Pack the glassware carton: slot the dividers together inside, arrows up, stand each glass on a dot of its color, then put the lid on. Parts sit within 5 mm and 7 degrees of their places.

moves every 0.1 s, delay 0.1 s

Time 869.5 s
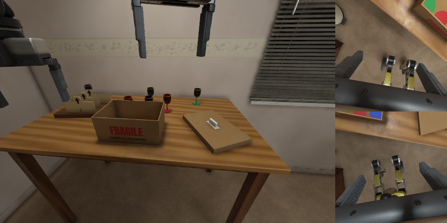C528 R505508315500600500596500529110e562473277 L425533314500600500596500529110e404491247 E483528

hold
R500497500 L500497500
R500491500e500491500 L500491500e500491500
R500483500e500482500 L500482500e500482500
R500476500e499478500 L500476500e500477500
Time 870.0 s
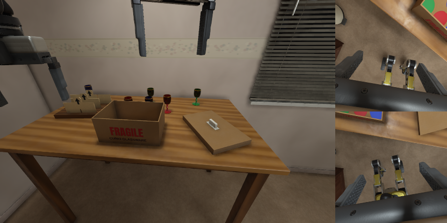C528 R505507315500600500596500529110e562475277 L425532314500600500596500529110e404492246 E483528

R500474500e499479500 L500475500e501478500
R500476500e499479500 L500476500e501479500
R500480500e500479500 L500479500e500479500
R500482500e501479500 L500482500e499480500
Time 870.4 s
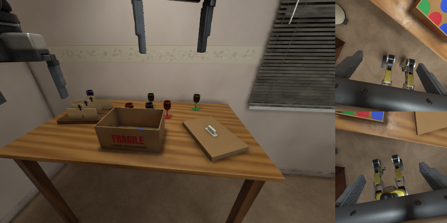C528 R505506315500600500596500529110e562474277 L425531314500600500596500529110e405492247 E483528

R500487500e503480500 L500487500e498481500
R500494500
hold
hold
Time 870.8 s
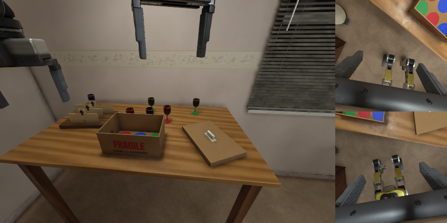C528 R505508315500600500596500529110e562473278 L425533314500600500596500529110e404491247 E483528

hold
hold
B501500501
B508500508
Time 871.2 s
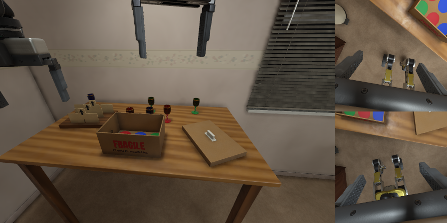C528 R505508315500600500596500529110e562473277 L425533314500600500596500529110e404491247 E483528

B520500520
B533501533
R498501502 B545502544
L498501500 B554503553
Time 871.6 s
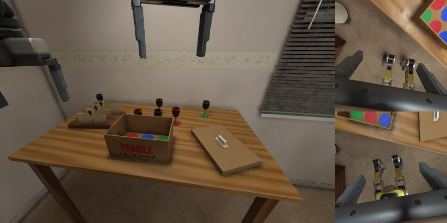C528 R505508315500600500596500529110e564473274 L425532314500600500596500529110e405491246 E483528

B560503560
B563503563
R499500500 B563504563
B560504560
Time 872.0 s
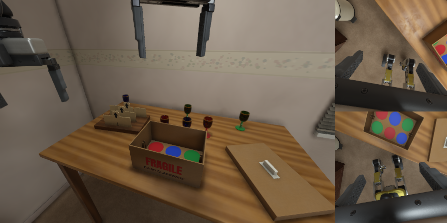C528 R505508315500600500596500529110e565473273 L425533314500600500596500530110e405491245 E483528

B554503555
B545502546
B534501534
R501499499 L501499499 B522501522
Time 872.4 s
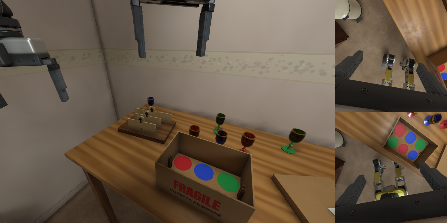C528 R504508315500600500596500529110e564473275 L425533314500600500596500529110e405491245 E483528

hold
R502499499 L502499499 B502500496
R502499498 B502499484
B505499473
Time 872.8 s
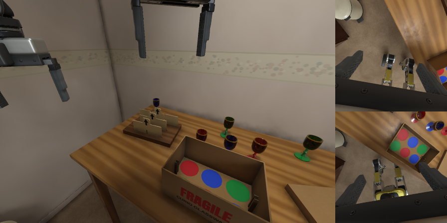C528 R505507315500600500596500529110e562473278 L425532314500600500596500529110e404491246 E483528

L500501502 B508500463
R501500500 B510500453
L501500501 B512500444
B514499437
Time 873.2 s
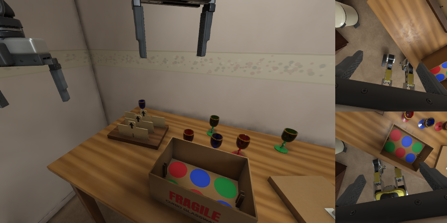C528 R505508315500600500596500529110e562473278 L425533314500600500596500529110e404491244 E483528

B515499431
B516499426
R501500500 B517499422
B517499421
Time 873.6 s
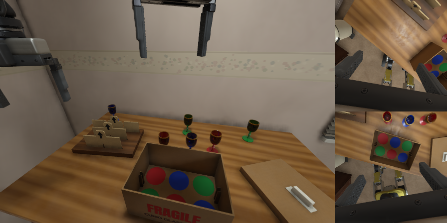C528 R505508315500600500596500529110e561473278 L425533315500600500596500529110e404491243 E483528

B517499420
B516499422
B516498425
B515498429
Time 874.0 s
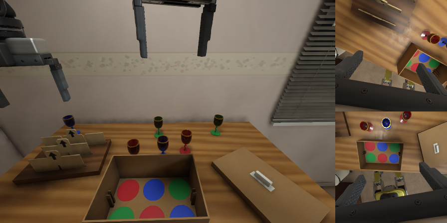C528 R505508315500600500596500529110e561473278 L425533315500600500596500529110e404491243 E483528

B514499434
B512500442
R499500499 B510500451
B508500460
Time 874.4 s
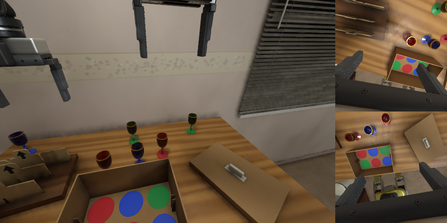C528 R505508315500600500596500529110e562473278 L425533314500600500596500529110e404491244 E483528

B506500470
L499500499 B504500481
R499500500 B502500492
hold
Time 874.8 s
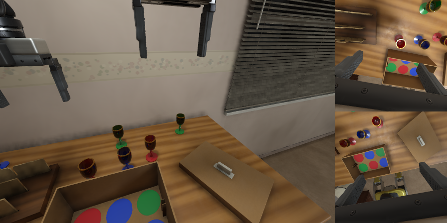C528 R505508315500600500596500529110e563473277 L425533314500600500596500529110e404491246 E483528

R499500500
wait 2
E501501
E515515
E538540
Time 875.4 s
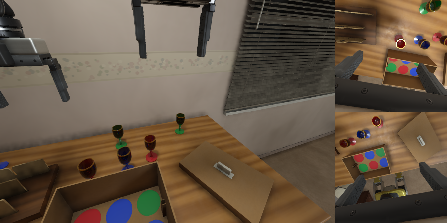C528 R505508315500600500596500529110e563473278 L425533314500600500596500529110e404491247 E483528

E560563
E566569
E550552
hold
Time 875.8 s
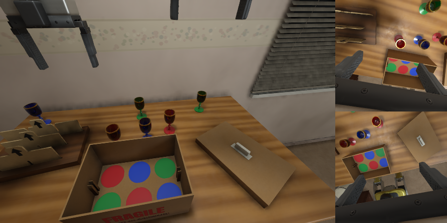C540 R523502314500600500600500510110e572468266 L444527329500600500600500510110e410486267 E494540

hold
hold
hold
hold
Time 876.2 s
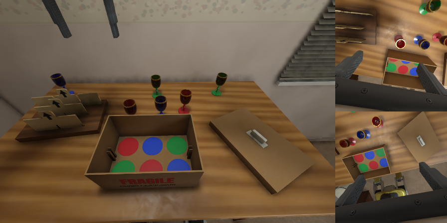C546 R531500313500600500600500500110e576466260 L455525335500600500600500500110e415483276 E500546

hold
R502512502500503500460e509505506 L495504501500495500460
R505525504500505500460e519512512 L488508503500490500460
R508539507500508500460e524517514 L482513505500486500460
R510547508500511500488e525520515 L479516505500483500460
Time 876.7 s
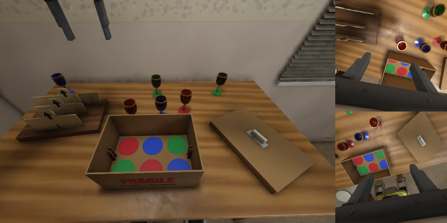C546 R533507314500600500600500495069e579468262 L452527336500600500600500510070e413484276 E500546

R510551509500512500500 L477517505500481500460
R510552509500511500500e520519513 L477517506500481500460
R510552509500511500500e519520514 L477517506500481500500
R511551509500511500500e515518512 L477516506500481500500e486512500
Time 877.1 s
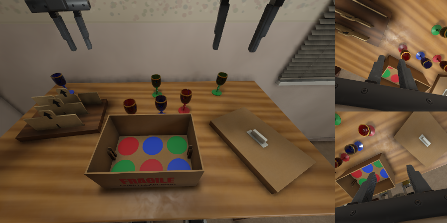C546 R537529318500600500598500478062e589476268 L442534338500600500593500537028e409487275 E500546

R510551509500511500500 L477516505500481500500e486514501
R510551508500511500500e512522514 L477517505500481500500
R510549508500511500500e513525515 L477517506500481500500e489513500
R510545508500510501500e512527514 L477517506500481500500e488514501
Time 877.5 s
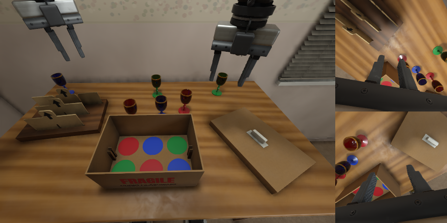C546 R542551322500600500592499462062e595485274 L432542341500600500579500562028e403491275 E500546

R506534506500508500500e509521511 L476516506500480500500e490512500
R504523504501505500500e504512506 L477516506500480501500e491512500
R502511502 L477516505500481501500e491514501
R501504501500501500500 L477517505500481500500
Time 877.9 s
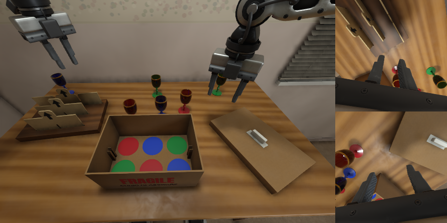C546 R544565324500600500588500453062e598493279 L422549343500600500557500582028e399497275 E500546

R500500500 L478517506500481500500
L477517506500481500500
L477517506501481500500e493514502
L477516505501481500500e492516501
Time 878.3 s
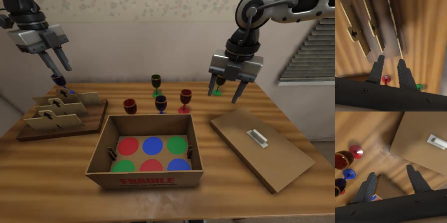C546 R544565324500600500588500452062e598494279 L412556346500600500531500595028e396502275 E500546

L477516505500481500500e496511501
L478516506500481500500
L478516506500482500500
L479515505500484500500
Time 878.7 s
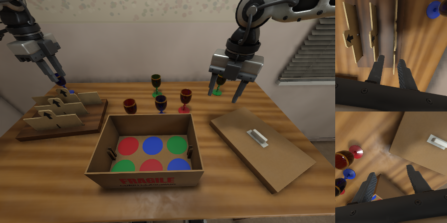C546 R544565324500600500588500452062e598493279 L402563348500600500503500600028e394507276 E500546

L484512503500487501500e497511502
L490508503500491501500
L494504501500495500500
hold
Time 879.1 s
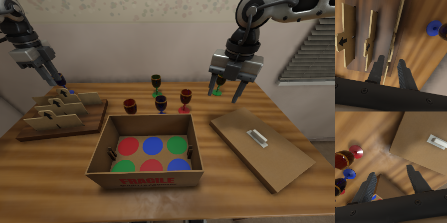C546 R544565324500600500588500452062e598493279 L396568349500600500486500599028e393511277 E500546

hold
hold
L501507501
L501515501
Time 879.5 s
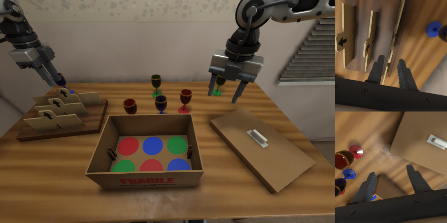C546 R544565324500600500588500452062e598493279 L396568349500600500485500599028e393512277 E500546

L500522500
L500524499
L500520500
L500514500
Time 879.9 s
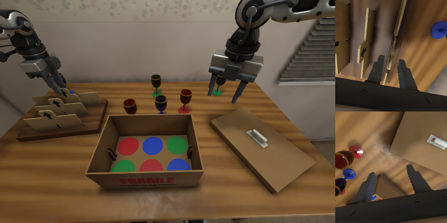C546 R544565324500600500588500452062e598493279 L396577349500600500486500599028e393515278 E500546

L500507500
hold
hold
hold
L500500500501500500472
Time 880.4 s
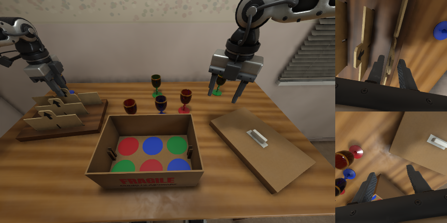C546 R544565324500600500588500452062e598493279 L396580349500600500486500599028e392516278 E500546

hold
hold
hold
L500493500
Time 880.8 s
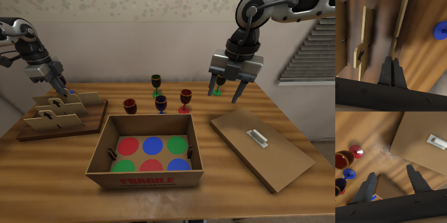C546 R544565324500600500588500452062e598493279 L396580349500600501486499599003e392516277 E500546

L501481500
L507469497
L516461491500501500500
L524458485
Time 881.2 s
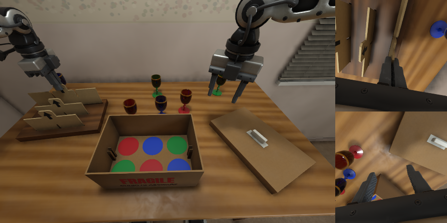C546 R544565324500600500588500452062e598493279 L397573349500600501486499599003e392513276 E500546

L529458481499501500500
L532459480499501500500e500480488
L533460480e502480490
L536465478500501500500e503482492
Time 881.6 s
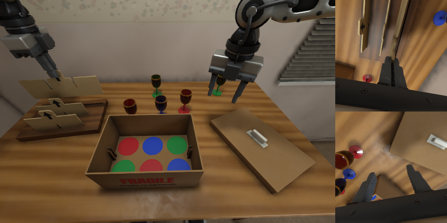C546 R544565324500600500588500452062e598493279 L409555341500600501487499599003e391506271 E500546

L540471476500502500500
L543480473499502500500
L545489472499502499500
L547497472
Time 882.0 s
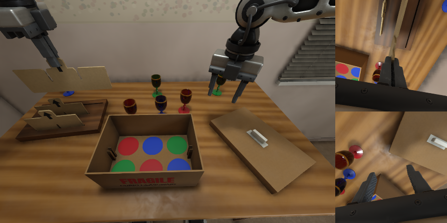C546 R544565324500600500588500452062e598493279 L426542331499600501489499599003e392499268 E500546

L548501471500502499500e507489500
L547504471
L547505471500502500500
L547507471
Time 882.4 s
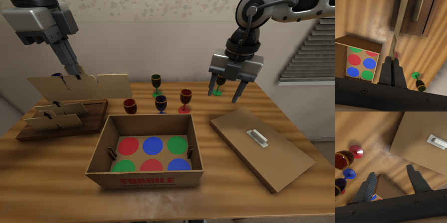C546 R544565324500600500588500452062e598493279 L446542319500600501492499600003e395495268 E500546

L548507471499502499500e519486509
L547507472499502499500
L547508472
L546508472500502500500
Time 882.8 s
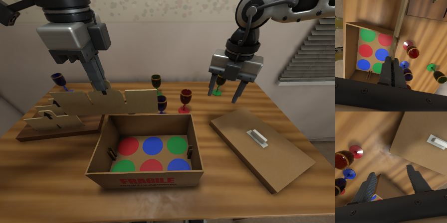C546 R544565324500600500588500452062e598493279 L466545306499600500495500600003e403489272 E500546

L544507473e532485510
L538506477500501499500e529487508
L528504483500501499500e522492506
L517502490e513496504
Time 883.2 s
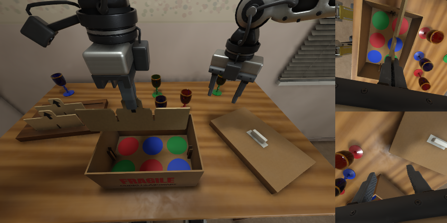C546 R544565324500600500588500452062e598493279 L485548295499600501497499600003e416483277 E500546

Le505499501
hold
hold
hold
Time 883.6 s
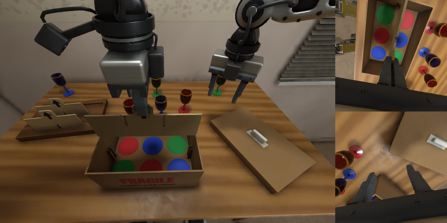C546 R544565324500600500588500452062e598493279 L489548292500600501497499600003e419482278 E500546

hold
L500508500
L500516500
L500526500
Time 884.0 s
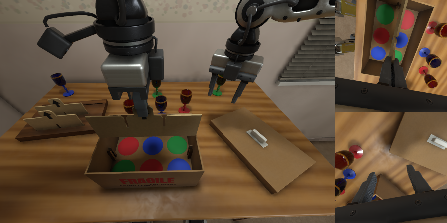C546 R544565324500600500588500452062e598493279 L489551292500600501497499600003e419482278 E500546

L500532500
L500537500e506509511
L500540500e508510512
L500541500e508512513
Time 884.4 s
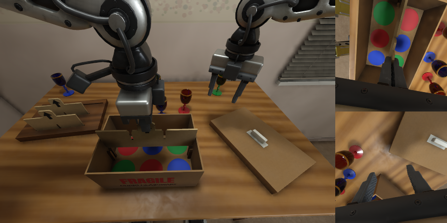C546 R544565324500600500588500452062e598493279 L489565292500600500497500600003e421486282 E500546

L500537500e508512513
L500528500e507510510
L500519500e505507507
L500510500e502504504
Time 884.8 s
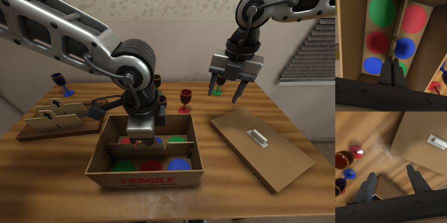C546 R544565324500600500588500452062e598493279 L489579292500600500497500600003e425491288 E500546

L500503500e501501501
hold
hold
L500502500499500500513
hold
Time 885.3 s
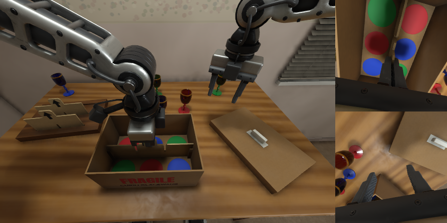C546 R544565324500600500588500452062e598493279 L489580292500600501497499600003e425492288 E500546

hold
hold
L500497500
L499486500
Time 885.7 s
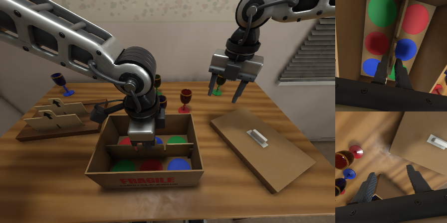C546 R544565324500600500588500452062e598493279 L489581292500600500497500600016e426492289 E500546

L496475502
L481475509
L464483517500499500500e462500481
L452491522500498500500e456506479
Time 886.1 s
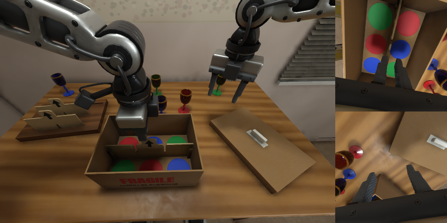C546 R544565324500600500588500452062e598493279 L483572295500600500497500600016e420490285 E500546

L449496523500498500500e457512479
L449498523500498500500e460515478
L449499524500498501512e465516478
L449498524
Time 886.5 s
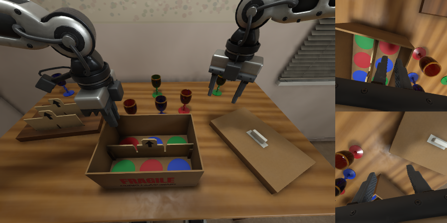C546 R544565324500600500588500452062e598493279 L462570305501600500494500600016e401495275 E500546

L449498524500498501500e470524481
L448498524
L448499524500498500500
L449498524501498500500
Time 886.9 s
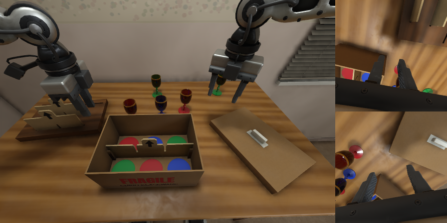C546 R544565324500600500588500452062e598493279 L440569315500600499492501600028e389504267 E500546

L449498524501498501500e488516490
L449498524500498501500
L450498524500498501500
L451498523
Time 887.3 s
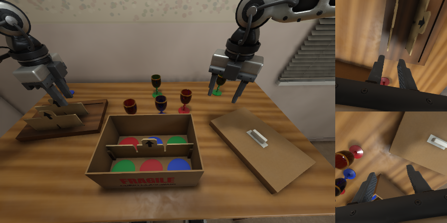C546 R544565324500600500588500452062e598493279 L417569325500600500488500599028e383511262 E500546

L455498521501498501500
L465498516
L476499512500499500500
L488499507
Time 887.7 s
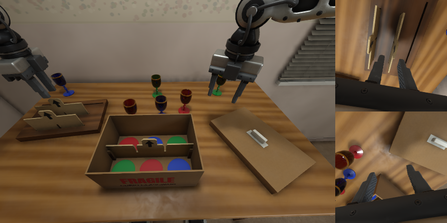C546 R544565324500600500588500452062e598493279 L400568333500600500486500599028e383513262 E500546

hold
hold
hold
L500508500
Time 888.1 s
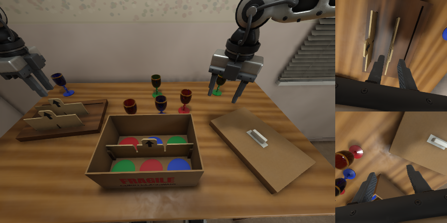C546 R544565324500600500588500452062e598493279 L398568334500600500486500599028e383513263 E500546

L500515500
L500522500
L500523500
L500521500e500503501
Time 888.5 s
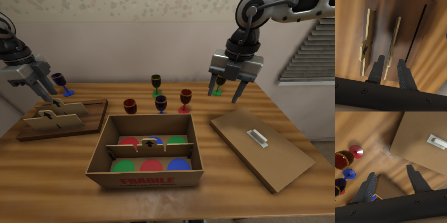C546 R544565324500600500588500452062e598493279 L398575334500600500486500599028e383515264 E500546

L500515500
L501507500
hold
hold
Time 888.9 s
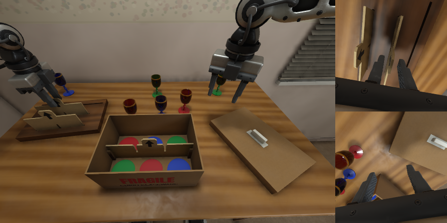C546 R544565324500600500588500452062e598493279 L398580334500600500486500599028e383516264 E500546

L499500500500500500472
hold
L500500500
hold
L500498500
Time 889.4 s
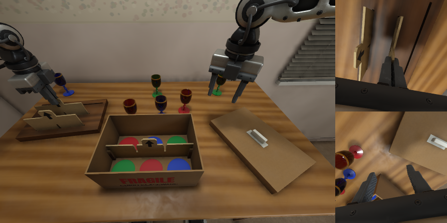C546 R544565324500600500588500452062e598493279 L398580334500600500486500599003e383516264 E500546

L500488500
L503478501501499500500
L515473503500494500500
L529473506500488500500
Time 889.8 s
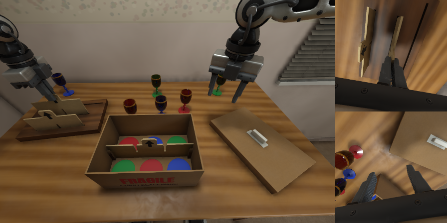C546 R544565324500600500588500452062e598493279 L399574334500600501484499599004e383515264 E500546

L539475508500484500500
L543479508500482500500
L545481506500482500500e519482517
L545481501500482500500e518481513
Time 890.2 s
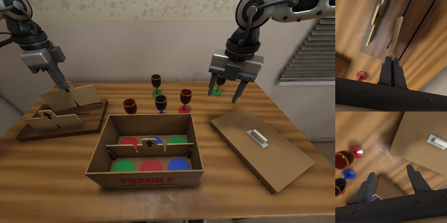C546 R544565324500600500588500452062e598493279 L416564337500600500461500592003e388509269 E500546

L544480492500482500500e514483507
L543481484500482500500e510484502
L541483475500483500500e506485497
L538484468500484499500e504485494
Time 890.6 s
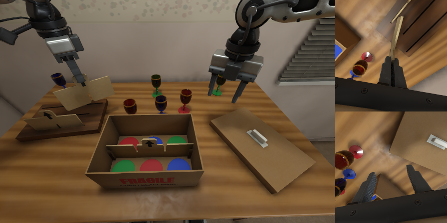C546 R544565324500600500588500452062e598494279 L435556333499600501439499579003e394501273 E500546

L536484464500484499500
L536484464499484500500
L537487465499484500500
L539489467500484499500
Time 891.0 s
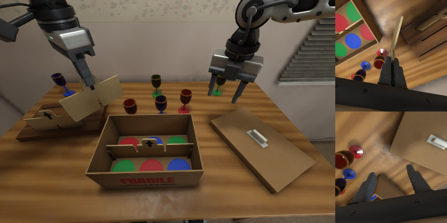C546 R544565324500600500588500452062e598493279 L451549318499600500422499562003e396495270 E500546

L542492470500483499500e519480501
L544496473499482500500e526478504
L544500477499481500500e530479507
L544502480500481499500e532481507
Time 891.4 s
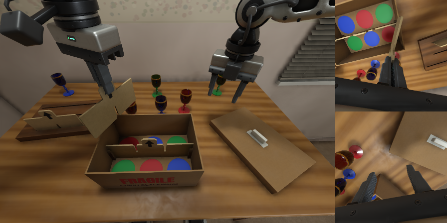C546 R544565324500600500588500452062e598493279 L469546305499600500409499541003e405486271 E500546

L544503482500481499500
L544504482500482500500
L542504483500483500500
L539503484500484499500
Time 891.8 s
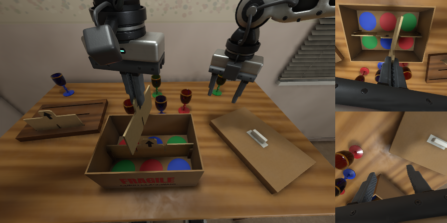C546 R544565324500600500588500452062e598493279 L488548297499600500401499515003e420478274 E500546

L530502488500487499500
L520502492500491500500
L510501496
hold
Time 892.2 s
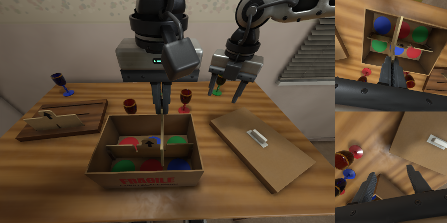C546 R544565324500600500588500452062e598493279 L500549293499600500400499498003e432474275 E500546

L500500500500500499500
hold
hold
L499508500
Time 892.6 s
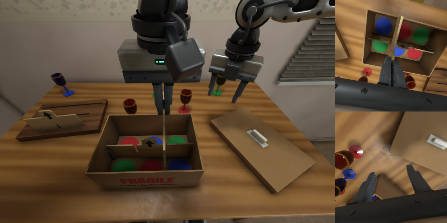C546 R544565324500600500588500452062e598493279 L500549293500600500400500497003e433474275 E500546

L499517500
L499527500e507503506
L500534500
L500540500
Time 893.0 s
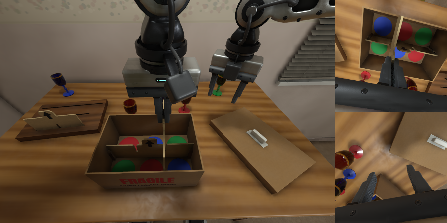C546 R544565324500600500588500452062e598494279 L499557293500600500400500497003e434475276 E500546

L500542501
L500541500
L500538500
L499530500
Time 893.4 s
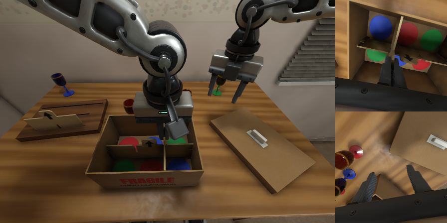C546 R544565324500600500588500452062e598494279 L500575293500600500400500497003e439480282 E500546

L499521500
L499511500
hold
hold
L499506500500500501511
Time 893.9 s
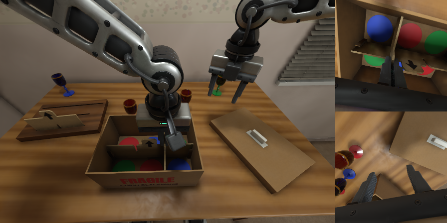C546 R544565324500600500588500452062e598494279 L500581293500600500400500497003e442483285 E500546

hold
hold
hold
R495500504 L500491500
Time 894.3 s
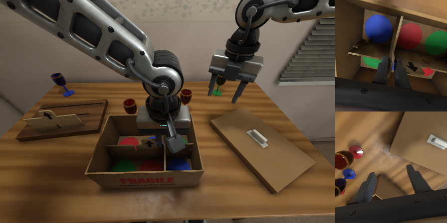C546 R544565324500600500588500452062e598494279 L499582293499600499400499497014e443483286 E500546

R487503513 L500479501
R476505523 L493467503501503500500
R467506532 L481460505500508500500
R463506536 L468462508500513500500
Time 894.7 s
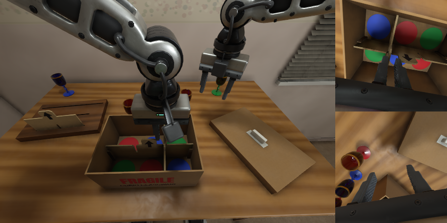C546 R537566331500600500588500452062e592494284 L497572293499600501400499501014e439480283 E500546

R463507535 L459472511500517500500
R469506530 L455482512499519500500
R477504522 L454491512499520500500e454513486
R487502513 L454496512500520501514
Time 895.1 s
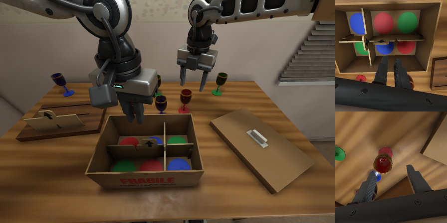C546 R523569345500600499588500452062e575500294 L480561298500600500403500526014e418482276 E500546

R494501505 L454499512500519501500
L454500512500519500500
R500500501 L454501512500520500500
L454501512500520501500
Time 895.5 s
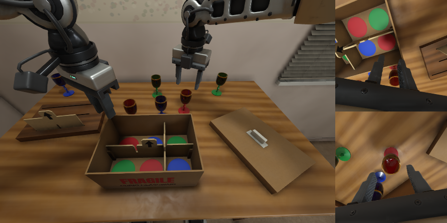C546 R520570347500600500588500452062e570502296 L460560303500600500415500552028e400490270 E500546

L455501513500520501500
L454502513500520501500e474528483
L454504512500519500500e477526482
L454505512500519500500e481522482
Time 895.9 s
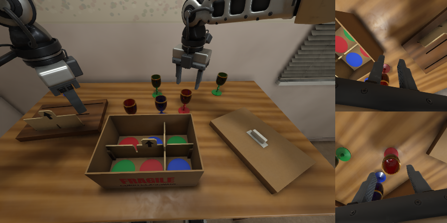C546 R520569347500600500588500452062e570502296 L440561308500600500434500575028e387501262 E500546

L454506512501520501500
L454508512501520501500
L455509513500520501500
L456508512500519501500
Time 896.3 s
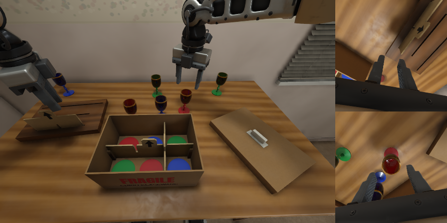C546 R520569347500600500588500452062e570502296 L420564313500600501458499591028e380510254 E500546

L457508512500519500500
L463507510500516500500
L473505507500512501500
L484503504500507501500
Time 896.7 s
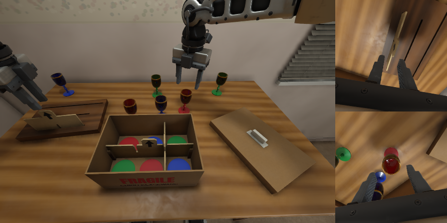C546 R520569347500600500588500452062e570502296 L403567318500600500481500598028e377516251 E500546

L493501502
hold
hold
L501507500
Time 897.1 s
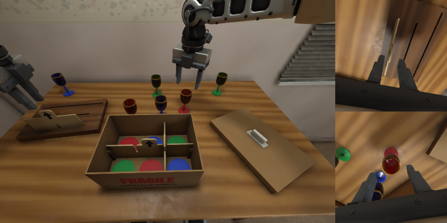C546 R520569347500600500588500452062e570502296 L400568319500600500486500599028e377517250 E500546

L501515500
L501522500
L501523500
L500520500e498510499
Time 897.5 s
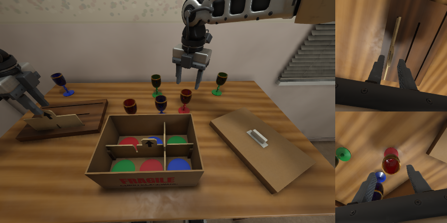C546 R520569347500600500588500452062e570502296 L400575319499600500486500599028e376518251 E500546

L500514500e498510499
L500508500
hold
hold
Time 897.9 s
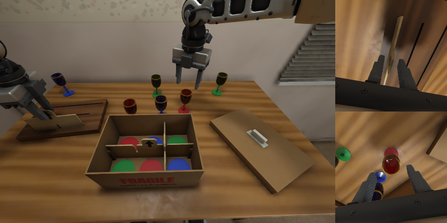C546 R520569347500600500588500452062e570502296 L400580319499600500485500599028e376521251 E500546

hold
L500499500500501500472
hold
L500500500
hold
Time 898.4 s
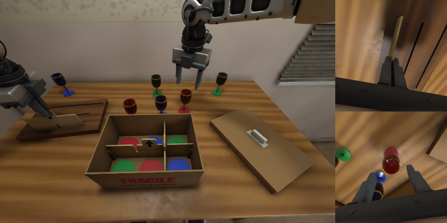C546 R520569347500600500588500452062e570502296 L400580319499600500486500599003e376521251 E500546

L500494500
L500482500
L507473498500496500500
L520471493500489500500
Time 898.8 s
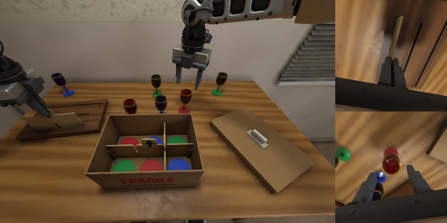C546 R520569347500600500588500452062e570502296 L400576319499600500486500599003e376521251 E500546

L530473490500484500500
L534477489500482500500
L535480488500481500500
L535480487500481499500e506485507
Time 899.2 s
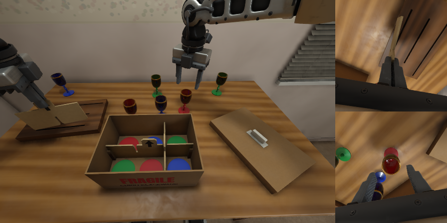C546 R520569347500600500588500452062e570502296 L411565315499600500466499594003e377517252 E500546

L535480487500481499500
L536480488500481499500
L536481488500481500500
L535481488500480500500
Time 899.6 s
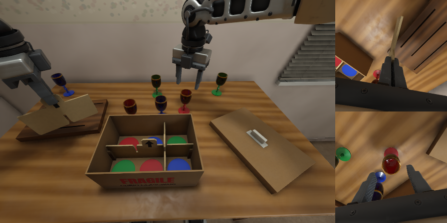C546 R520569347500600500588500452062e570502296 L427557310500600501441499581003e380511255 E500546

L535482488500480500500e514478511
L535485488499481499500e516477511
L535489488500481499500
R500500500 L535492488500481499500
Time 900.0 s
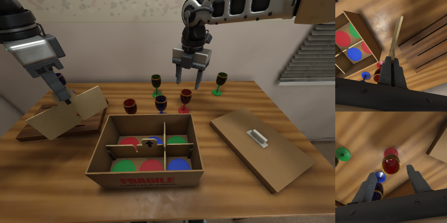C546 R520569347500600500588500452062e570502296 L442549304499600500421499561003e386502260 E500546

L536495488500481500500
L536498488500481500500
L535501488500480500500
L535503488500480499500e524480510
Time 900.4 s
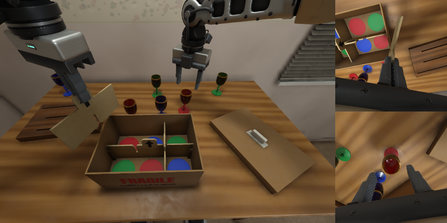C546 R520569347500600500588500452062e570502296 L457547299499600500407499536003e394494266 E500546

L534504488500481499500e526480509
L533503489500482500500e526482509
L528503491500485500500e523486508
L521502493500489499500e517490505
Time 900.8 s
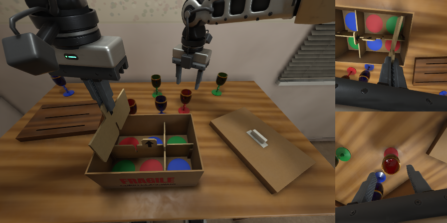C546 R520569347500600500588500452062e570502296 L472548294499600500400499509003e405485270 E500546

L512501496500493499500
hold
hold
hold
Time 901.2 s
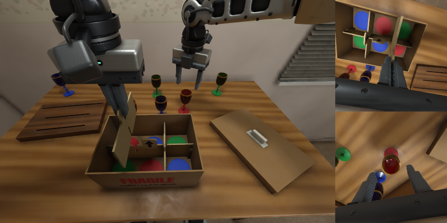C546 R520569347500600500588500452062e570502296 L478549292500600500400500497003e410483272 E500546

L500508500
L500517500
L500527500
R500501500 L499535500
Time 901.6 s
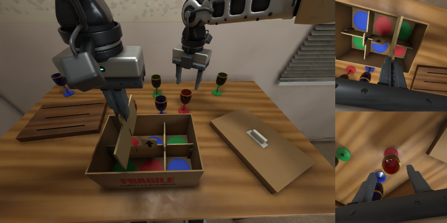C546 R520569347500600500588500452062e570502296 L478552292500600500400500497003e410484273 E500546

R500507500 L500540500
R500515500 L500542500
R500521500e498506503 L500541500e508511514
R500523500 L499538500e509510513
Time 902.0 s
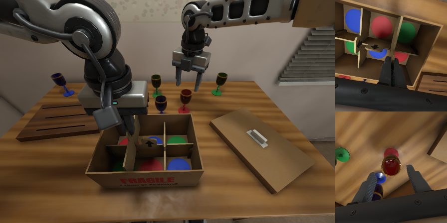C546 R520573347500600500588500452062e570503297 L478568292500600500400500497003e412488279 E500546

R500520500 L500529500e507508511
R500515500 L500520500e505507508
R500507500 L500510500e503503504
R500502500
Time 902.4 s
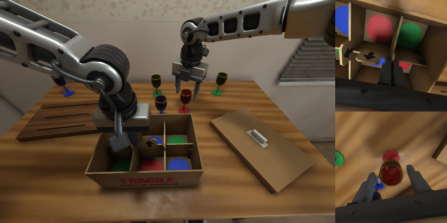C546 R520581347500600500588500452062e569506298 L478580292500600500400500498003e415492284 E500546

hold
hold
R500500500500500500479 L499506499499500500511
hold
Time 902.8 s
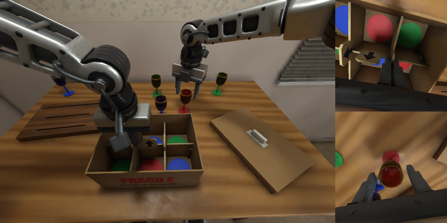C546 R520581347500600500588500452062e569506298 L478580292500600500400500498003e415492284 E500546

hold
hold
hold
R500500500500500500496
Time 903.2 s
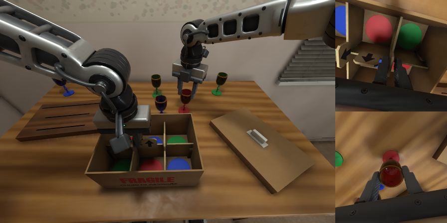C546 R520581347500600500588500452045e570506298 L478582292500600499400500498014e415492284 E500546

L500496501
L500486501
L500475502
L497466511501504500500
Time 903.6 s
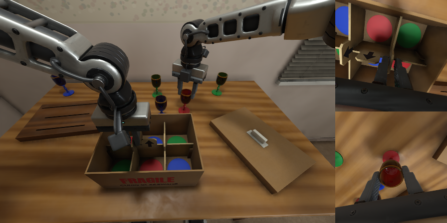C546 R520581347500600500588500452045e570506298 L478578292500600499400500498014e415492283 E500546

L494464523500509500500
L490475535500514500500
R500498500 L488490543500517500500
R499488499 L487500548500518500500e499513509
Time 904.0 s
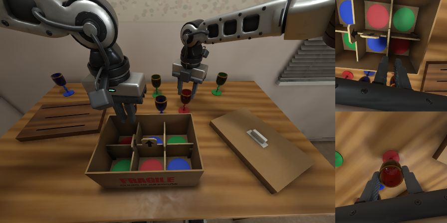C546 R520581347500600500588500452045e570506298 L475566304500600500401500513014e410491280 E500546

R497477495 L487503548500518500540
R492467484 L487506545501517500540
R487462473 L488508542501516500540
R484460468 L491507533501513501519
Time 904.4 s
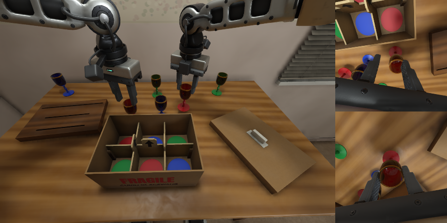C546 R518571342500600500588500452045e570501296 L469568323500600500407500538053e410497284 E500546

R485460467 L494505522501509501500
R485460467e499473484 L497503511501505500500
R484462466e497474483
R482469463e496478484
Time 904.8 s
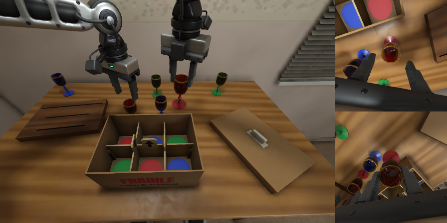C546 R511553328500600500588500452045e571490289 L467570332500600500412500548062e411501287 E500546

R480478459e495482486
R478490455e494484488
R477500453e491486489
R477504452e488487490
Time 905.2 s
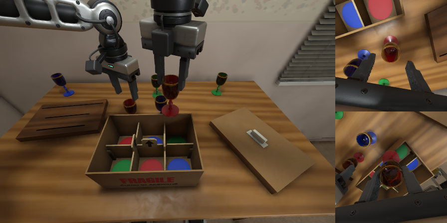C546 R503546310500600500588500452045e569481283 L467569332500600501412500548062e411501287 E500546

R477504452e486488490 L500500500
R478504454e484489490
R480504458e483490490
R484502468
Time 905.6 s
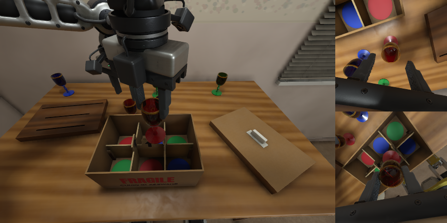C546 R493548290500600500588500452045e563476279 L467569332500600500412500548062e411501287 E500546

R489501478
R495501489
hold
hold
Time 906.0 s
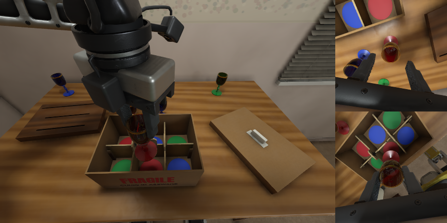C546 R489548281500600500588500452045e558473276 L467569332500600500412500548062e411501287 E500546

R500509500
R500521500
R500534500
R500541501e486509509 L500501500
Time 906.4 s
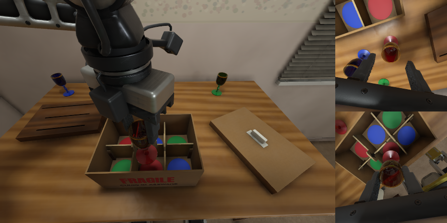C546 R489554282500600500588500452045e557475277 L467569332500600501412500548062e411501287 E500546

R500544500e483509509 L500507500
R500543500e483511509 L500515500
R500536500e485510508 L500521500
R500527500 L500523500
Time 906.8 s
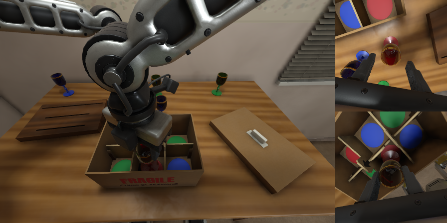C546 R489573282500600500588500452045e551479282 L467574332500600500412500548062e411502288 E500546

R500518500 L501520499
R500513500 L501515500
R500506500 L500507500
hold
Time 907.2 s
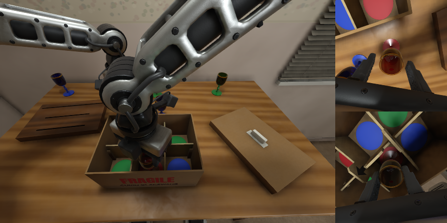C546 R489580282500600500588500452045e547482284 L467581332500600500412500548062e412506290 E500546

R500501499500499500505 L500500500
hold
hold
hold
R501501500500500500510 L500500500499500500479
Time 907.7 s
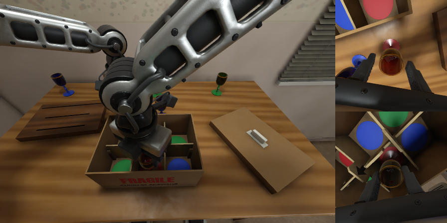C546 R489580282500600500588500453045e547482284 L467581332500600501412500548062e412506290 E500546

R501501500500500500508
L500500500500500500500
hold
R499493500 L500493500
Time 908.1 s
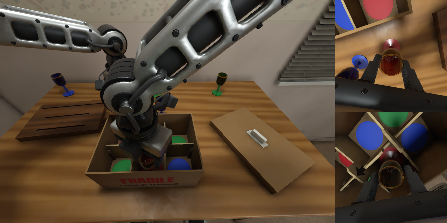C546 R489581282500600500588500453053e547482284 L467581332500600500412500548043e412506290 E500546

R499480500 L500481499
R508472504500502500500 L500466496500501500500e498483491
R524472510500504500500 L500454491500502500500e497478487
R538480517500505500500 L500447488500503500500e496477485
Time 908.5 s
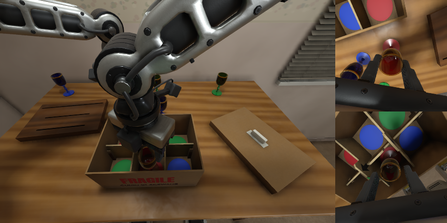C546 R492572283500600500587500451053e551480283 L467571330500600500413500549043e411503288 E500546

R547489521500506500500 L500446487500503500500
R550495522500507499500e548501492 L500452481500505500500
R551496522500507499500e547503489 L500462472500508500500
R551496523500507500510e546505487 L500478462500510500500
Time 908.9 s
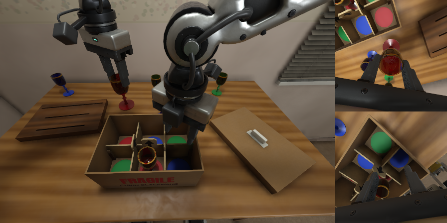C546 R511567292500600500582500443053e571478280 L467550323500600500416500554043e409494281 E500546

R551496523500507500500e545508486 L500495456499511500500
R550496522500506499500e545516488 L500506459499510501500
R547496521500506499500e547527491 L500508469499508500500
R541497519500506500500e539528493 L500505481500505500500
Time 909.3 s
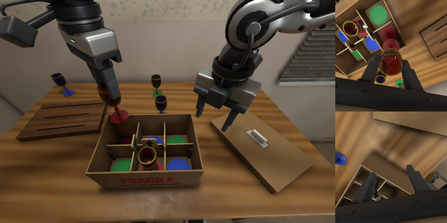C546 R533566301500600500577500436063e592483274 L467548306500600500425499567043e403491274 E500546

R530498515500504500500e525518493 L500502492
R518499509500502499500
L500500501499500500500
R501500501
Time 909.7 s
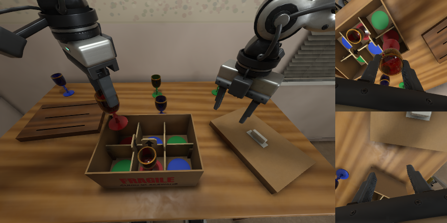C546 R544565306500600499573500432063e604491271 L467549303500600500427500569043e401491273 E500546

L500500500
hold
L500505500
L500514500
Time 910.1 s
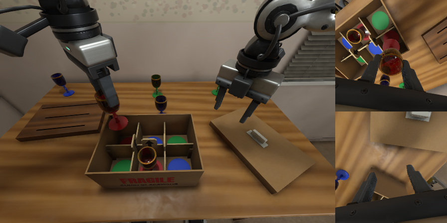C546 R544565307500600500573500432063e604491271 L467549303500600500427500569043e402491273 E500546

L500527500
L500538500
L500544500501500499500
L499545500e499514509
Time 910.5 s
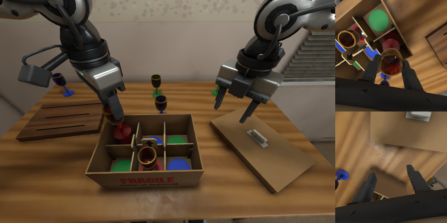C546 R544565307500600500573500432063e604491271 L467562303500600500427500569043e401495276 E500546

L499539499e501511508
L500531499
L500522500
L500516500
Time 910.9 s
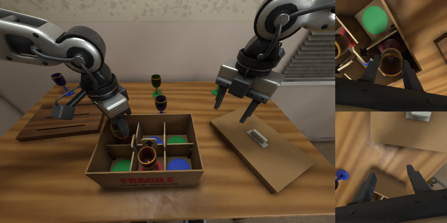C546 R544565306500600500573500432063e604491271 L467577302500600501427500569043e401501280 E500546

L500510500
hold
hold
R500500500 L500502499500500500509
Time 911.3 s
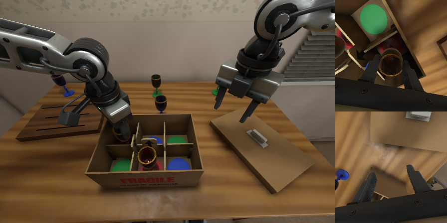C546 R544565307500600500573500432063e604491271 L467581303501600501427500569043e402503281 E500546

hold
hold
hold
L500497500
L500488501
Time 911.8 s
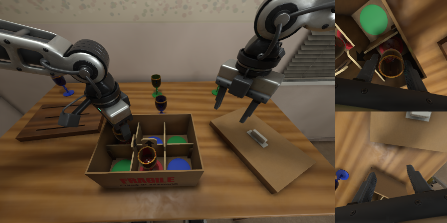C546 R544565306500600500573500432063e604491271 L467581302501600501427500569052e402503281 E500546

L500477502
L501468506500501499500
L503465514501502498500
L507476530503503496500e506493501
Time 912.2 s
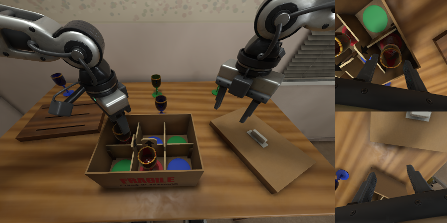C546 R544565307500600500573500432063e604491271 L467572304501600501428500569052e401500279 E500546

L511490544505504495500
L513498551505505494500
L513500552505505493510
L513502551506505493500
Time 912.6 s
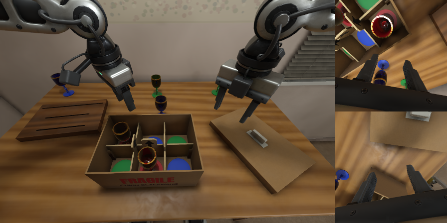C546 R544565306500600500573500432063e604491271 L471566320509599506432501573052e404500282 E500546

L513503551506506493500
L513504551506506494500
L513504552506505494500e521513517
L513506551506505493500e522515517
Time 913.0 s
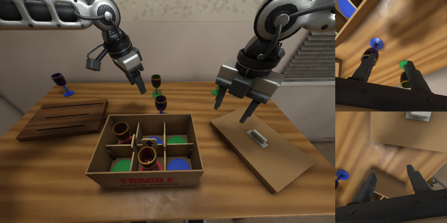C546 R544565306500600500573500432063e604491271 L477567342519597513438502579062e411506289 E500546

L513507551506505493500
L512507548506505493500
L511506543506504494500
L509505533504503496500
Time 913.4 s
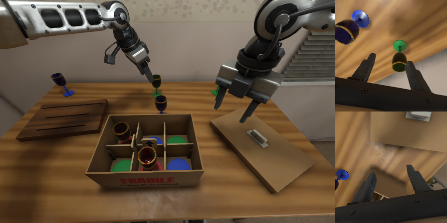C546 R544565306500600500573500432063e604491271 L482569364530594518445501583062e421514297 E500546

L507504523503502497500
L504502512
hold
hold
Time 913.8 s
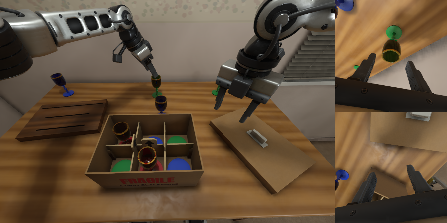C546 R544565306500600500573500432063e604491271 L485571374535591521448500585062e429519300 E500546

hold
L502506502
L505513504
L507520505500501500500
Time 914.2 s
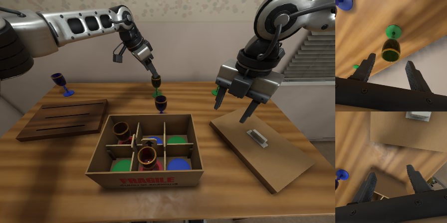C546 R544565307500600500573500432063e604491271 L485572374535591521447500585062e430520300 E500546

L508522505
L507518504
L506513502
L502507502
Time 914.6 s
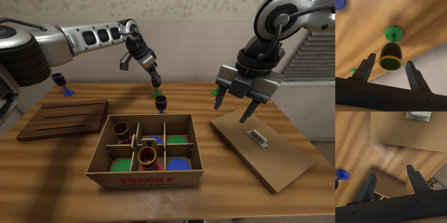C546 R544565306500600500573500432063e604491271 L488580376535591521448500586062e434525302 E500546

hold
hold
hold
L500499500500500500479
hold
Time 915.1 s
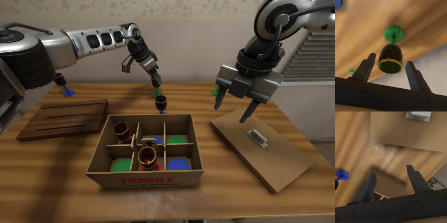C546 R544565306500600500573500432063e604491271 L489582377535591521448500586062e435526302 E500546

hold
hold
L500493498
L499482495500502500500
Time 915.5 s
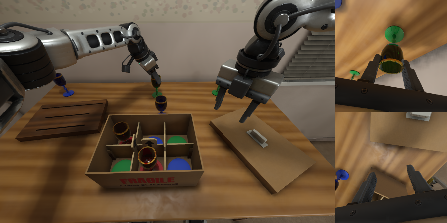C546 R544565306500600500573500432063e604491271 L489582377535591521448500586043e435526302 E500546

L496471485501507500500
L491467469500514500500
L487467458500518500500
L487468453500518500500e462479483
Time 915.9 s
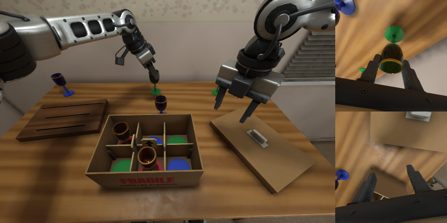C546 R544565306500600500573500432063e604491271 L487571370537591518457500590043e427519300 E500546

L489470451499517500500
L490472449499516500500
L490474448499516500500
L491476447499514500500
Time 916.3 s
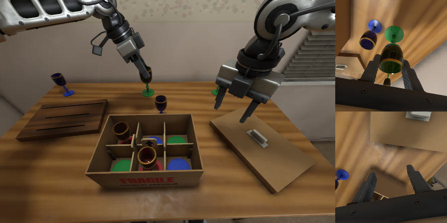C546 R544565306500600499573500432063e604491271 L482558349540591508481499598043e411512292 E500546

R494500504 L491479447499514500500
R484501510 L491482446500514500500e475492477
R471503518 L490486444500515500500
R461504524501501500500 L489490443499516500500
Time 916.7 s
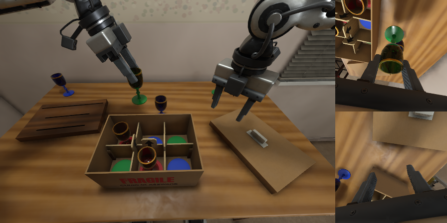C546 R541565308500600499573500432063e601491274 L478549327541591500502499600043e400509282 E500546

R455504528 L488496443499517500500
R453504529e452502528 L487501443499517500500
R453504529e451505525 L487504443499517500500
R453504530e452510522 L488504445499517500500
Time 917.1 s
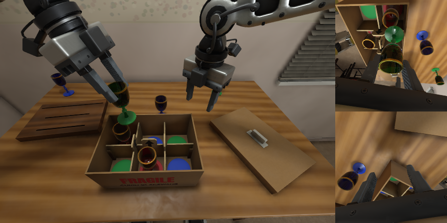C546 R523567320500600500572500431063e583491286 L473547302539591491526499597043e390510273 E500546

R454505529e453514519 L490504454499515500500
R456504528e454516516 L493503466499511500500
R463503523e460514511 L495502479499507500500
R474503517 L498501491
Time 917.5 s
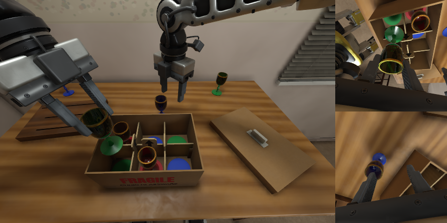C546 R503568332500600500572500431063e562496295 L469548283536591482545499589043e384513265 E500546

R485502511 L500500498
R494500505
hold
hold
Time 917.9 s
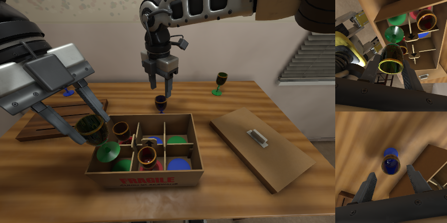C546 R495569337500600500572500431063e553500296 L469549280536591481547500588043e383513264 E500546

L500509500
L500521500
L500533500
R500501500 L500541500e496513499
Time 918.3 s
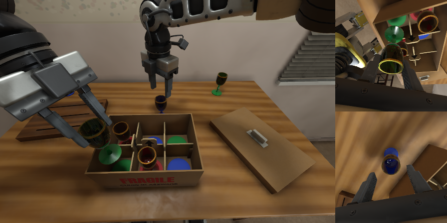C546 R495569337500600500572500431063e554500296 L469553280536591481547500588043e383515264 E500546

R500507500 L500544500e496513499
R500515500 L500543500500501499500
R500521500 L500536500
R500523501 L499526500
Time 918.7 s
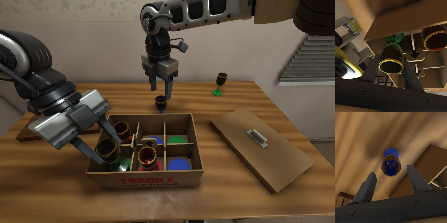C546 R495572337500600500572500431063e553501297 L469571280536591480548500588043e382521265 E500546

R500520500 L499518500
R500514500 L500513500
R500508500 L500507500
hold
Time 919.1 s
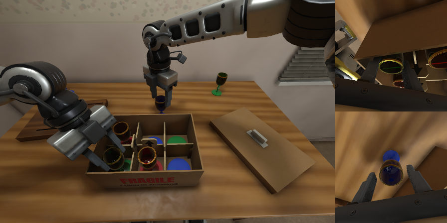C546 R495581337500600500572500431063e553505299 L469580280537591480548500588043e382525265 E500546

hold
hold
R500499500500500500479 L500501500500500500509
hold
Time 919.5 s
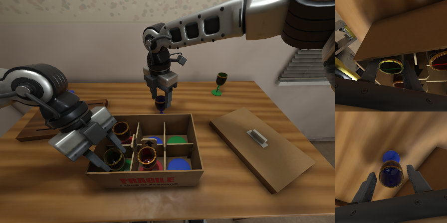C546 R495581337500600500572500431058e553505299 L469581280537591480548500588043e381525265 E500546

R500500500
hold
R500493499500500500496 L500492500
R500481498 L500480500
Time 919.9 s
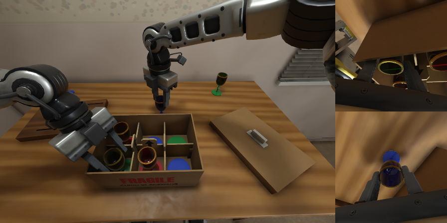C546 R495581337500600500573500431044e553505299 L469581280537591480548500588052e382525265 E500546

R502468493 L495469506501500502500
R504457486 L485463515503502504500
R506451480e513469485 L476466525505504505500e499486493
R506450477e513469482 L468475534507505506500e499489494
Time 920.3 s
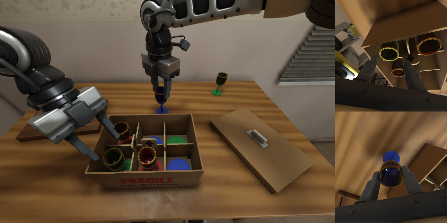C546 R496566333500600501572501431044e556499296 L464567285533593482550499587052e381521264 E500546

R507454474e514472482 L465487541507505507500
R509458469e517475481 L465496545507505508500
R511469462e521477480 L466500547507505508510
R513486454e524481481 L466501547507505508500
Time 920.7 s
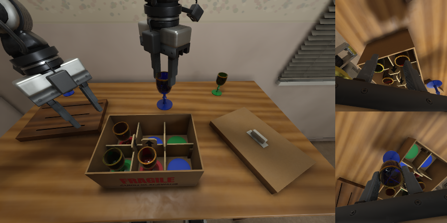C546 R500547320500600501572501431044e563486288 L450562302522597490556496582052e381518263 E500546

R514498449e525485481 L464502546507505508500
R514504448e523487481 L462502545508505509500
R514506449e521489482 L458501542509506510500
R513506451e518491483 L454501537510507510500
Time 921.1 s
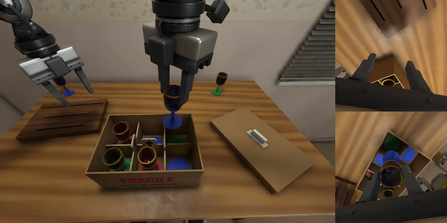C546 R506546299500600501573501431044e573479279 L434562322511599499563494577062e383518266 E500546

R511505459e514493486 L452502534510507511500
R508504470e509495490 L450502534511507511500
R505503482e505497494 L452504536511507511500
L455507538510507510500
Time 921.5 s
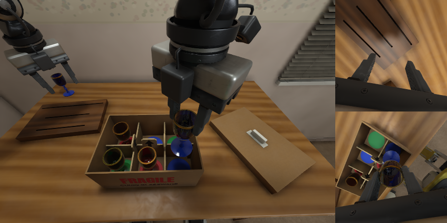C546 R511548283500600501572500431044e579475273 L413562336496599513572493569062e383518266 E500546

L458509541509506510500
L458511542509506510500
R500500500 L459511542509506510500
L459511542509506509500
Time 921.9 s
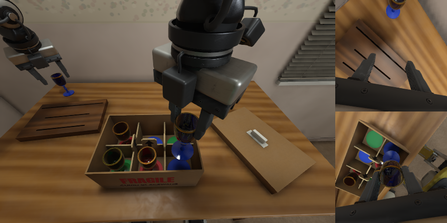C546 R511548282500600500572500431044e580475272 L395566353485595526578495562062e384520269 E500546

L461510542509506509500
L463509540509506509500
L469508534507505508500
L476506525506504506500
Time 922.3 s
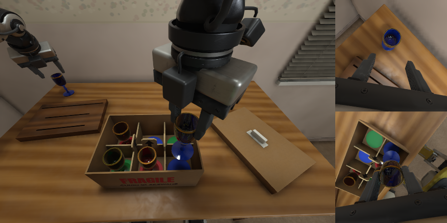C546 R511548282500600500573500431044e580475272 L379570370476589538584498555062e389522276 E500546

L486504516504503504500
L494502507
hold
hold
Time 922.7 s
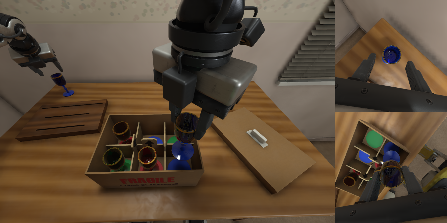C546 R511548282500600500572500431044e580475272 L373571375474587543585500552062e392524280 E500546

hold
R500509500
R500521500
R500533500
R500541500e488506513 L500501501
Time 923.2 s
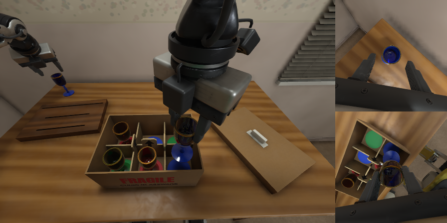C546 R511553282500600500572500431044e579476274 L373571375474586543585500552062e392524280 E500546

R500544500e484507514 L498507503
R500542500e483508514 L496513506
R500535500 L495518509
R500527500 L495520511
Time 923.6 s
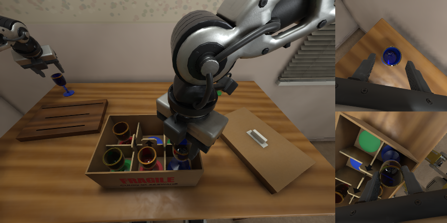C546 R511571282500600500572500431044e573479280 L372574377474586543585500552062e394526281 E500546

R500519500 L495518509
R500513500 L496513506
R500506499 L498506503
hold
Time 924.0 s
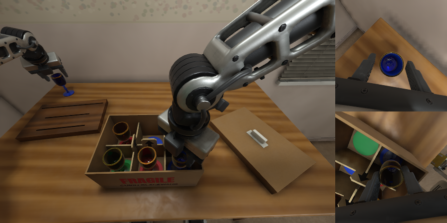C546 R511580282500600500573500431044e568482284 L371581380474586543585500552062e399530286 E500546

hold
R500500500500500500510 L500500500500500500479
R500500500500500500508
hold
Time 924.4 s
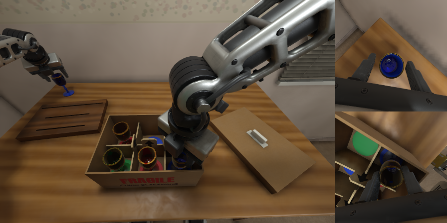C546 R511580282500600501573500431044e568482284 L370582380474586543585500552051e399530286 E500546

hold
R500498500 L501498500
R500487500 L503489498500500500497
R501474502500501500500 L508478495
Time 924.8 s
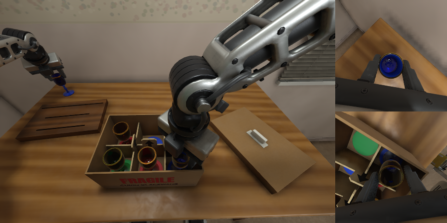C546 R511580282500600500573500431052e568482284 L371581380474586543585500552044e399530286 E500546

R506466510500505501500 L520475487
R512463520500509502500e530495484 L532478479
R518470530500513503500e532499485 L539480474e479483476
R522480537500517503500e530504490 L541479472
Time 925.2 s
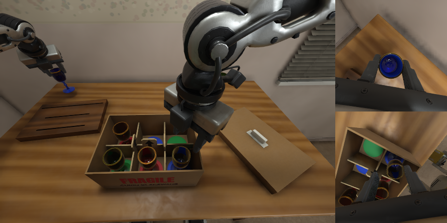C546 R514565288498600501566502425052e578479279 L381571374474586543585500552044e392524279 E500546

R525491540500519504500e526509495 L542479472
R525497541500519504510e522510497 L543479473
R524500541500519504500e517511499 L543479473
R524501541500519504500 L543479472
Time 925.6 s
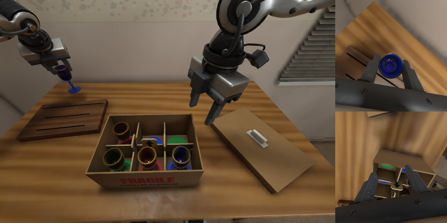C546 R524561305492600501542505410062e590483276 L399562362474586543585500552044e387519272 E500546

R525500540500519504500e517517503 L543479472
R525500540500519503500e515518505 L543479472
R524500541501519503500e512518506 L543478473500500500500
R524500541501519504500e511519506 L543478473
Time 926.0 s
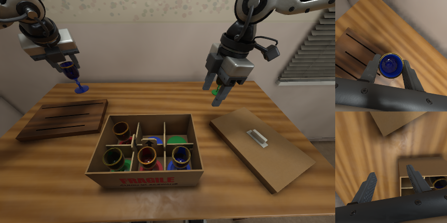C546 R535561323487599504515506401062e597490277 L417553350473586543585500552044e387514270 E500546

R525500541500519504500 L544479472
R525500541500519504500 L544481472
R524500541500519504500 L545485472
R524500541501519504500 L546490471
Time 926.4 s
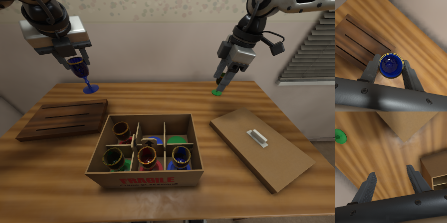C546 R546561341483598508486505401062e600496280 L435545338473586544585500552044e391508273 E500546

R525500541501519504500 L547496470
R525500541500519504500e494516513 L546501470e525484516
R524501541500519504500e491517516 L546505471e528484516
R525503541501519503500 L546507471e532485517
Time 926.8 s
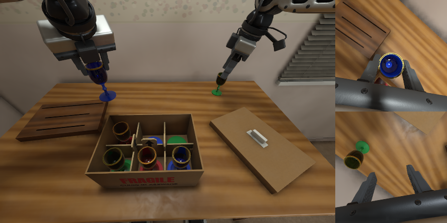C546 R556561358479597513458503409062e598502285 L455543325473586544585500552044e400502279 E500546

R524509540501518503500 L546507471e537479514
R522517538500517503500 L545507471e541477511
R518520530500513503500 L543507471e542483511
R512517521501509502500 L541507473e542489511
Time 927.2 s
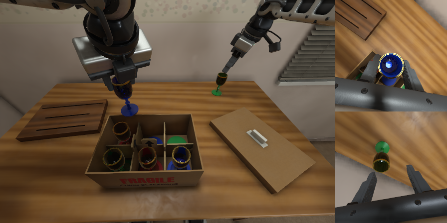C546 R566567375479596518436500423062e590510293 L475547313473586543585500552044e415494285 E500546

R506509511501505501500 L533505478e535492508
R502503504501502500500 L524504485e525495504
R500500501 L513502492
hold
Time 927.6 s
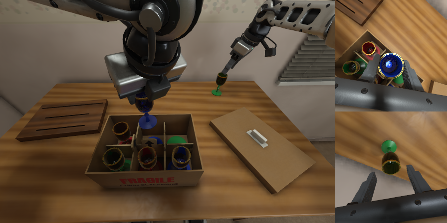C546 R569570379478596520431500427062e586515296 L488549305473586543585500552044e431490289 E500546

hold
hold
L500510500
L500521500
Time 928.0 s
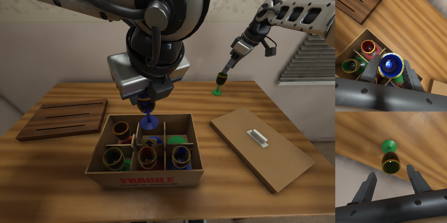C546 R569570379479596520431500427062e586515296 L488549304474586543585500552044e432489289 E500546

L499533500
R500501500 L500541501499500500500
R499507502 L500545500
R497514504 L500543500
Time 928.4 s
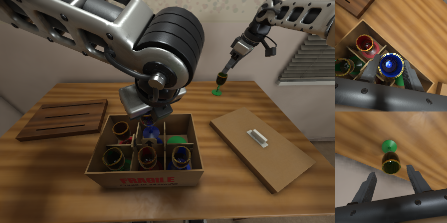C546 R569570379479596520431500427062e586515296 L488564305473586542585501552044e434495293 E500546

R495520505 L500535500
R494522504 L500526500
R495519504 L500519499
R497514503 L500513499
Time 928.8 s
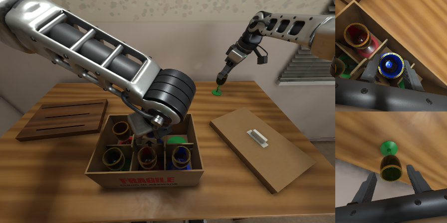C546 R567579381479596520431500427062e584520298 L488578304473587542585501552044e437503297 E500546

R499508501 L500506500
hold
R500500500
hold
R500500500500500500479 L499501500500500500508
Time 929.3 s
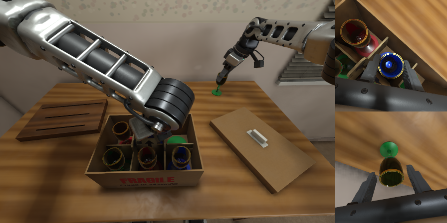C546 R566581381479596520431500427062e583522299 L488580304473586543585501552043e438505298 E500546

hold
hold
hold
R499498500 L501498500
R498488497 L500488500
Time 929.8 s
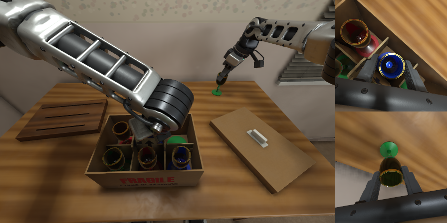C546 R566581381479596520431500427043e583522298 L488581304473586543585501552051e438505298 E500546

R494477493500499500500 L499476500
R486472481500498500500 L491466500e484478488
R478474469500497500500 L482463501
R473473462500497500500 L468472503
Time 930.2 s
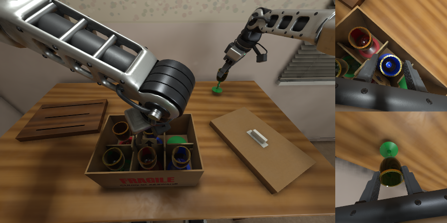C546 R563574377478596520432500426043e587515295 L486572304473586543585501552051e434500295 E500546

R471473461500496500500 L455486504
R470473460499496500500 L448495504
R470473460499496500500e508474481 L447498504
R470473460499496500500e505475482 L447500504
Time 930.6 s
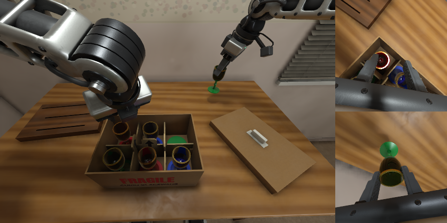C546 R551563361478596519436501423043e596503286 L469564306474587543585500552051e414498287 E500546

R470473460499496500500e504478483 L446501504
R469475459499495501500e502481485 L447500504
R469478458500495501500 L447499504
R468483457500496500500 L449500504
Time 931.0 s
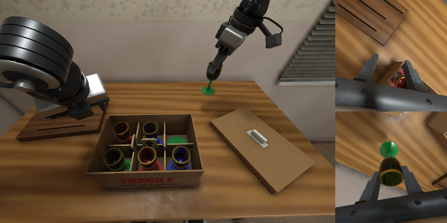C546 R538551344476596518441500419043e598493279 L446564308474587543585500552051e390506271 E500546

R467489456499496500500 L452500503
R466497455499495500500 L461500503
R467502455500495500500 L472500502
R468503457500496500500e488485494 L485500501
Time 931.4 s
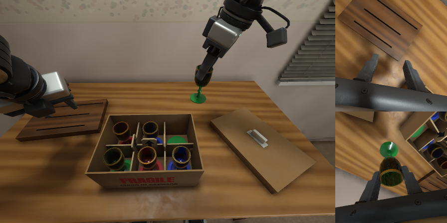C546 R524546325475596516446500416043e597487274 L426564309474587543585500552051e377518252 E500546

R470504459499496500500e485484496
R475504467499496500500
R483503477
R491501487500499501500
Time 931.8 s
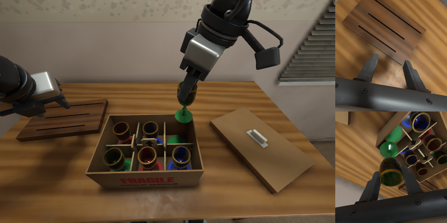C546 R512548308475596514451500413043e591481273 L422564309473586543585500552051e375520248 E500546

hold
hold
hold
R500510500
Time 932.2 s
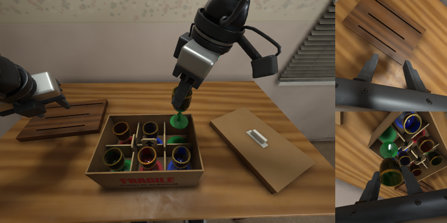C546 R509549304474595514452500412043e590480272 L422564309473586543585501552051e375520248 E500546

R500521500
R500534500
R500542500
R500545500e487506514
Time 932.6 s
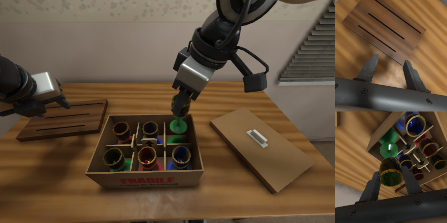C546 R509557304474596514452500412043e589482275 L422564309473586543585500552051e375520248 E500546

R500542500
R501535500
R501527499
R500518500
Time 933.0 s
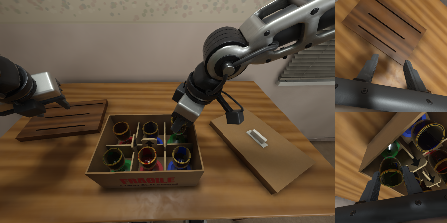C546 R509575304474596514452500412043e584485281 L422564309473586543585500552051e375520248 E500546

R500512500
R500506500
R500502499500499499500
hold
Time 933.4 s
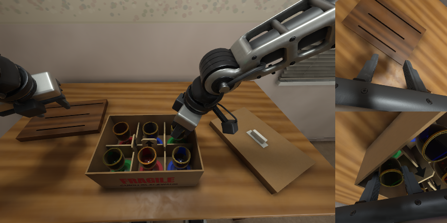C546 R509581304474596514452500412043e581486284 L422564309473586543585501552051e375520248 E500546

R500500500499500500500
hold
hold
R500501500500500500509
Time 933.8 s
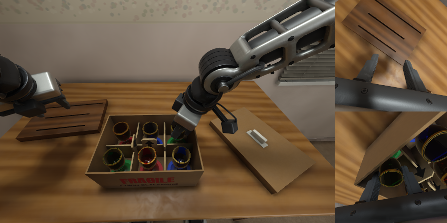C546 R509581304474596513452500412043e581487284 L422564309473586543585501552051e375520248 E500546

hold
R500500500
hold
R500497500
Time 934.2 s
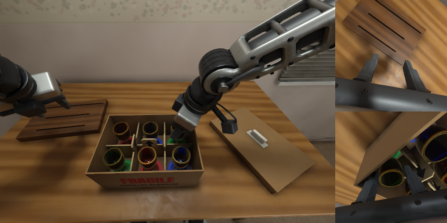C546 R509581304474596513453500412052e581487284 L422564309473586543585500552051e375520248 E500546

R500486500
R503474501500501500500
R516467501499504499500
R531468501497508497500
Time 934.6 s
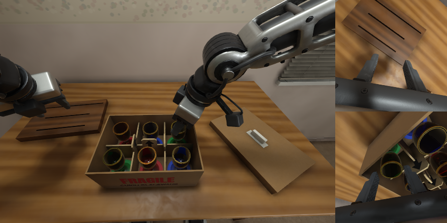C546 R511573304475596514451500413052e584485281 L422564309473586543585500552051e375520248 E500546

R545479502496511496500
R554493502495513495500e541514478
R559500502494515495500e546528481
R559502502494515495484e545537482
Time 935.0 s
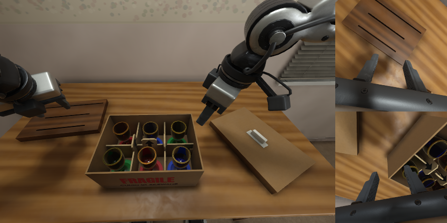C546 R531566305482598511437498422052e600487271 L422564309473586543585500552051e375520248 E500546

R559505502495515494500e540539481
R558510503495515494500e534538480
R555519503495514494500e527538483
R552527502495513495500e522536483
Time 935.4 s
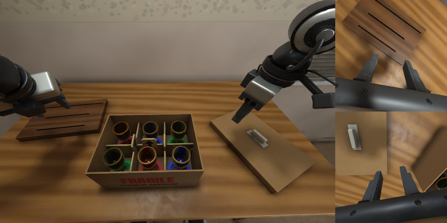C546 R555568306491599507422497438036e618503263 L422564309473586543585500552051e375520248 E500546

R549529502496513495500e518531482
R545527501496511495500e514528484
R535522501497509496500
R524515501498506497500
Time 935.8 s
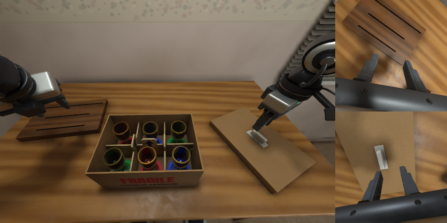C546 R575580307498600501412499453036e626517255 L422564309473586543585500552051e375520248 E500546

R513507501499503498500
R504502500
hold
hold
R499507500
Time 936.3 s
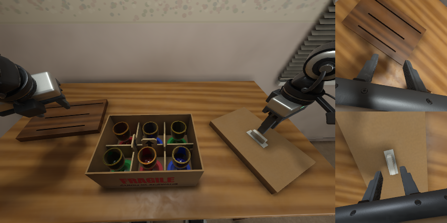C546 R580583307500600499410500456036e627520253 L422564309473586543585500552051e375520248 E500546

R500515500
R500521500
R500523500e501511502
R500520500e500510503
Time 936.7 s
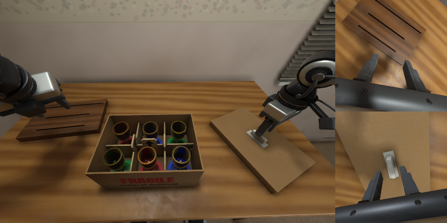C546 R580589307500600499410500456036e627521254 L422564309473586543585501552051e375520248 E500546

R500515500e500506502
R500507500e499501502
hold
hold
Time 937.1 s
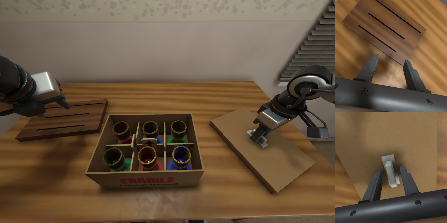C546 R580595307500600499410500456036e627524255 L422564309473586543585501552051e375520248 E500546

hold
R500500500500500500470
hold
hold
hold
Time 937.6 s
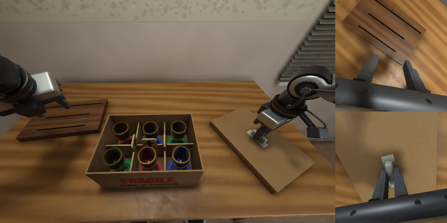C546 R580595307500600500410500456011e627524255 L422564309473586543585500552051e375520248 E500546

R499498500
R498488500
R495475499500498500500
R485463498501495500500
R475457496500491500500
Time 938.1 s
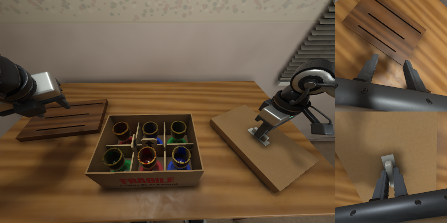C546 R579590307500600500410500455011e627523254 L422564309473586543585501552051e375520248 E500546

R471454496500489500500e490478514
R470454496500489500500
R468455495500489500500
R465459494499488501500
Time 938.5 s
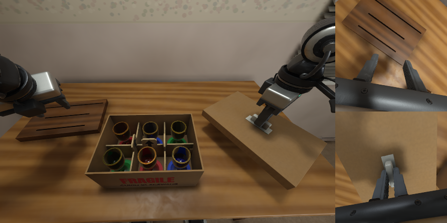C546 R568571305500600500418501443011e623514259 L422564309473586543585501552051e375520248 E500546

R460467494499486501500
R454475493500483500500e473474525
R450487493500482500500e469476527
R448496492500482500500e466481529
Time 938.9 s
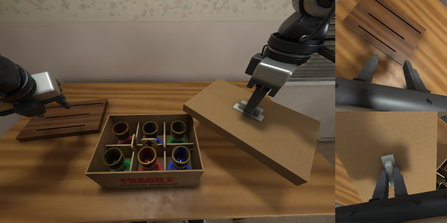C546 R550556302500600500432500427011e614504269 L422564309473586543585501552051e375520248 E500546

R448503492500481501500e463486529
R448505492500481501500
R448507492500482501500
R447508492500481501500
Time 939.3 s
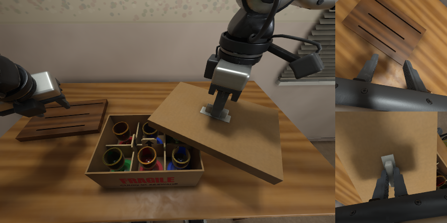C546 R528556298501600500455500411011e598497281 L422564309473586543585501552051e375520248 E500546

R448508493500481501500
R448508493500481500500
R450508493500482500500e451500515
R454508493500484501500e455500510
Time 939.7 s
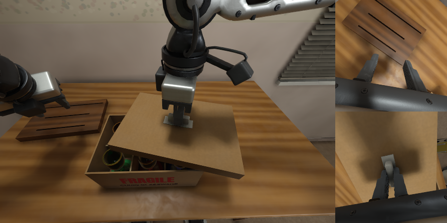C546 R505559295501600500482500402011e577496292 L422564309473586543585501552051e375520248 E500546

R465506494500488501500e466503507
R476504496501491501500e477503504
R488501499
R496500500500499500500
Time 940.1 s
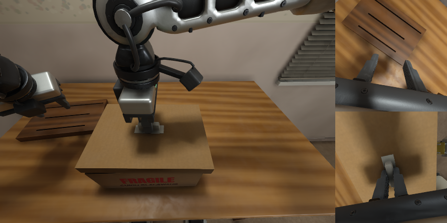C546 R490562292500600500501500400011e561497295 L422564309473586543585501552051e375520248 E500546

hold
R501500500500500500500
hold
R500501501
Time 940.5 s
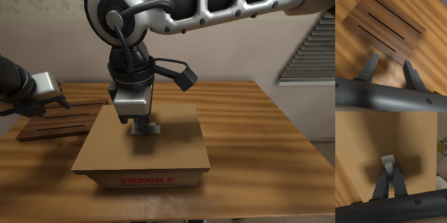C546 R489562292500600500502500400011e560497295 L422564309473586543585500552051e375520248 E500546

R500506501
R500511500
R501514500
R501514500
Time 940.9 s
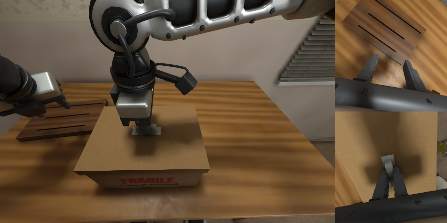C546 R489565292500600500502500400011e560498296 L422564309473586543585500552051e375520248 E500546

R500513500
R499511499
R500507500
hold
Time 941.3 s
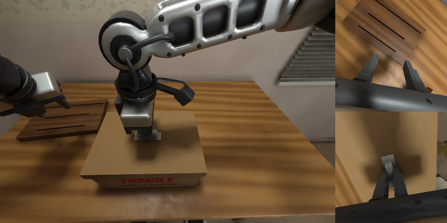C546 R489570292500600500502500400011e559501297 L422564309473586543585500552051e375520248 E500546

hold
hold
R500501500500500500517
hold
hold
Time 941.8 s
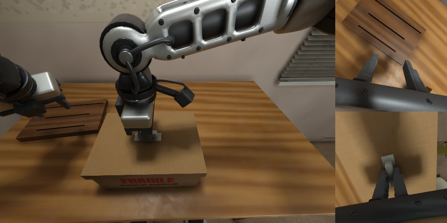C546 R489571292500600500502500400016e559501297 L422564309473586543585500552051e375520248 E500546

hold
R500493500
R500480500
R500466501
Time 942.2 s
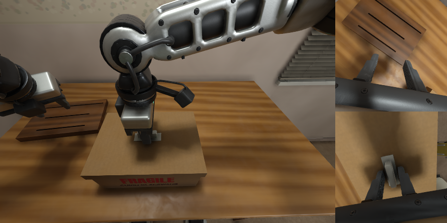C546 R489570292500600500502500400029e559501297 L422564309473586543585501552051e375520248 E500546

R500457500
R500458500500500500532
R500467500
R500480500
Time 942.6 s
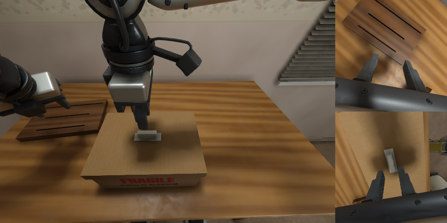C546 R489554292500600500502500400033e561494294 L422564309473586543585500552051e375520248 E500546

R500492500
hold
hold
hold
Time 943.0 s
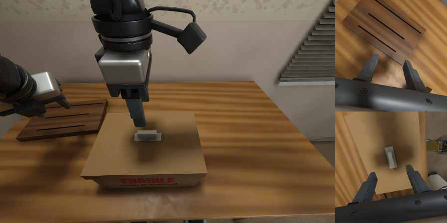C546 R489548292500600500502500400061e561493293 L422564309473586543585501552051e375520248 E500546

hold
hold
hold
hold
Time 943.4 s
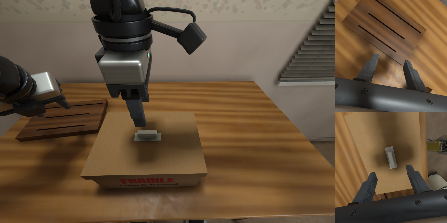C546 R489549292500600500502500400061e561493293 L422564309473586543585500552051e375520248 E500546

hold
hold
hold
hold
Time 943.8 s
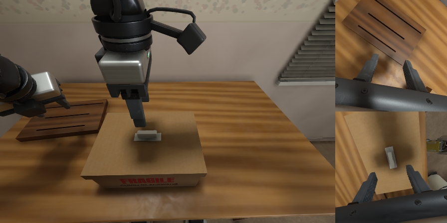C546 R489549292500600500502500400061e561493293 L422564309473586543585500552051e375520248 E500546

done
